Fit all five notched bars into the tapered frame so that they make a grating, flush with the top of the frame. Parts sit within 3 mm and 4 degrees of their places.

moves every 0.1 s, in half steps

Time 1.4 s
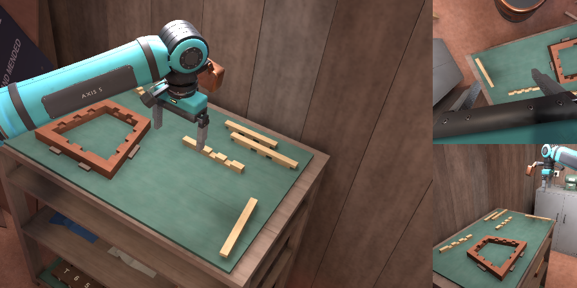C541 R499675453500600500418500557110

R496498500500500500486
R498506504500498500500
R500522510500492500469
R507548534500478500500
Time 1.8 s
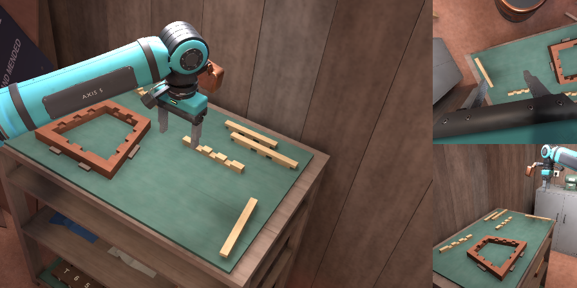C541 R500677454500600500416500555078

R515576563500460500481
R524604599500438500500
R533626627500420500486
R536638645502408500500
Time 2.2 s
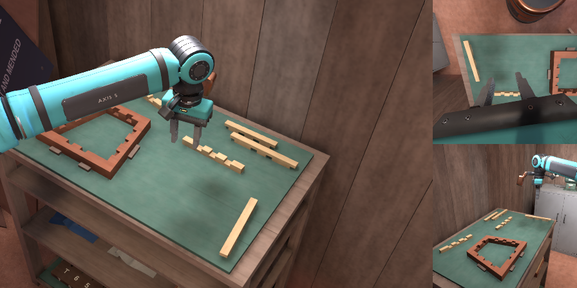C541 R504693468500600499403500526045

R538644653502404500500
R538644655502402500500
R541640656502402500500
R541630656502400500500
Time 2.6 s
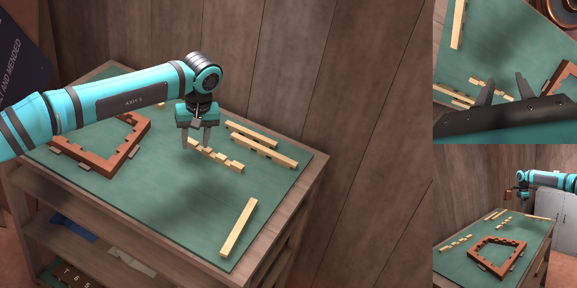C541 R510712489500600499402499481045

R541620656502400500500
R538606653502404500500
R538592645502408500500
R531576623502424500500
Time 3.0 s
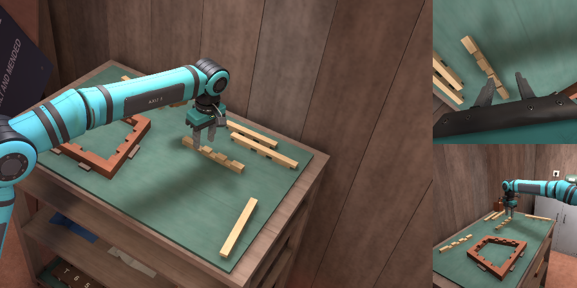C541 R516730513500600499424499435045

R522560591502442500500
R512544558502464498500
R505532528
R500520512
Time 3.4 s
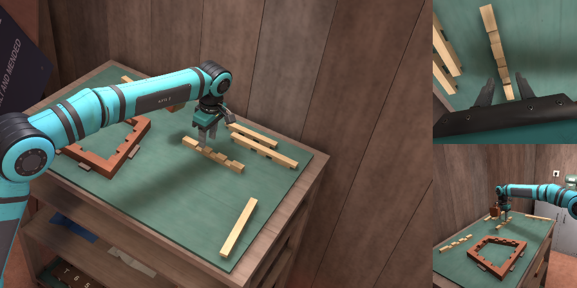C541 R519739525500600500444500417045

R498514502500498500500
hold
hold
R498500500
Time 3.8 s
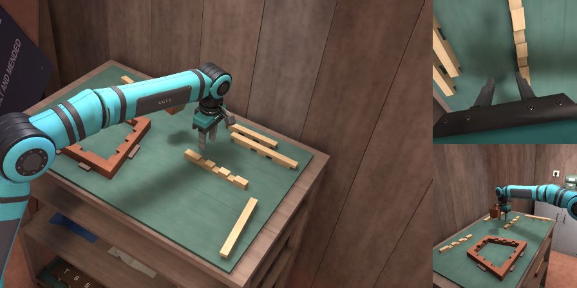C541 R519741525500600500445500417045

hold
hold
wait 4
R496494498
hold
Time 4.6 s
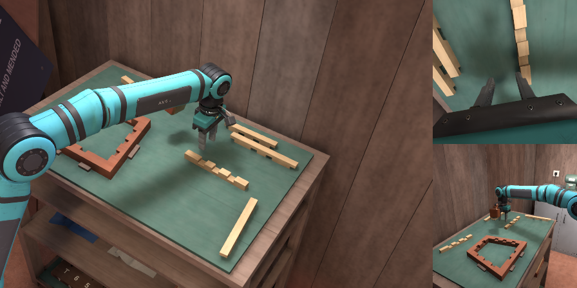C541 R519741525500600500445500417045

hold
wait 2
R498496494
R499496484
R504496460
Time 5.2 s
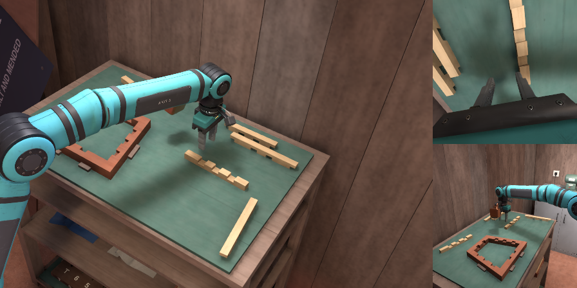C541 R519741524500600500445500417045

R509496438500502500500
R513496419
R512496413500504500500
R509498430
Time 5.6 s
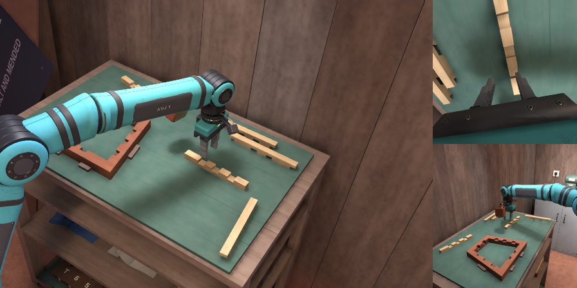C541 R521741514500600500444500417045

R506498452
R503498474
hold
hold
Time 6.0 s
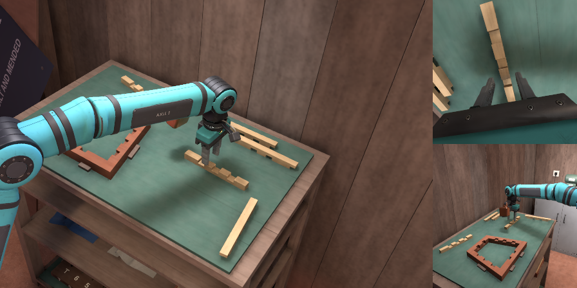C541 R522741508500600500443500418045

hold
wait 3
R498512500
R498528500
R498544500
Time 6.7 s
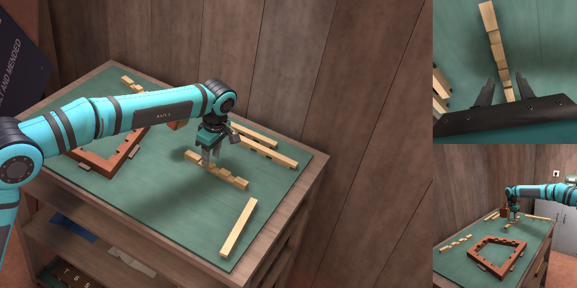C541 R522742508500600500443500418045

R498550500
R498540498
R498528498
hold
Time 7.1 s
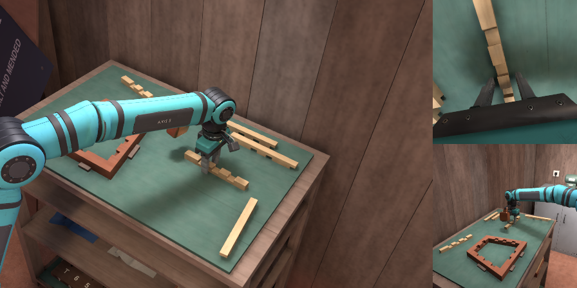C541 R522750508500600500443500418045

hold
hold
R498498500500498500460
R498498500500498500460
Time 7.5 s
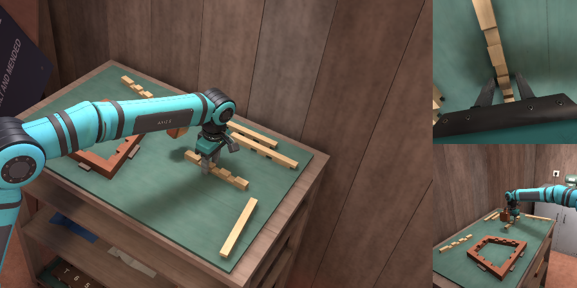C541 R522750508500600500443500418033

R498496500500500500460
R496496500500500498478
R496494500
R496484500
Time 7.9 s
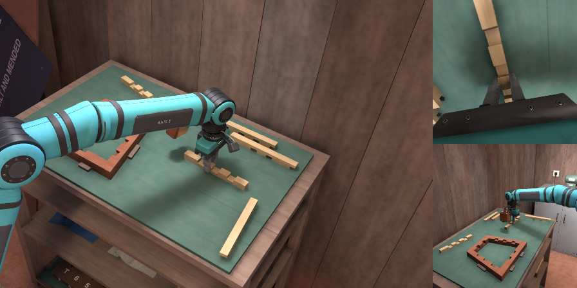C541 R522750508500600500443500418021

R498470500500500500500
R498446500
R498426500
R498424498
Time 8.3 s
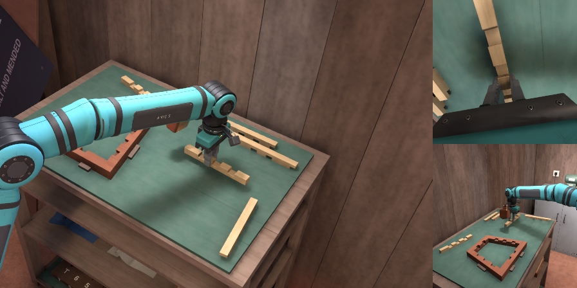C541 R522743508500600500443500418021

R498434498
R498456498
R498472500
hold
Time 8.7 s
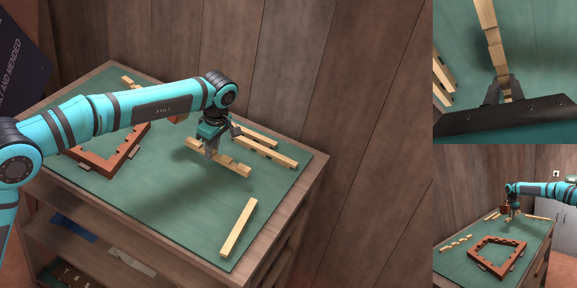C541 R522736508500600500443500418021

hold
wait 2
R490490502500504500500
R480486507500508498500
R453484518500522498500
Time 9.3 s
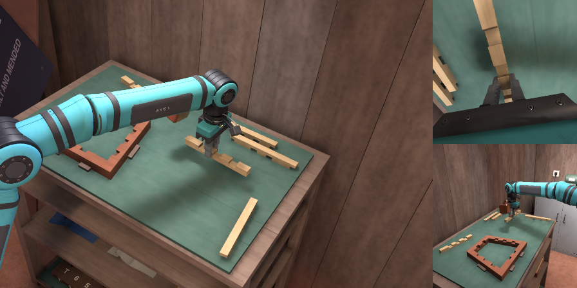C541 R522735508500600500443500418021

R423486529498534496500
R392490543498550496500
R370494551498560496500
R356496558500566496500
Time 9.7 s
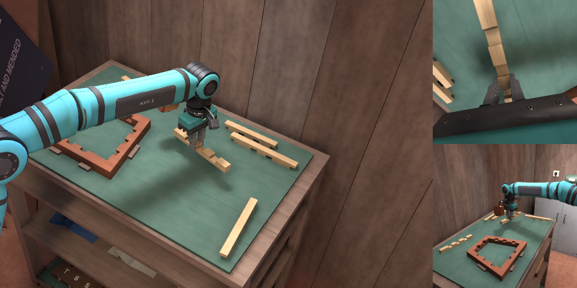C541 R508734514502600498426500433021

R352496560500570494500
R350496560500570494500
R350496560500570494500
R350498560500570494500
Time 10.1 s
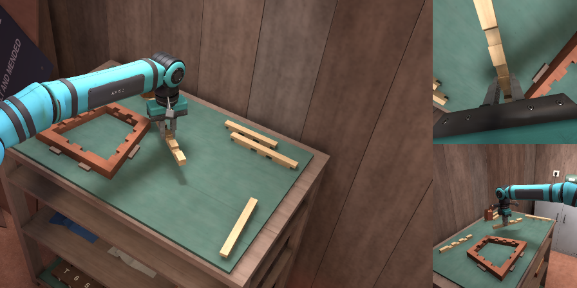C541 R489734522504600497408502461021

R350498560502570494500
R350498560502570494500
R350496560502570494500
R350496560502572492500
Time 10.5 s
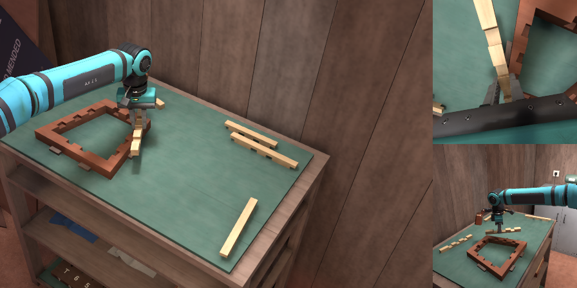C541 R463734532506600495400506502021

R352498558502570492500
R356504556502568492500
R368508551502562494500
R396516540502550494500
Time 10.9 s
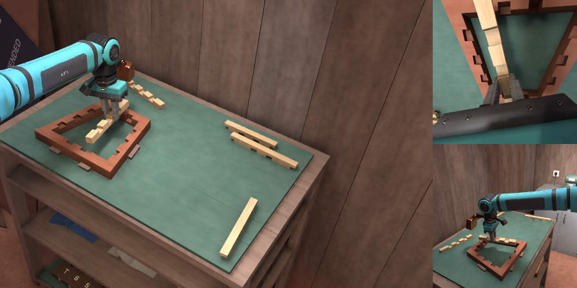C541 R444734540508599493406510534021

R425522529502536496500
R459522516
R480520507502510500500
R492514500
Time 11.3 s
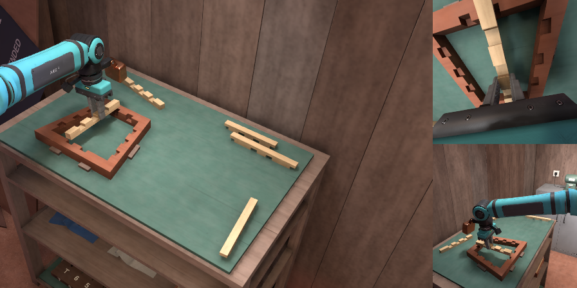C541 R432738545509599492415512551021

R498510498
hold
hold
hold
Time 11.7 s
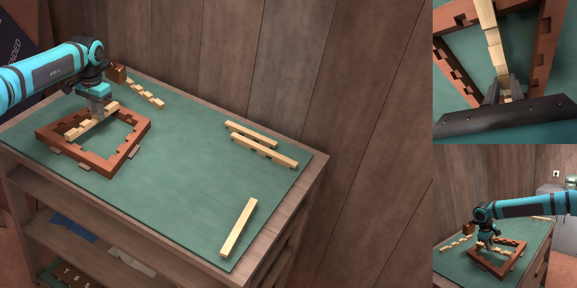C541 R432740546509599492415512552021

R500498498
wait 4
R502498496
hold
hold
R504502498
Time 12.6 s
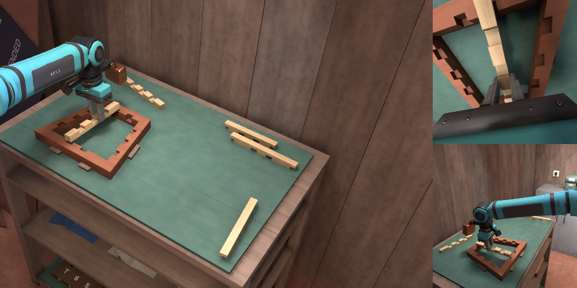C541 R432740545509599492415512552021

R504508498
R504510500
R504510500
R502504502
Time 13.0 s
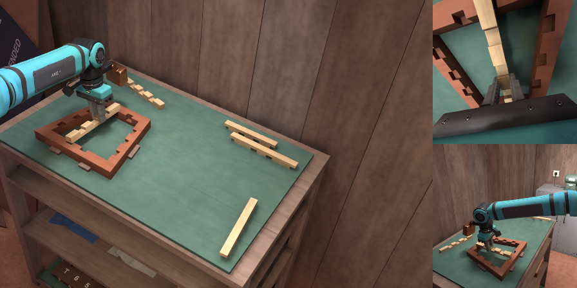C541 R432741546509599492415512552021

R502502502
R502500504500500498500
R500502504502500498500
R498502504
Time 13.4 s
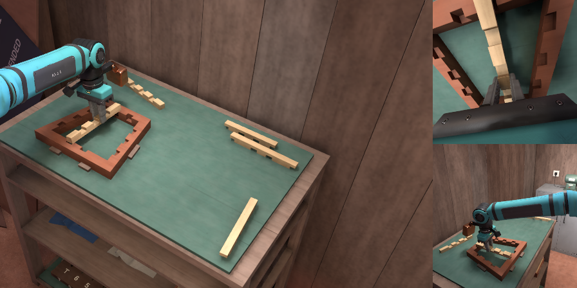C541 R433742546510599492416512552021

R494502502
R492502502502500502500
R490504502502500504500
R494506500506500510500
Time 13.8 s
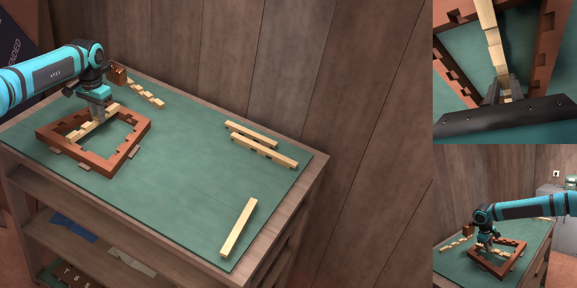C541 R432742547510599494416512553021

R498510498509500514500
R502516496511500516500
R504518494509500514500
R504522494506500510500
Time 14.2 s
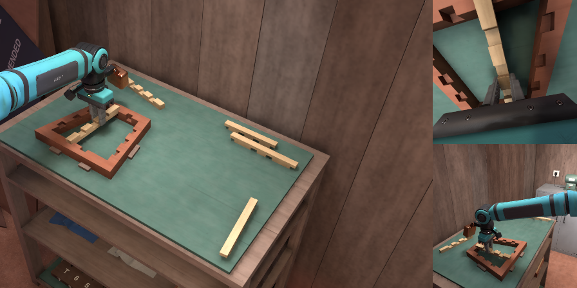C541 R432744547504600497415505553021

R504520496
R502516496
hold
hold
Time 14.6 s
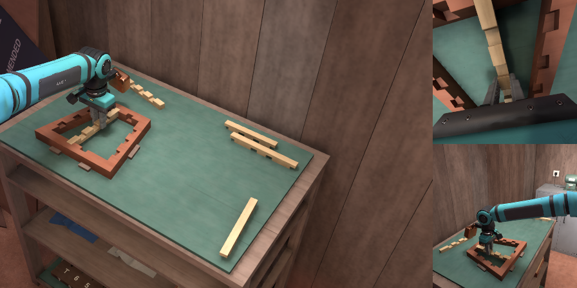C541 R432747546500600500415500553021

R502502498500500500500
hold
hold
R502502496500500500514
R502502496500500500513
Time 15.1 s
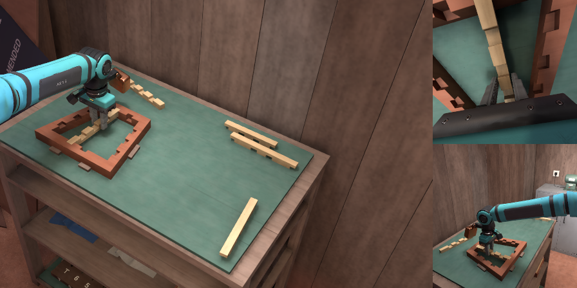C541 R432747546500600500415500553029

hold
hold
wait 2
R500486498
R500470498
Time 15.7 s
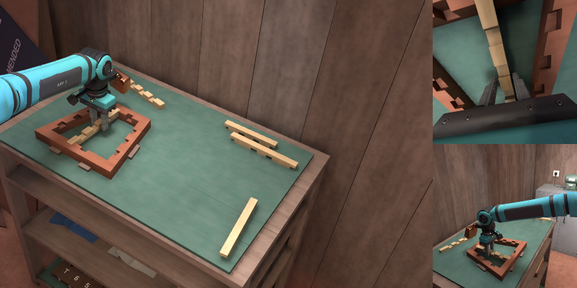C541 R432748546500600499415500553034

R500444500
R502426504500496500504
R509430520500486500500
R520444545500468500504
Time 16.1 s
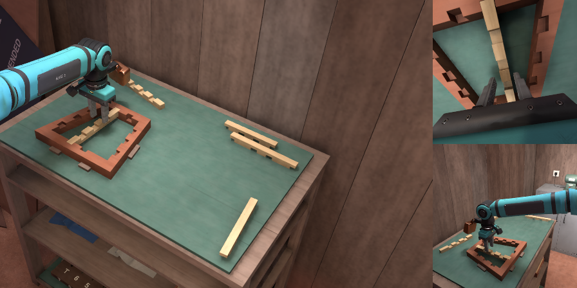C541 R433739547500600500414500551038

R535468583500444500500
R551486616500420500503
R562494642500404500500
R566498653500394500500
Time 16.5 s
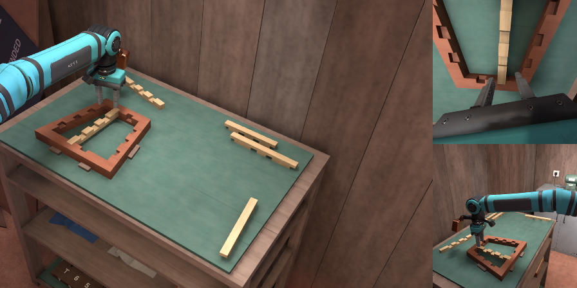C541 R439735562500600499402500518044

R569498659502390500500
R569500659502390500500
R568504655502392500500
R564512643500400500504
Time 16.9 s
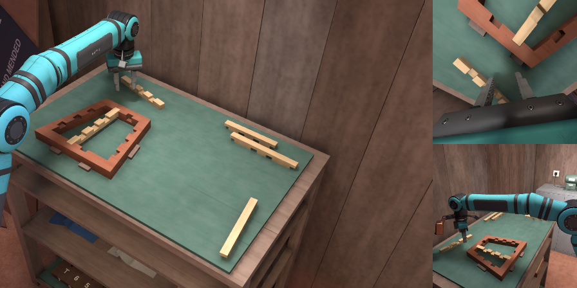C541 R448735583500600500405500468044

R551518614500420500500
R535524581500444500497
R520522543502468500500
R511518520
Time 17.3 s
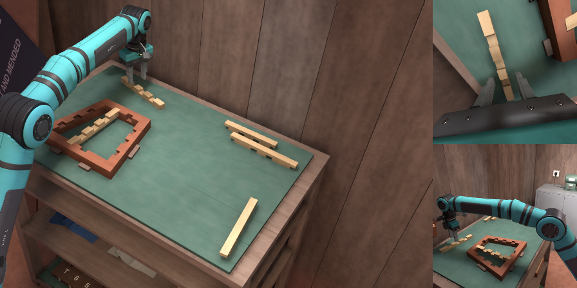C541 R456739602500600499428500431045

R504514506
R502508500
R500506498
hold
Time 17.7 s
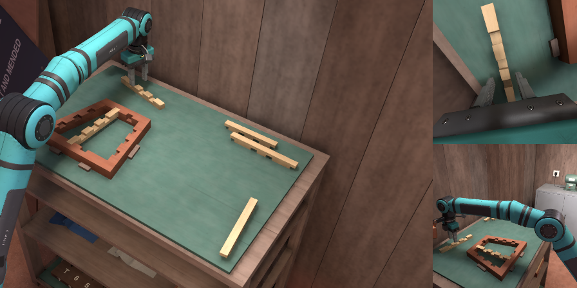C541 R456741603500600500430500429045

hold
hold
hold
R500510498
R500526498
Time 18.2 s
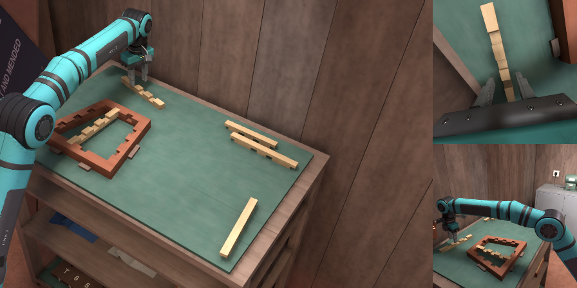C541 R456742603500600500430500429045

R500544498
R502552498
R502542498
R502526496
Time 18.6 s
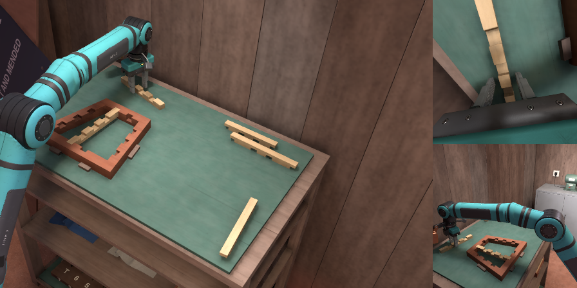C541 R457749603500600500430500429045

hold
R500502496
hold
R500498498500500500460
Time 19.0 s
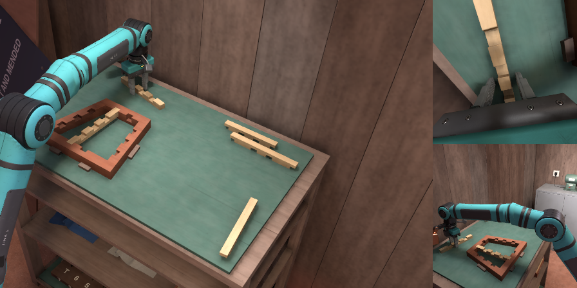C541 R457750603500600500430500429045

R500498498500500500460
R500496498500500500460
R500496498500500500478
R500494498
R500484498
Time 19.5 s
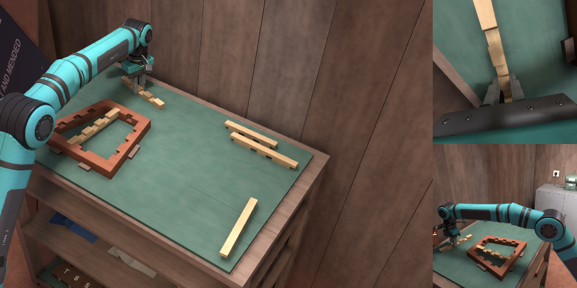C541 R456750603500600500430500429021

R500470498
R500446498
R500426496
R500424496
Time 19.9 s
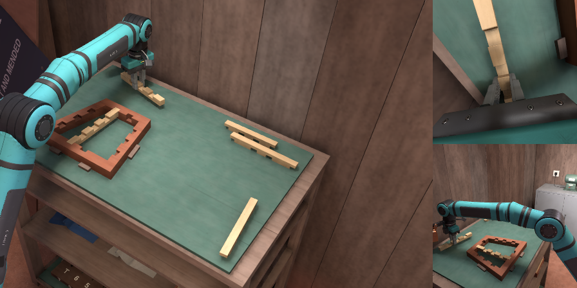C541 R456745603500600500430500429021

R500432496
R502454498
R502472498
hold
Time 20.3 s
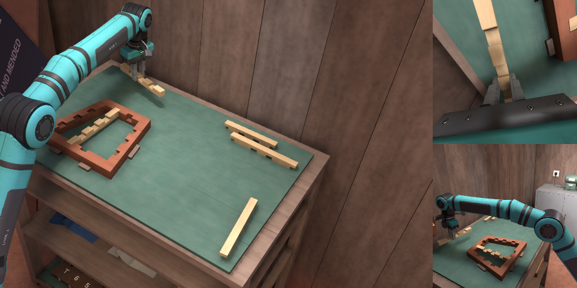C541 R456737603500600500430500429021

hold
hold
R500496498
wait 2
R498490490500504500500
R497486478500512500500
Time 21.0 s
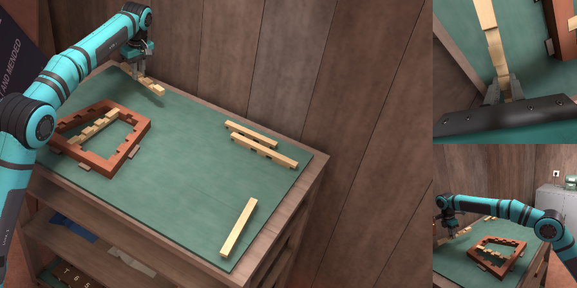C541 R456736603500600500429500429021

R490484446498530498500
R484486413498550496500
R477488375498570494500
R472492351498586492500
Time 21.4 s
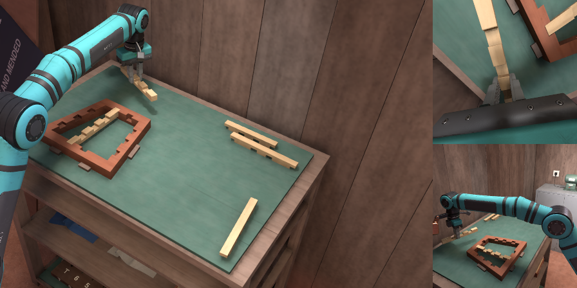C541 R454734593502600499416501446021

R469494335498594492500
R469496331498598490500
R469496329498600490500
R469498329498600488500
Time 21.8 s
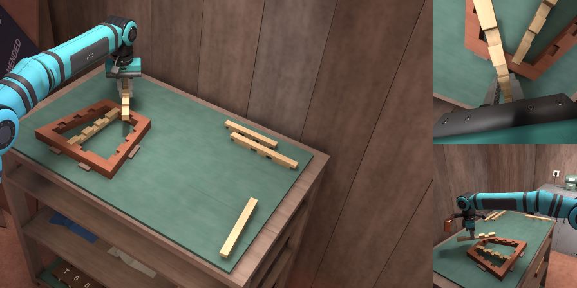C541 R450734568505600496400505494021

R467502335500596488500
R470508347500588488500
R475516379500570490500
R482522415500550492500
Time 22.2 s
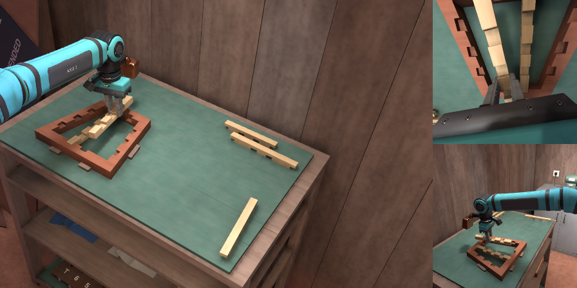C541 R445735544508599493409510541021

R492522450500528496500
R497520476500514498500
R498514490
R498508496
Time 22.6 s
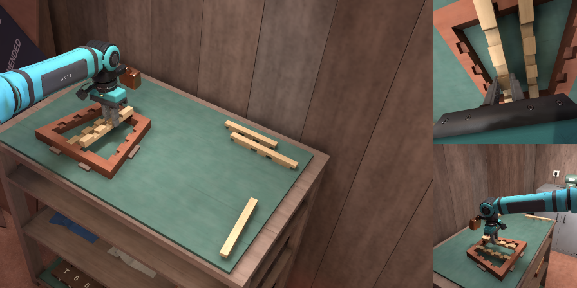C541 R444739538509599492416512552021

R498504498
hold
hold
R500498498
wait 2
R500504498
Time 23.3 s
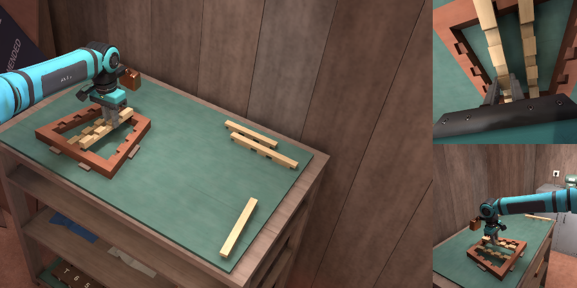C541 R444740538509599492416512552021

R500510498
R500512498
R500510500
R502506502
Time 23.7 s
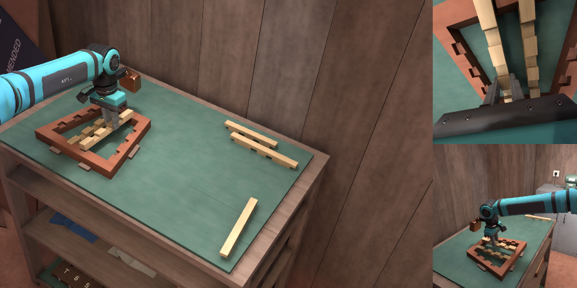C541 R444742538509599492416512552021

R502502504
R502502504500500498500
R500502504502500498500
R498502504
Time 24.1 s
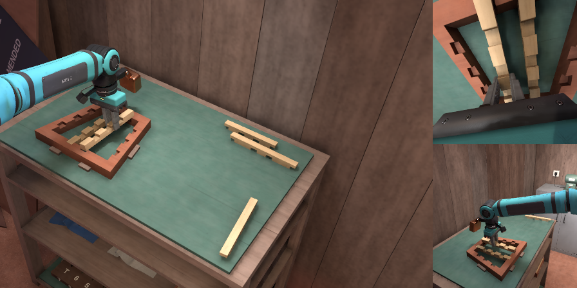C541 R444742539510599492416512552021

R494502504
R492502504502500502500
R490504502502498504500
R492508500506498510500
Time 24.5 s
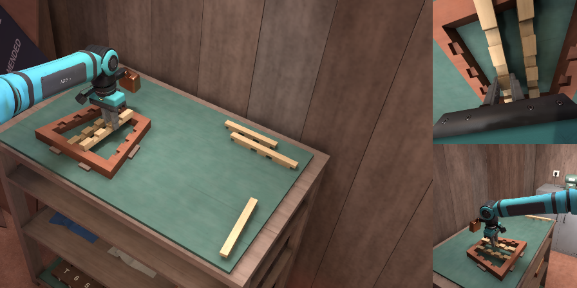C541 R444742539510599493416512553021

R496512498509500516500
R500516496511502516500
R502520496509502514500
R502522496506502510500
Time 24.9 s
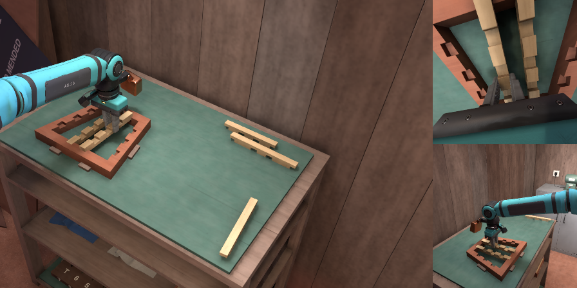C541 R444745539503600497415504553021

R502520498504500506500
R502514498
hold
hold
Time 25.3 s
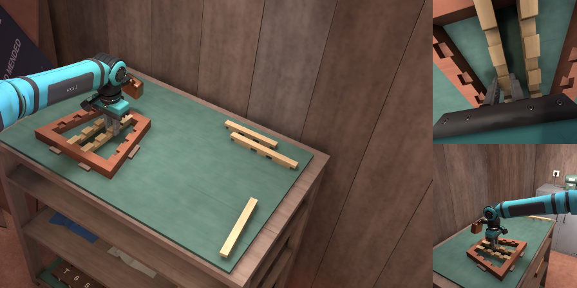C541 R444747539500600499415500553021

hold
R500502498500500500514
R500502498500500500513
R500502498
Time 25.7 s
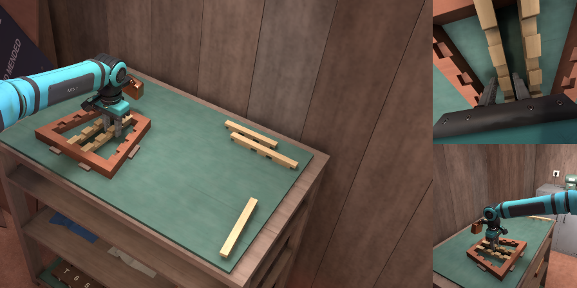C541 R444748539500600499415500553034

hold
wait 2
R500486498
R500470498
R500444498
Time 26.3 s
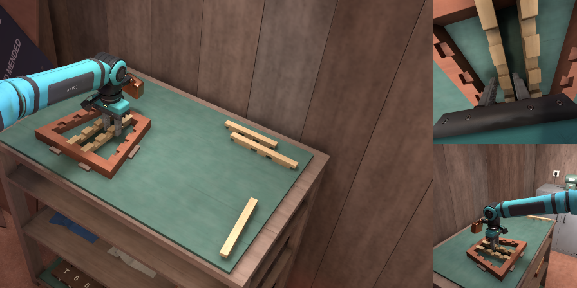C541 R444746539500600499415500553034

R502426494500500500504
R515428481
R532444463500500500504
R559468435500498500500
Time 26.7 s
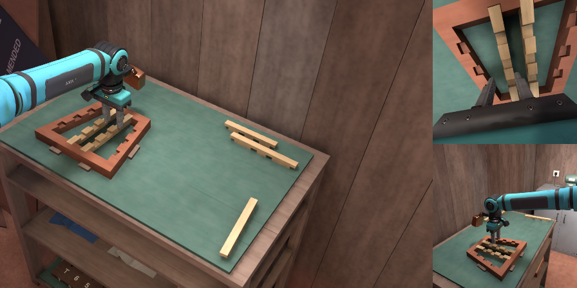C541 R446737537500600499415500553041

R582484409500496500503
R599492388
R609496377500496500500
R613496373500496498500
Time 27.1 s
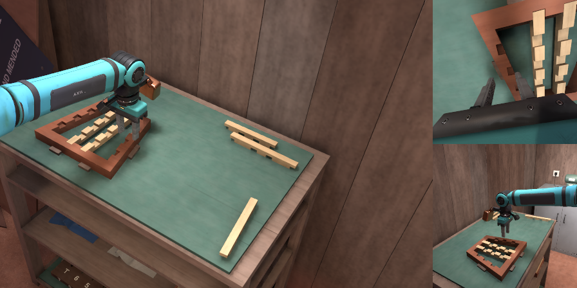C541 R461735520499600500414500551044

R617498373500496498500
R617498371500496498500
R617498373500496498504
R617498373500496500500
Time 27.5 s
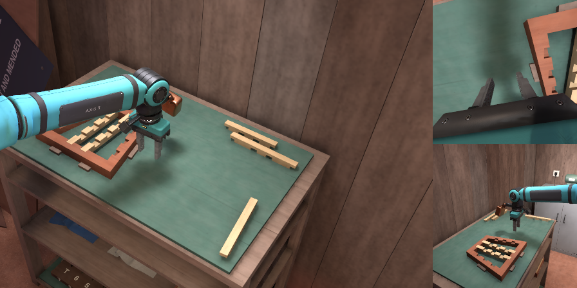C541 R479735501500600500413500549048

R615498373500494498497
R615498371
R615498371498494498500
R615498371
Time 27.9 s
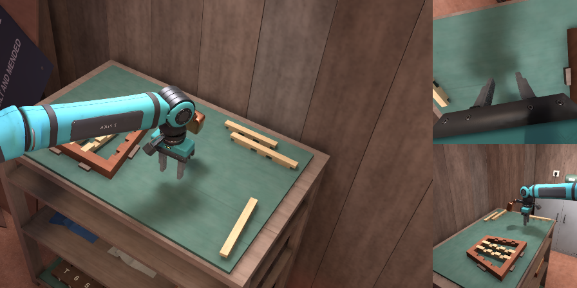C541 R495735484500600501412499547045

R617498373498496500500
R617498373498496498500
R617498373500496498500
R615498371500496498500
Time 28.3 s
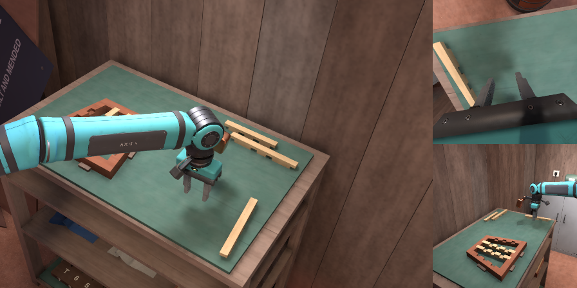C541 R515735462500600500411499545045

R615498373500496498500
R609504377498496498500
R601510388498496498500
R580518411498496500500
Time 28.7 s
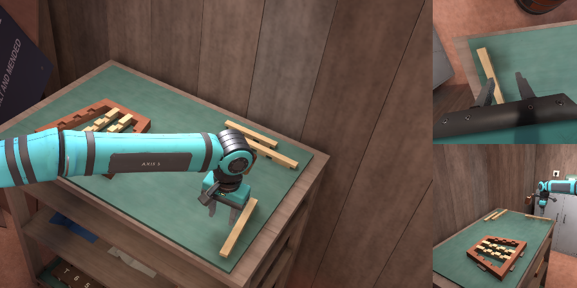C541 R532736444500600501410500543045

R557522436
R532522463
R515520481
R504514494
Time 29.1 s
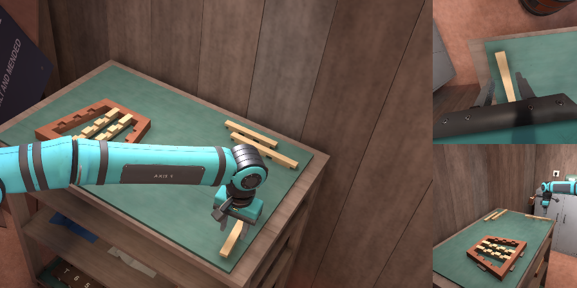C541 R537739438499600500409499542045

R500510498
hold
R498502498
hold
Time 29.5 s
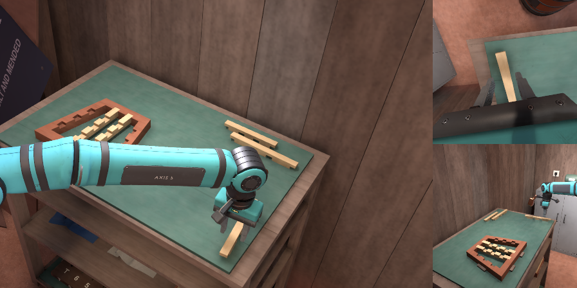C541 R538741438500600500409500542045

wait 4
R496496502
R494496502
hold
hold
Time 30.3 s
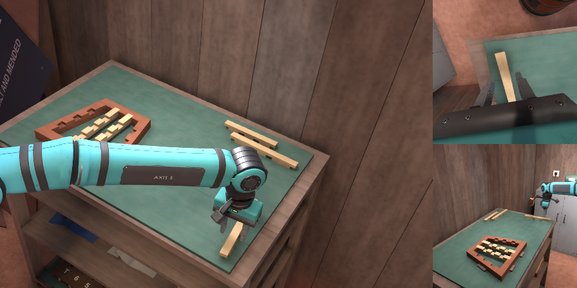C541 R537741438500600500409500542045

hold
hold
R505502518
R513506535
R522516557
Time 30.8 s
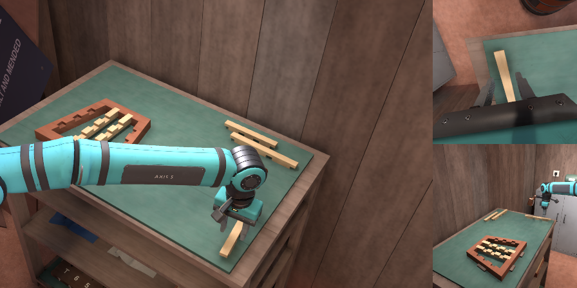C541 R538741440500600500409500542045

R529524569
R525532561
R518538545
R509534526
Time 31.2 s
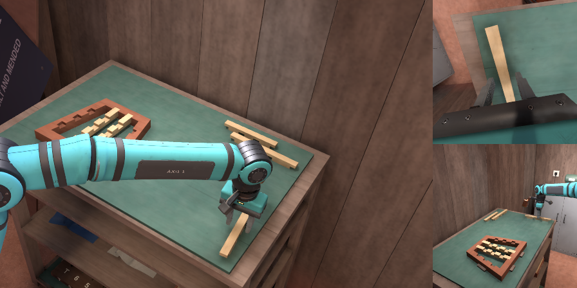C541 R542746449499600500409500542045

R502528512
R500518504
hold
hold
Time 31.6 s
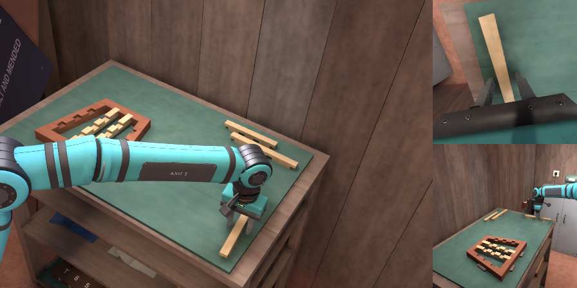C541 R543750451499600500409500542045

hold
R498498500500500498460
R498498500500500498460
R498498500500500498465
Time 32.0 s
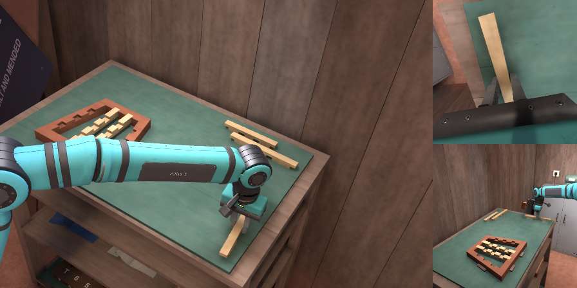C541 R543751451500600500409500542021

R498496500500500500500
R498494500
R498484498
R496468498
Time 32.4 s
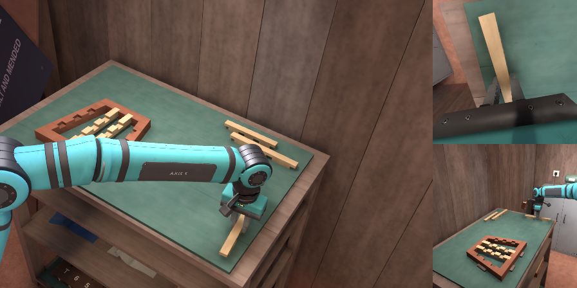C541 R543750451500600500409500542021

R496444498
R496426500
R498424500
R498434500
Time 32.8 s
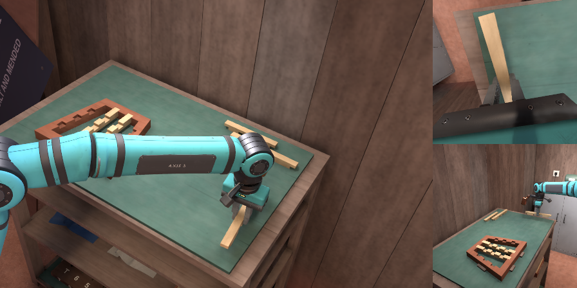C541 R543740451500600500409500542021

R498456500
R498474500
R498486500
hold
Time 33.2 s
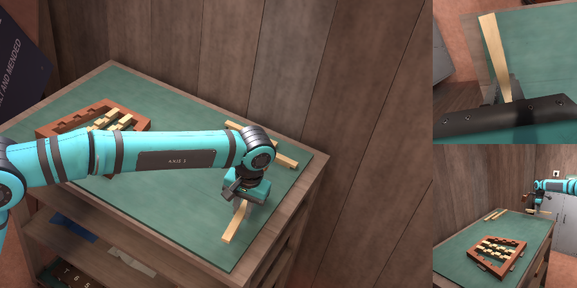C541 R543736451500600500409500542021

hold
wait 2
R492490502500498500500
R482486511500494500500
R457484530500486500500
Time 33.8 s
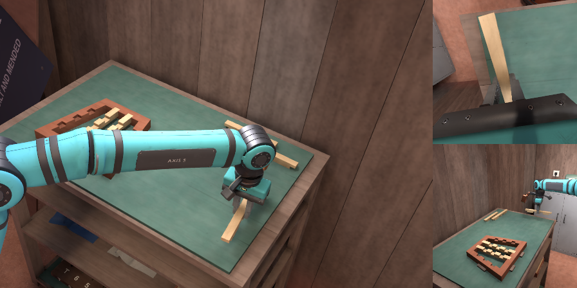C541 R542735451500600500409500542021

R432488551498476500500
R403492574498466502500
R386494589498458502500
R374496597498452504500
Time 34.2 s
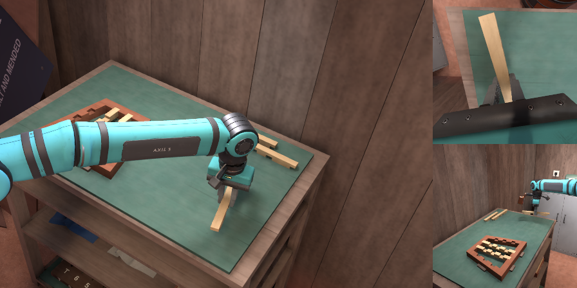C541 R531734461499600499404500527021

R368496600498450504500
R366496600498450506500
R366496602500452506500
R366498602500452506500
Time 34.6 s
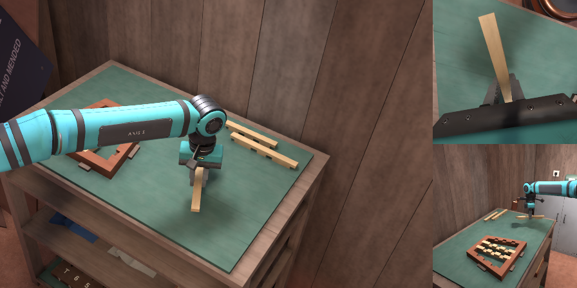C541 R511734476498600497400498501021

R368496602500452506500
R366498602500450506500
R368496602500450506500
R366496602500450506500
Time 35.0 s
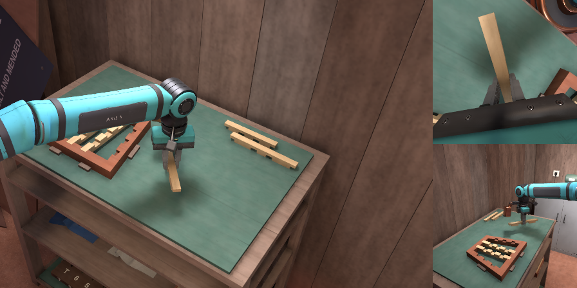C541 R491734492496600496403495475021

R366496604500452506500
R366498604500452508500
R366498604500452508500
R368498602500450508500
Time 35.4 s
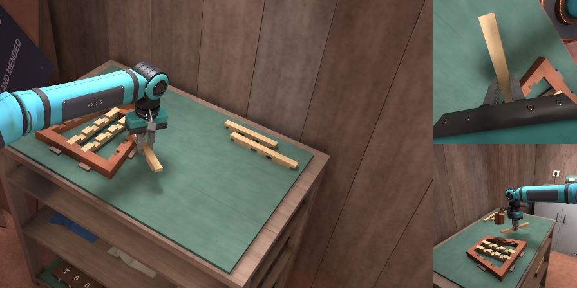C541 R473734505495600494411493454021

R368498602500450508500
R368498602502450508500
R368498602502452508500
R372502597502454508500
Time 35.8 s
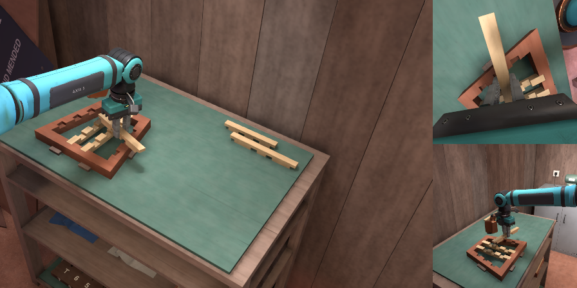C541 R451734523493599492429490430021

R382510591502456508500
R407518572500466506500
R432522551500476506500
R461522530500486504500
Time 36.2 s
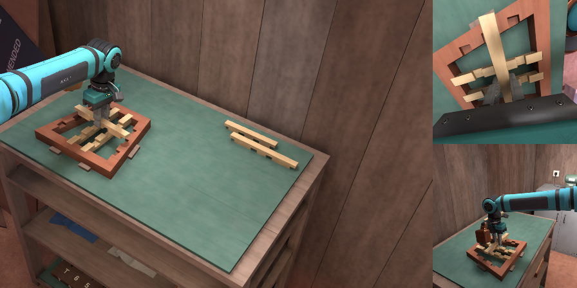C541 R435736535492599491445488417021

R481520513
R494516504
R498510500
R500504498
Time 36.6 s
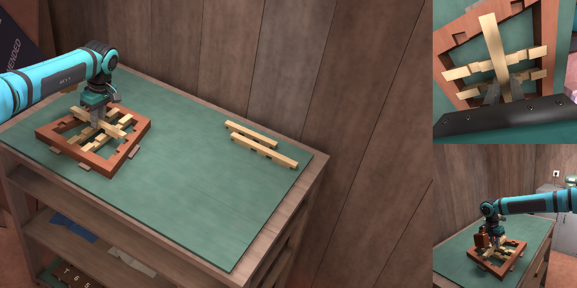C541 R433740537491599491448487416021

R500502498
hold
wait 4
R502496498
R502496496
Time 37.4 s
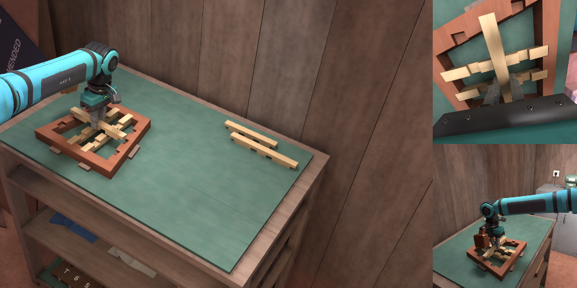C541 R433740537491599491448488416021

hold
R502498496
hold
hold
R502504498
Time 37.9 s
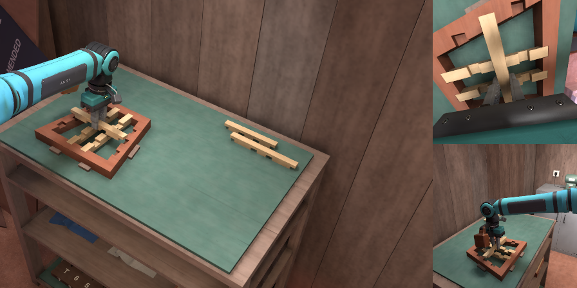C541 R433740537491599491448488416021

R502510498502500498500
R502512498
R502510498
R502506496
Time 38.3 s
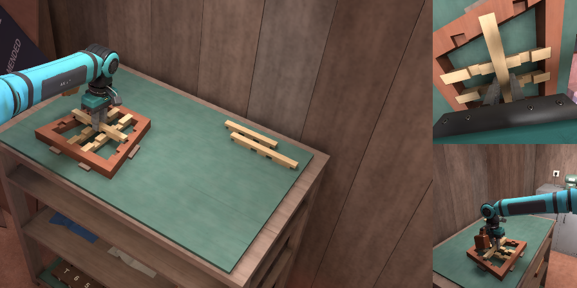C541 R434742537492599491448489415021

R504502496498500498500
R506502496
R506502496498500496500
R504504496496500494500
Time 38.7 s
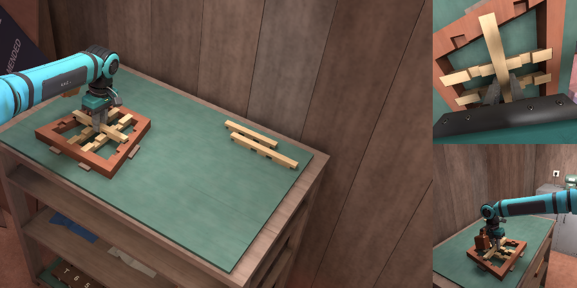C541 R434743537493599491448488416021

R504508494
R502510496496500494500
R500508496
R498504498
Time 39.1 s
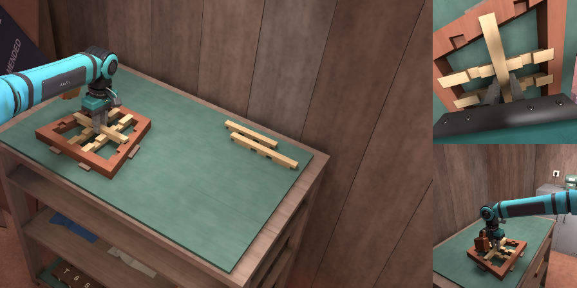C541 R434744536495599489447488416021

R496500500
R494500502502500502500
hold
R498502502
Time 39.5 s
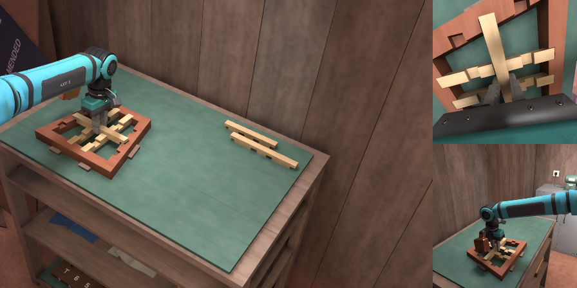C541 R434745537495599489447488416021

R502502504502500502500
R504502506502500500500
R506502506504500498500
R504506502510500494500
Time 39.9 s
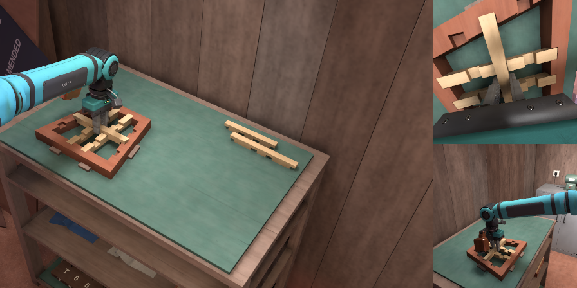C541 R434745537494599490448488416021

R504510500516500491500
R502514500518500489500
R500512498516500491500
R500510498510500494500
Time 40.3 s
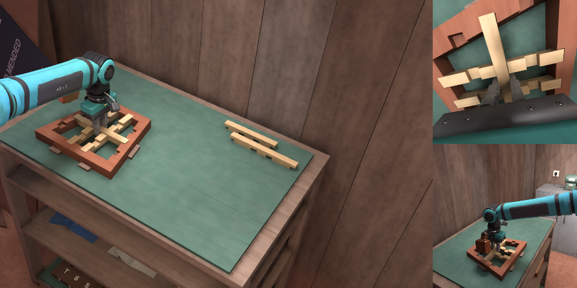C541 R435747537499600497447497415021

hold
hold
hold
hold
R500500498500500500514
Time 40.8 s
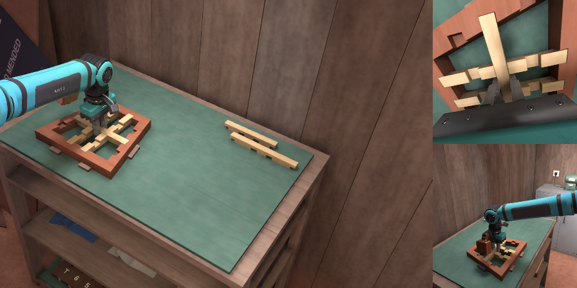C541 R435748538500600500447500415021

R500500498500500500513
hold
hold
hold
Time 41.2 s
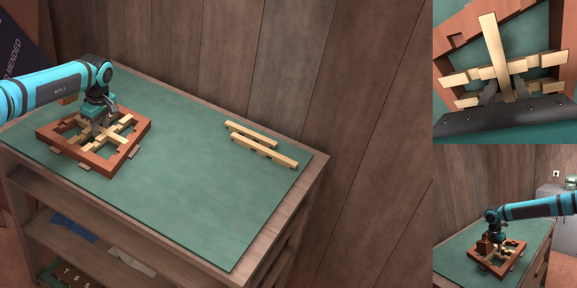C541 R435748537500600500447500415035

hold
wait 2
R500486498
R500472498
R500446498
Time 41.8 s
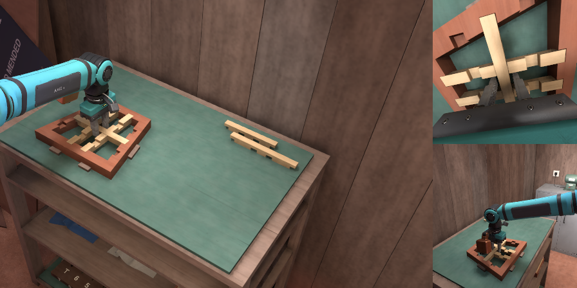C541 R435746537500600500447500415034

R504428496500500500504
R522430495
R546444492500500500503
R584468489
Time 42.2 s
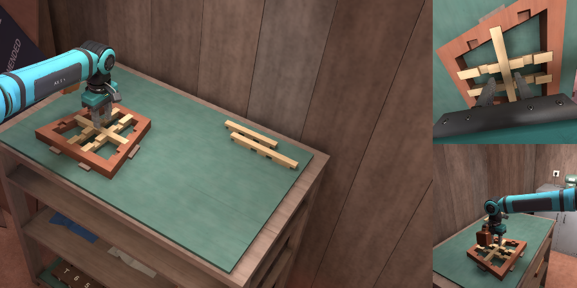C541 R438736537500600500447500415041

R617484485500502500503
R641492482
R655496480
R661498479
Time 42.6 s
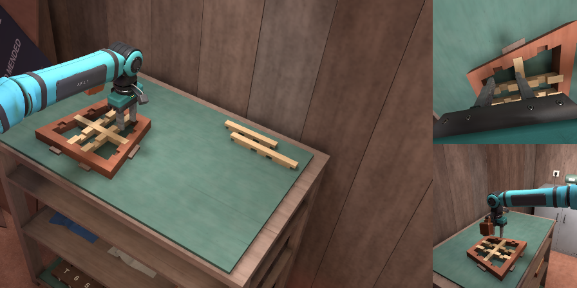C541 R459735535500600500447500415044

R663498477
R665498477
R665498479500500498504
R665498479
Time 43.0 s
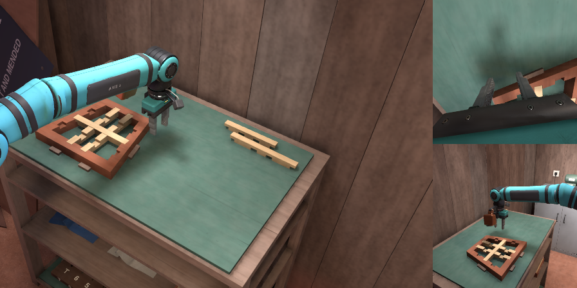C541 R484735532500600500447500415048

R663498479500502498500
R663498479500502498497
R663498479
R663498479
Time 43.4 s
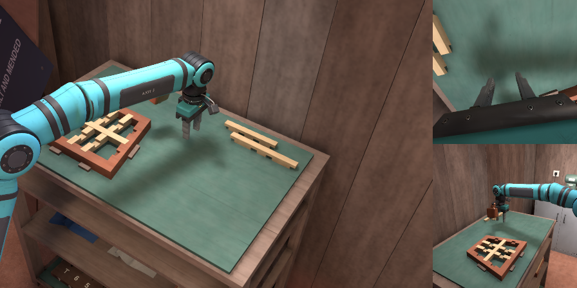C541 R510735529500600500446500416045

R663498479
R663498479
R663498479
R663498479
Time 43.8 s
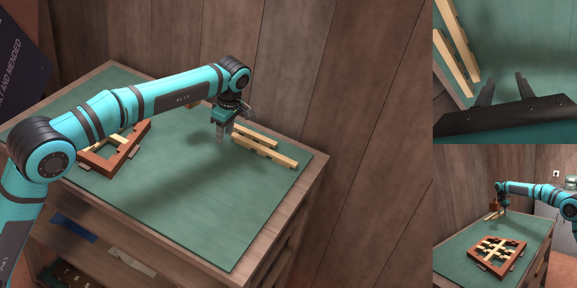C541 R532735526500600500446500416045

R663498479
R661498479500502498500
R659500481
R653504482
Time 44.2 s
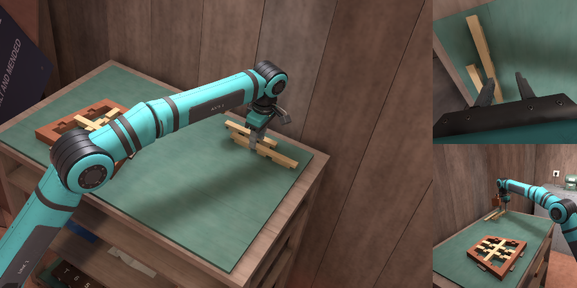C541 R560735523500600500445500416045

R641512482
R613518485
R580522489
R544520494
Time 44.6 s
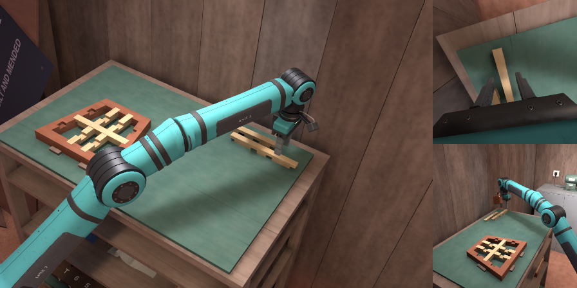C541 R578738521500600500445500416045

R518518497
R504514500
hold
R498506500
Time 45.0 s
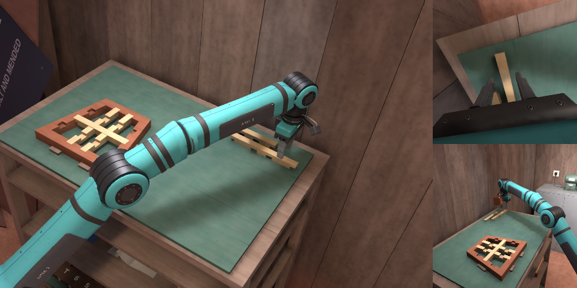C541 R580741520500600500445500416045

hold
hold
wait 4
R494496500
hold
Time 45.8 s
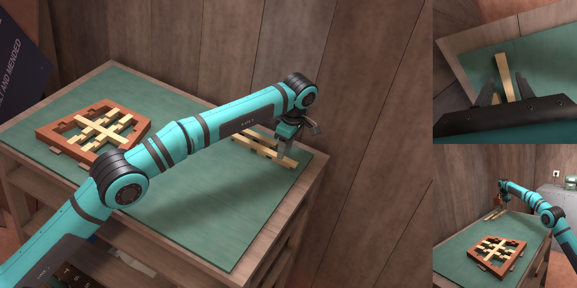C541 R580741520500600500445500416045

hold
hold
hold
R482496509500500500488
R467496519
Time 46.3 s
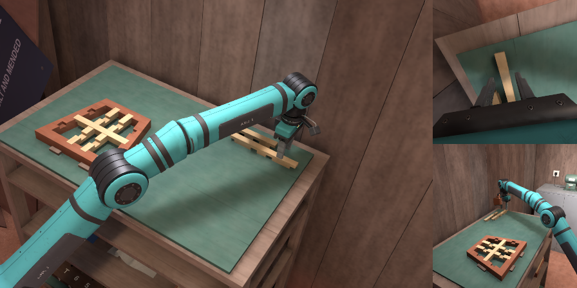C541 R579741521500600500445500416034

R441496536
R424498547
R424504547
R436512541500502500500
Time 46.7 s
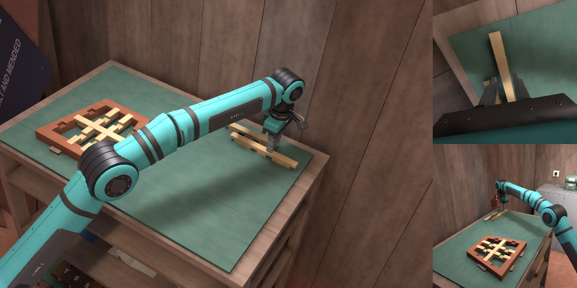C541 R570741527500600500445500416033

R457522526
R477532513
R488536504
R494536500
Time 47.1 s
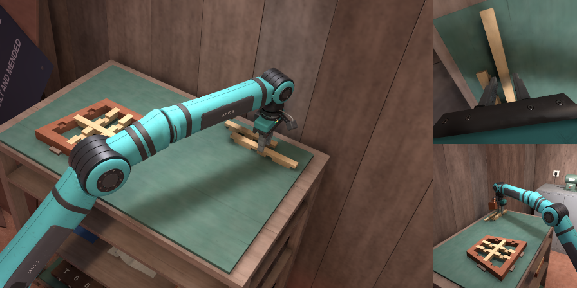C541 R565746530500600500444500417033

R496528500
R498518500
hold
hold
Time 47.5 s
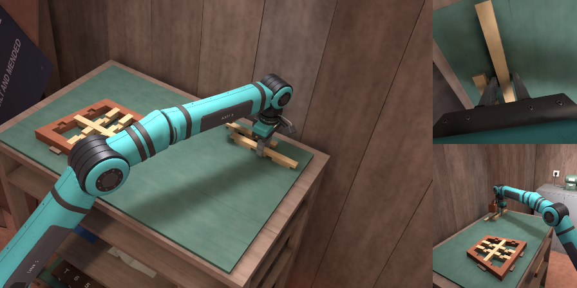C541 R565750530500600500445500417033

hold
R496498498500500500467
hold
hold
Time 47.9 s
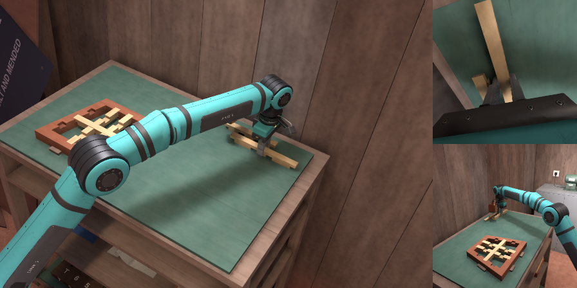C541 R565750530500600500445500417021

R498496500
R498490500
R498478500
R498456500
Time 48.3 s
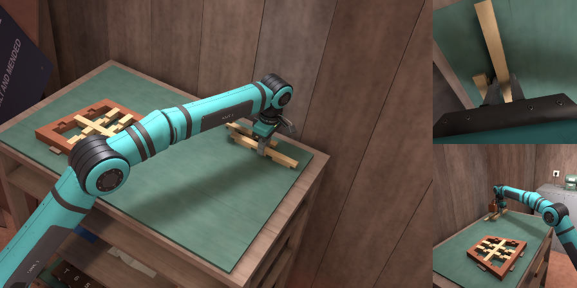C541 R565749530500600500445500417021

R498434498
R498422498
R496426498
R496444500
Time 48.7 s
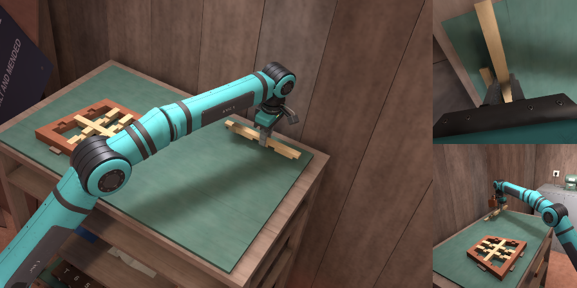C541 R565739530500600500445500417021

R496464500
R498480500
hold
hold
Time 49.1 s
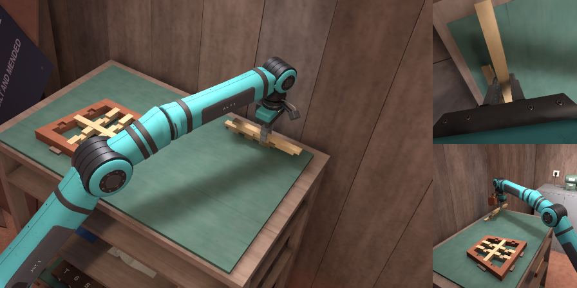C541 R565736530500600500445500417021

hold
R490488498
R478484499
R446482498
R414484498498498502500
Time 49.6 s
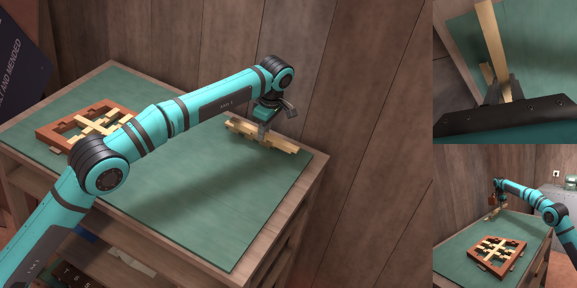C541 R561734530500600500445500417021

R378490495
R356490494
R342494493498500502500
R336494493498500504500
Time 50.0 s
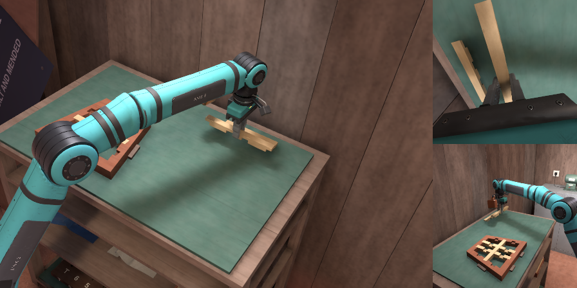C541 R543733530499600499445499416021

R334496493496500504500
R332496493496498504500
R332496493496498504500
R332496493
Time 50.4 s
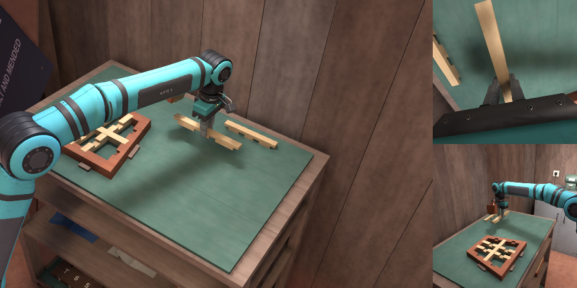C541 R515733528498600496446496416021

R334496493498500504500
R334496493498500504500
R334496493496500504500
R334496493496498504500
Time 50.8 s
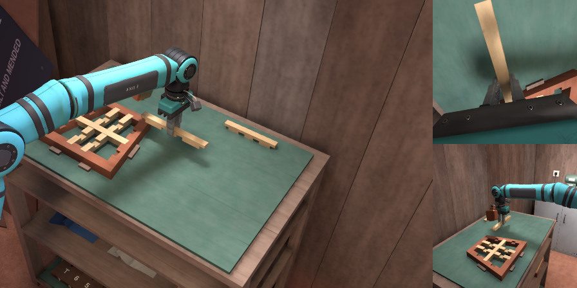C541 R493733528496600495446494416021

R334496493496498504500
R334496493
R334496493498500506500
R334496493498500506500
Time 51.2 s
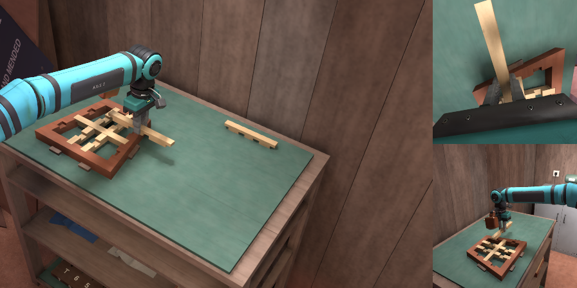C541 R464733527495600493447491416021

R334496493
R336498493498500504500
R342502493498500504500
R354510492496498504500
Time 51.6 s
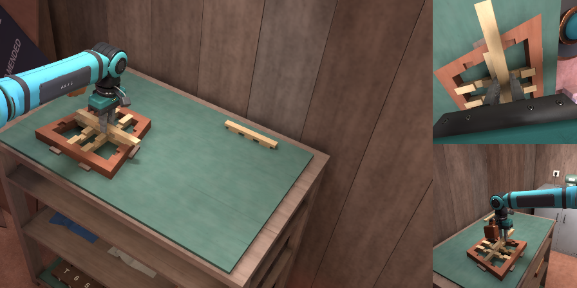C541 R439734526493599492447490416021

R384516495
R418522495
R454522498
R478520499
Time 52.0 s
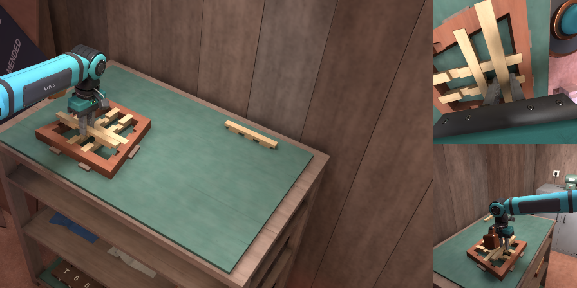C541 R427737525492599491448488416021

R492514498
R496510498
hold
hold
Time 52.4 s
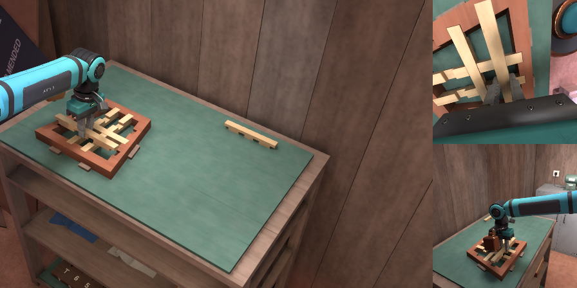C541 R426739525492599491448488416021

R500498498
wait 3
R500498498
R502498498
hold
R502498496
hold
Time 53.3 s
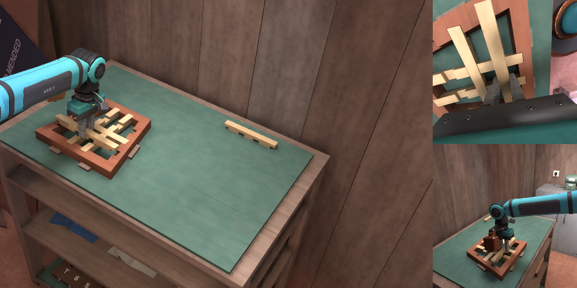C541 R426739525492599491448488416021

hold
R502506498
R502516498
R502518498
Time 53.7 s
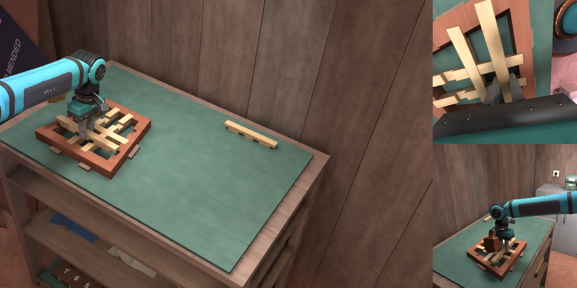C541 R426741525492599491448488416021

R502514498500502500500
R504506496
R504502496
R506502494498500496500
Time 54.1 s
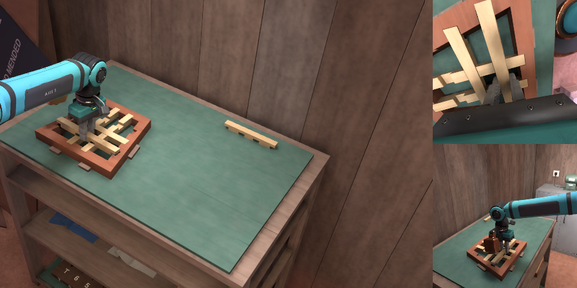C541 R427742525491599491447488416021

R506502494
R506506494496500492500
R506510494496500492500
R504512496
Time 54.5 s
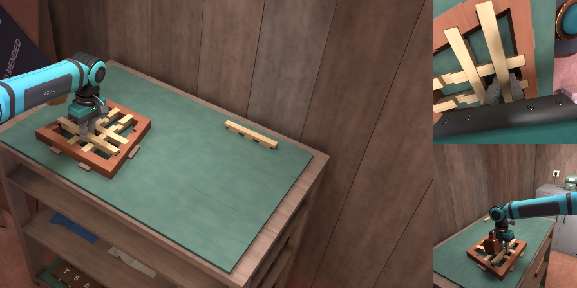C541 R427743525493599490447488416021

R504514496
R500512498
hold
R498514500500498500500
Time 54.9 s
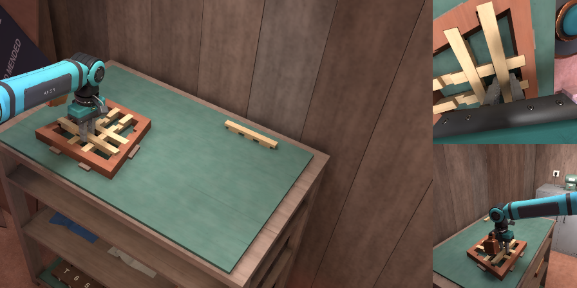C541 R427744525495599488446488416021

hold
R498506502502498504500
R502504502
R506504504504500502500
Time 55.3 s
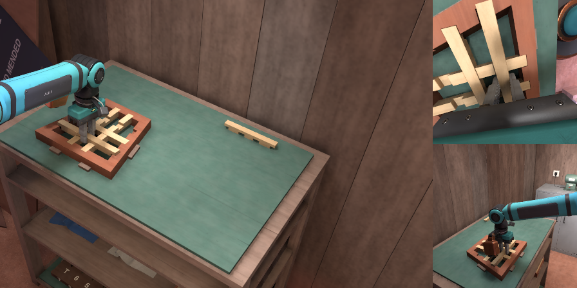C541 R427745525495599488447487416021

R508506506506500500500
R506508502510500496500
R504512500516502491500
R504516500518500491500
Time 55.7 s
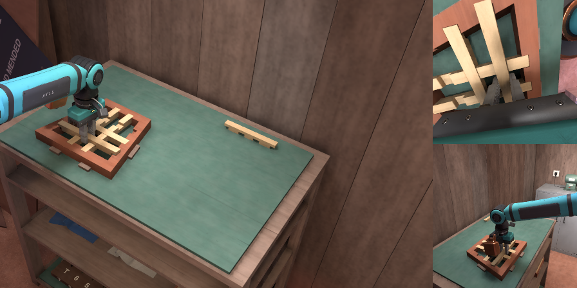C541 R427745525497600493447493415021

R502518498518500491500
R502514498
R502508496
hold
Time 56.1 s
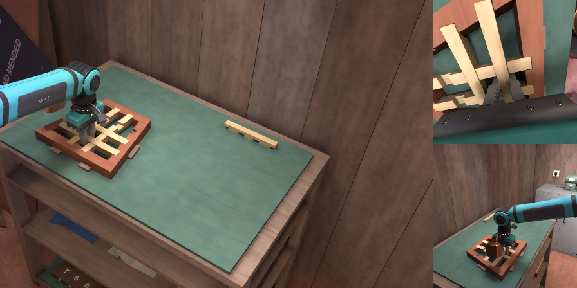C541 R427747526499600500447499415021

hold
hold
R502502496498502498514
R502502496498502498513
hold
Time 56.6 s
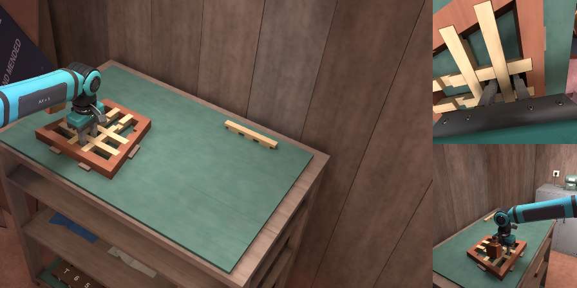C541 R428748525499600500447499415034

R500498498500500498500
hold
hold
hold
R500484498
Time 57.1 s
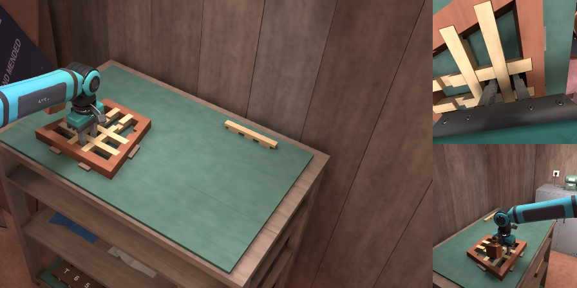C541 R428748525500600500447500415034

R500470498
R500444498
R504426500500500500504
R522430501
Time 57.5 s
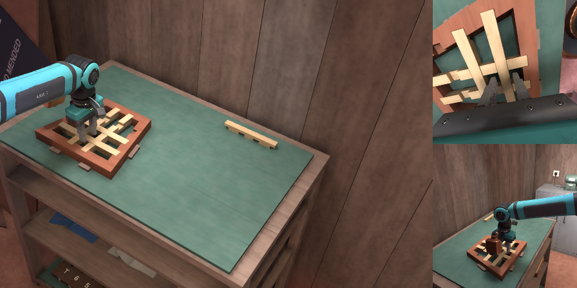C541 R428740525500600500447500415034

R548444504500500500507
R589470510
R623484515500500500510
R649494518
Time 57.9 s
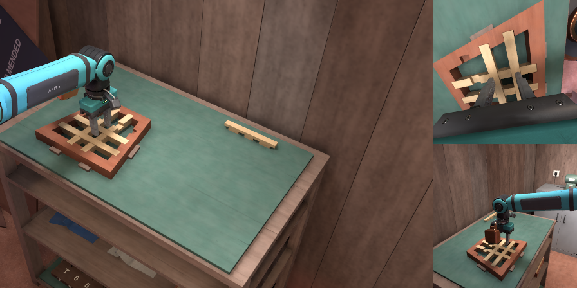C541 R441735527500600500447500415044

R663498517
R669498517
R671498519
R671498519
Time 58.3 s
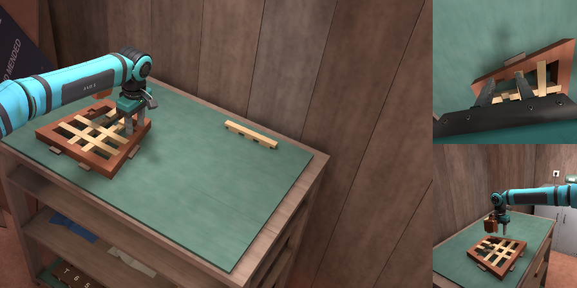C541 R466735530499600500447499415044

R671498519500500498504
R671498519
R673498519500500498497
R671498521
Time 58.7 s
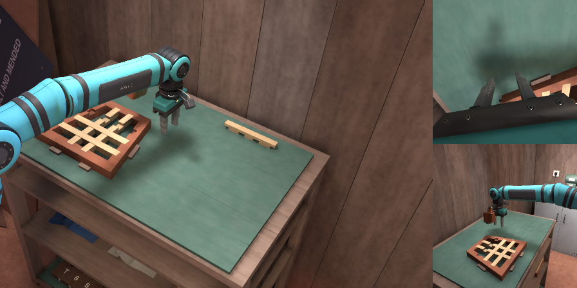C541 R493735534499600500447499415045

R671500521
R671500521
R671500521
R671498521
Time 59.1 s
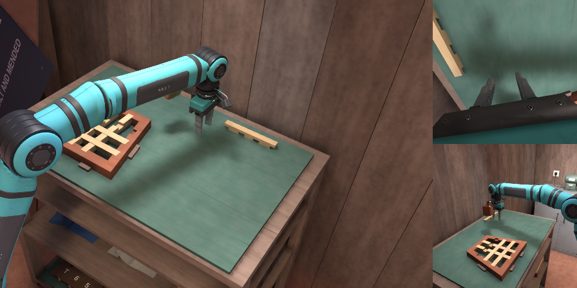C541 R519735537499600500447499415045

R669498521
R669498519500498498500
R667500521
R663504519
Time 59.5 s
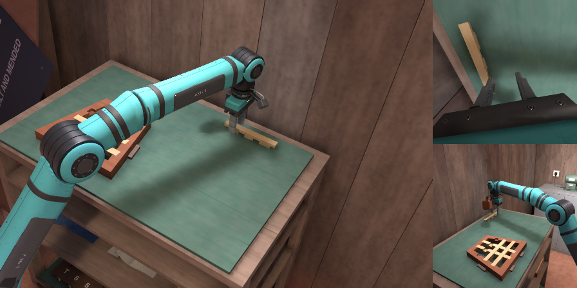C541 R545735540499600500447500415045

R649512520
R619518513
R583524511
R544522504
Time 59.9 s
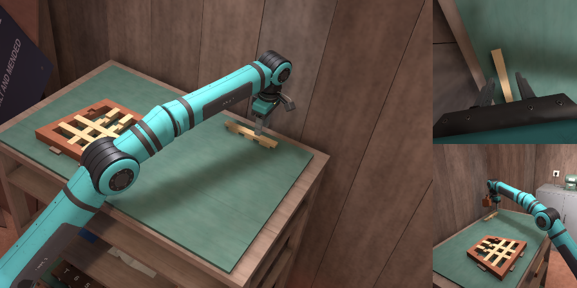C541 R564738543500600500448500415045

R518518503
R504514502
R498510500
R498506500
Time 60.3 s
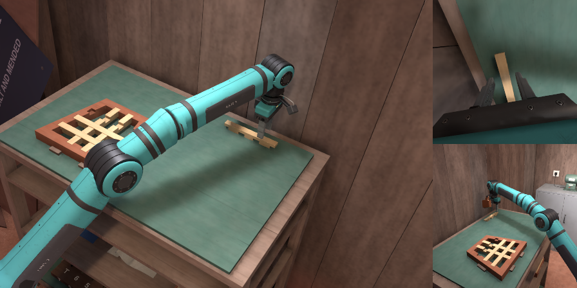C541 R566741543500600500447500415045

hold
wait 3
R496496500
R494496500
hold
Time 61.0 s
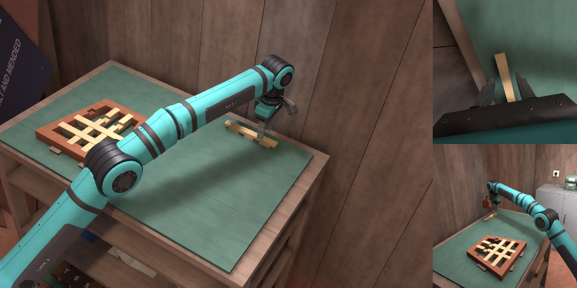C541 R566741543500600500448500415045

R494496500
hold
hold
R484500507
R469504515
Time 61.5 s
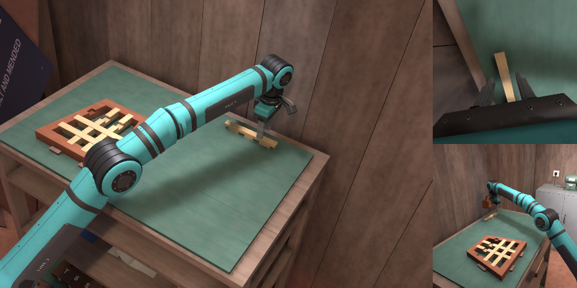C541 R565741543500600500447500415045

R453514526
R443522532
R451532528
R461536522
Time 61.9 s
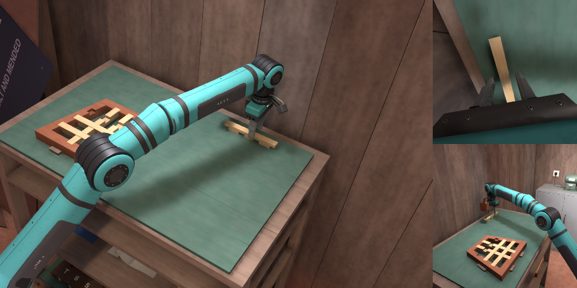C541 R558744548500600500447500415045

R477534513
R488528504
R494516500
hold
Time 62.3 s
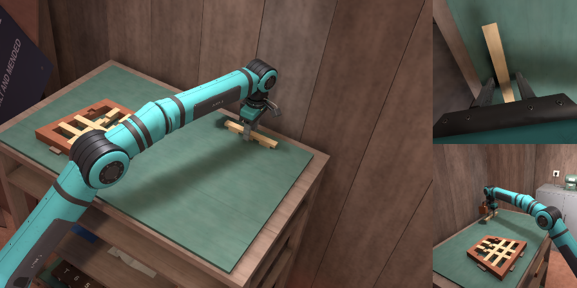C541 R556749549500600499447500415045

hold
hold
R498498500500502500460
R498498500500502500460
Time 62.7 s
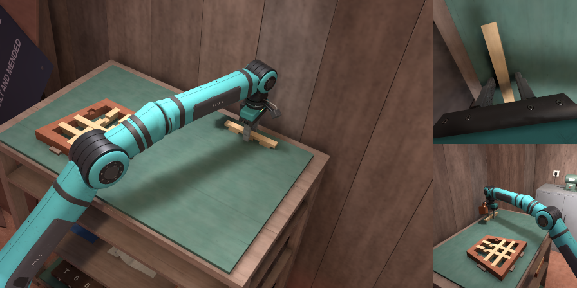C541 R556750549500600500447500415033

R498498500500500500467
hold
R498496500
R498484500
R496470498
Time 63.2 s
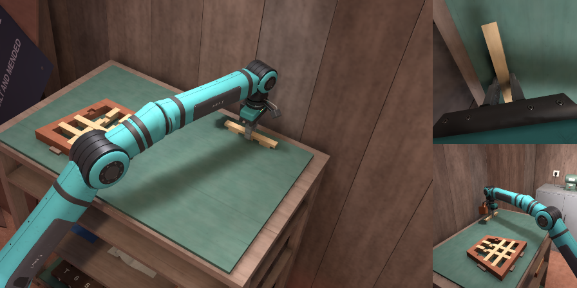C541 R556750549500600500447500415021

R496444498
R496426498
R498424498
R498434500
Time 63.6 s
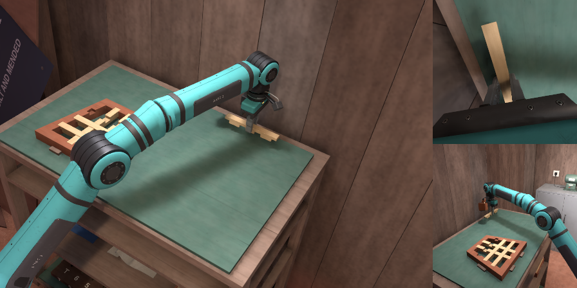C541 R556741549500600500447500415021

R498454500
R496472500
hold
hold
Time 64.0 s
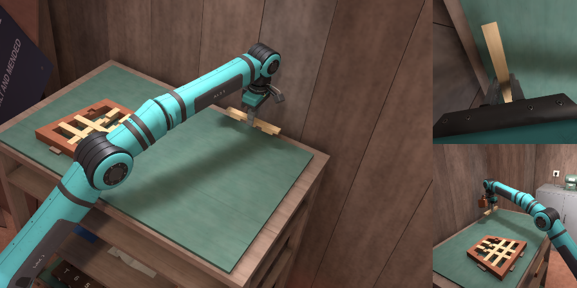C541 R556736549500600500447500415021

hold
hold
R490490498
R478484499
R448482498
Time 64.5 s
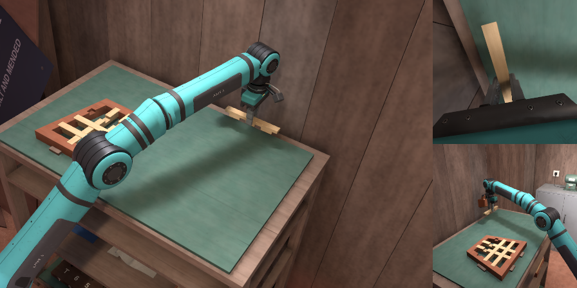C541 R555735549500600500447500415021

R414484498498500502500
R378488497
R352492498496500504500
R338494499
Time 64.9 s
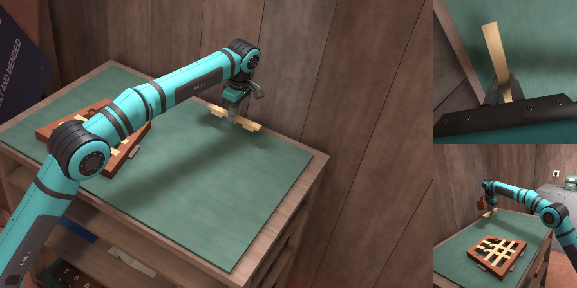C541 R537734549499600498447498415021

R332496497496500504500
R332496497496500504500
R330496497496500504500
R332496497496500504500
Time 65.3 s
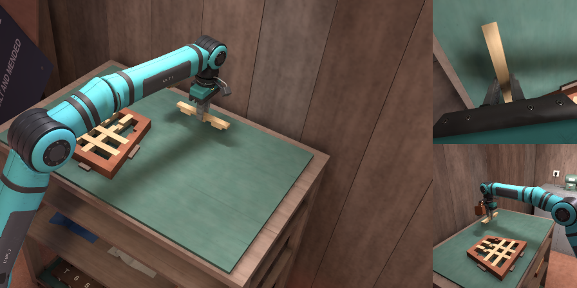C541 R515734549498600496447496415021

R330496497496500504500
R332496497496500506500
R332496497
R332496497498500506500
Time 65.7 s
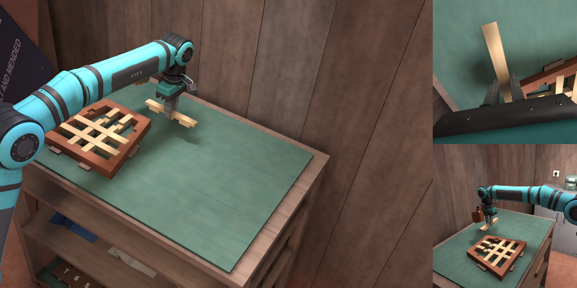C541 R486734549495600494447493415021

R332496497496500504500
R332496495496500504500
R334498497496500504500
R340504497496500506500
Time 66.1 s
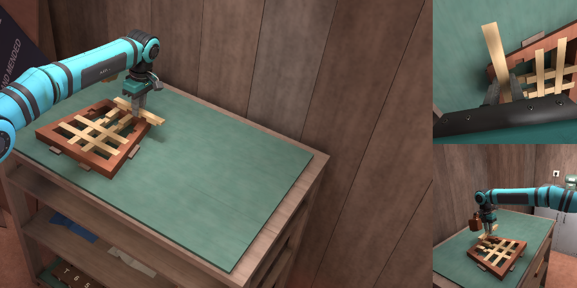C541 R460734548494600492448490415021

R352508496
R382516497
R416522497
R452522498
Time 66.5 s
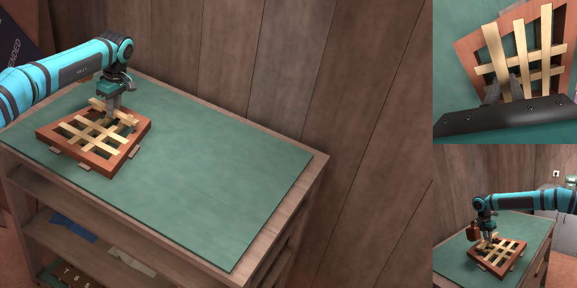C541 R443736548492599491448488416021

R478520499500500502500
R492516498
R498510498
hold
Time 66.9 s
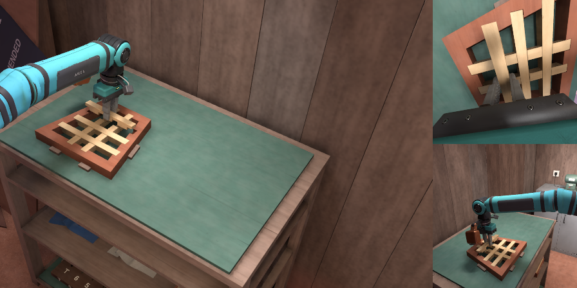C541 R440739548492599491448488416021

hold
hold
R500498498
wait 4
R502498496
R504498496
hold
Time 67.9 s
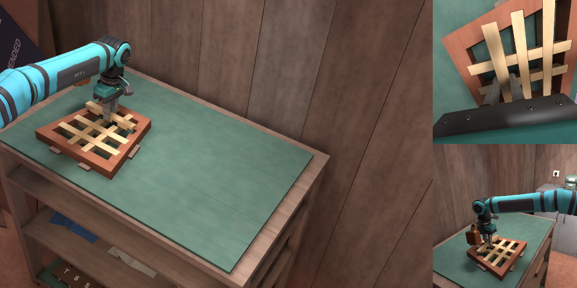C541 R440740548492599491448488416021

hold
hold
hold
R498506500
R498512500498500500500
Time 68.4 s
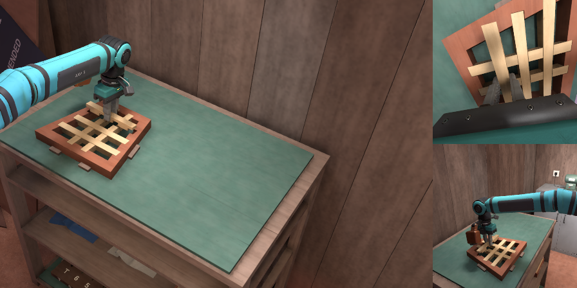C541 R441740548492599491448488416021

R498516500
R500512498
R502506496
R504502494500500498500
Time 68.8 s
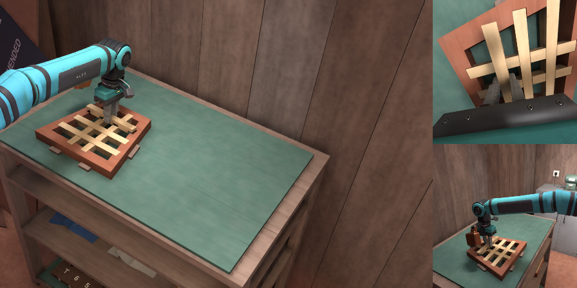C541 R441742548492599490448487416021

R506500494498500496500
R506500494498500494500
R506504496496500494500
R506508496496500494500
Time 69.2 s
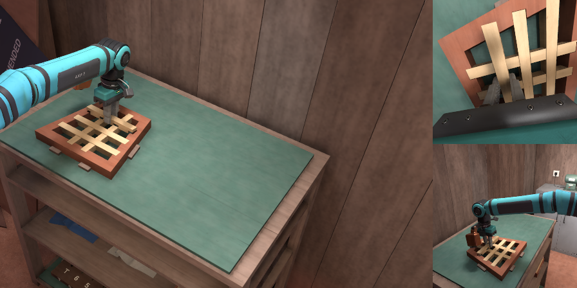C541 R441743548493599489448487416021

R504510496
R504508496
R500504496
R500502498
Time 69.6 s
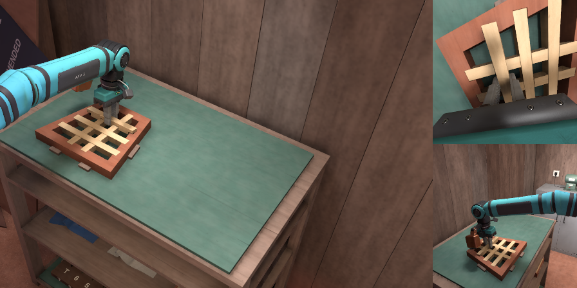C541 R441744548494599488447487416021

R498502500
R498502500502500502500
R500502502
R504504502
R506504504
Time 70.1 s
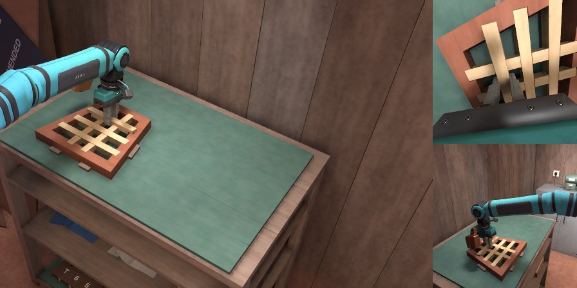C541 R441745548495599488447487416021

R508506504504498500500
R506508502510498496500
R504512500516500491500
R504516500518500489500
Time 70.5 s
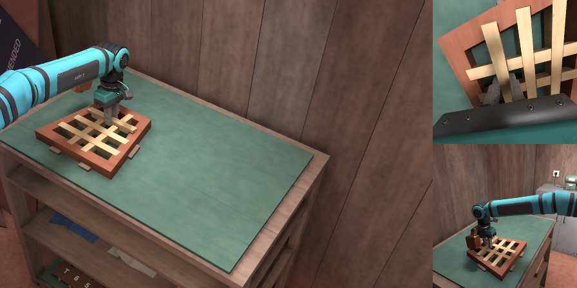C541 R441745548496600491448491415021

R502518498518500491500
R502510498
hold
hold
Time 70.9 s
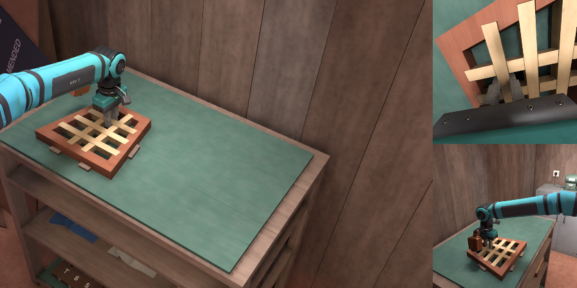C541 R441747549499600499447499415021

hold
hold
R504502496500500498515
R504502496498500498513
hold
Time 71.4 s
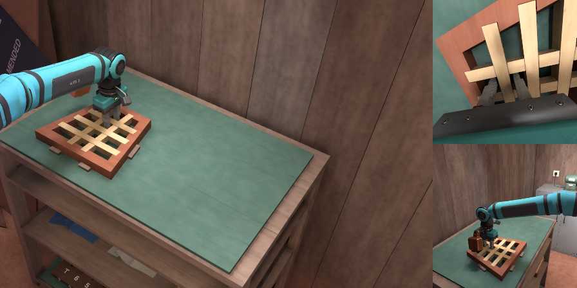C541 R442748549499600499447499415036

R500498498
R498490498
R500476498
R500450498502500500506
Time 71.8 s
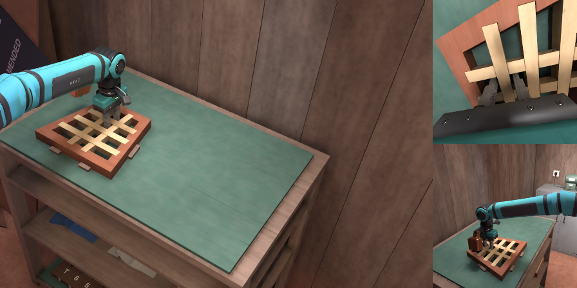C541 R442747548500600498447499415034

R500420498
R500394498502500500530
R500376498
R500376498500500500539
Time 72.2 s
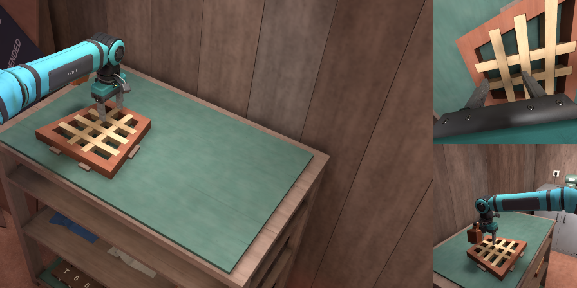C541 R442736548500600499447499415070

R500392498
R500418498500500500519
R500446498
hold
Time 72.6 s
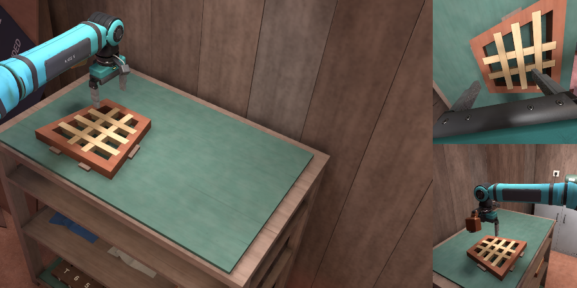C541 R442720549500600499448499415110

R498486498
hold
hold
R500496498
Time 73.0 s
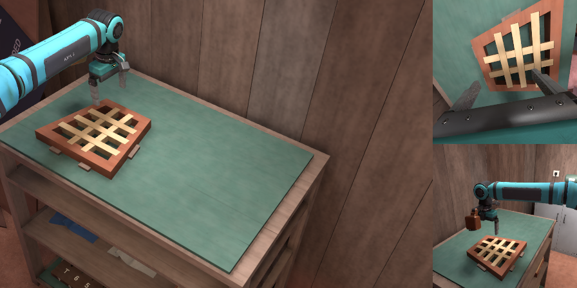C541 R442718549500600499447499415110

hold
hold
hold
hold
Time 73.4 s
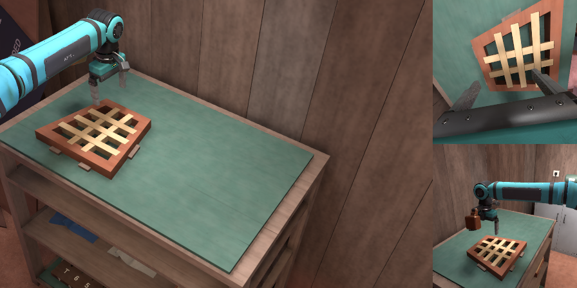C541 R442718549500600499447499415110

hold
hold
hold
hold
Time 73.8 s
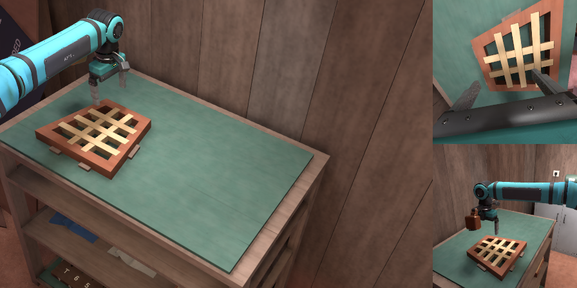C541 R442718549500600499447499415110

done
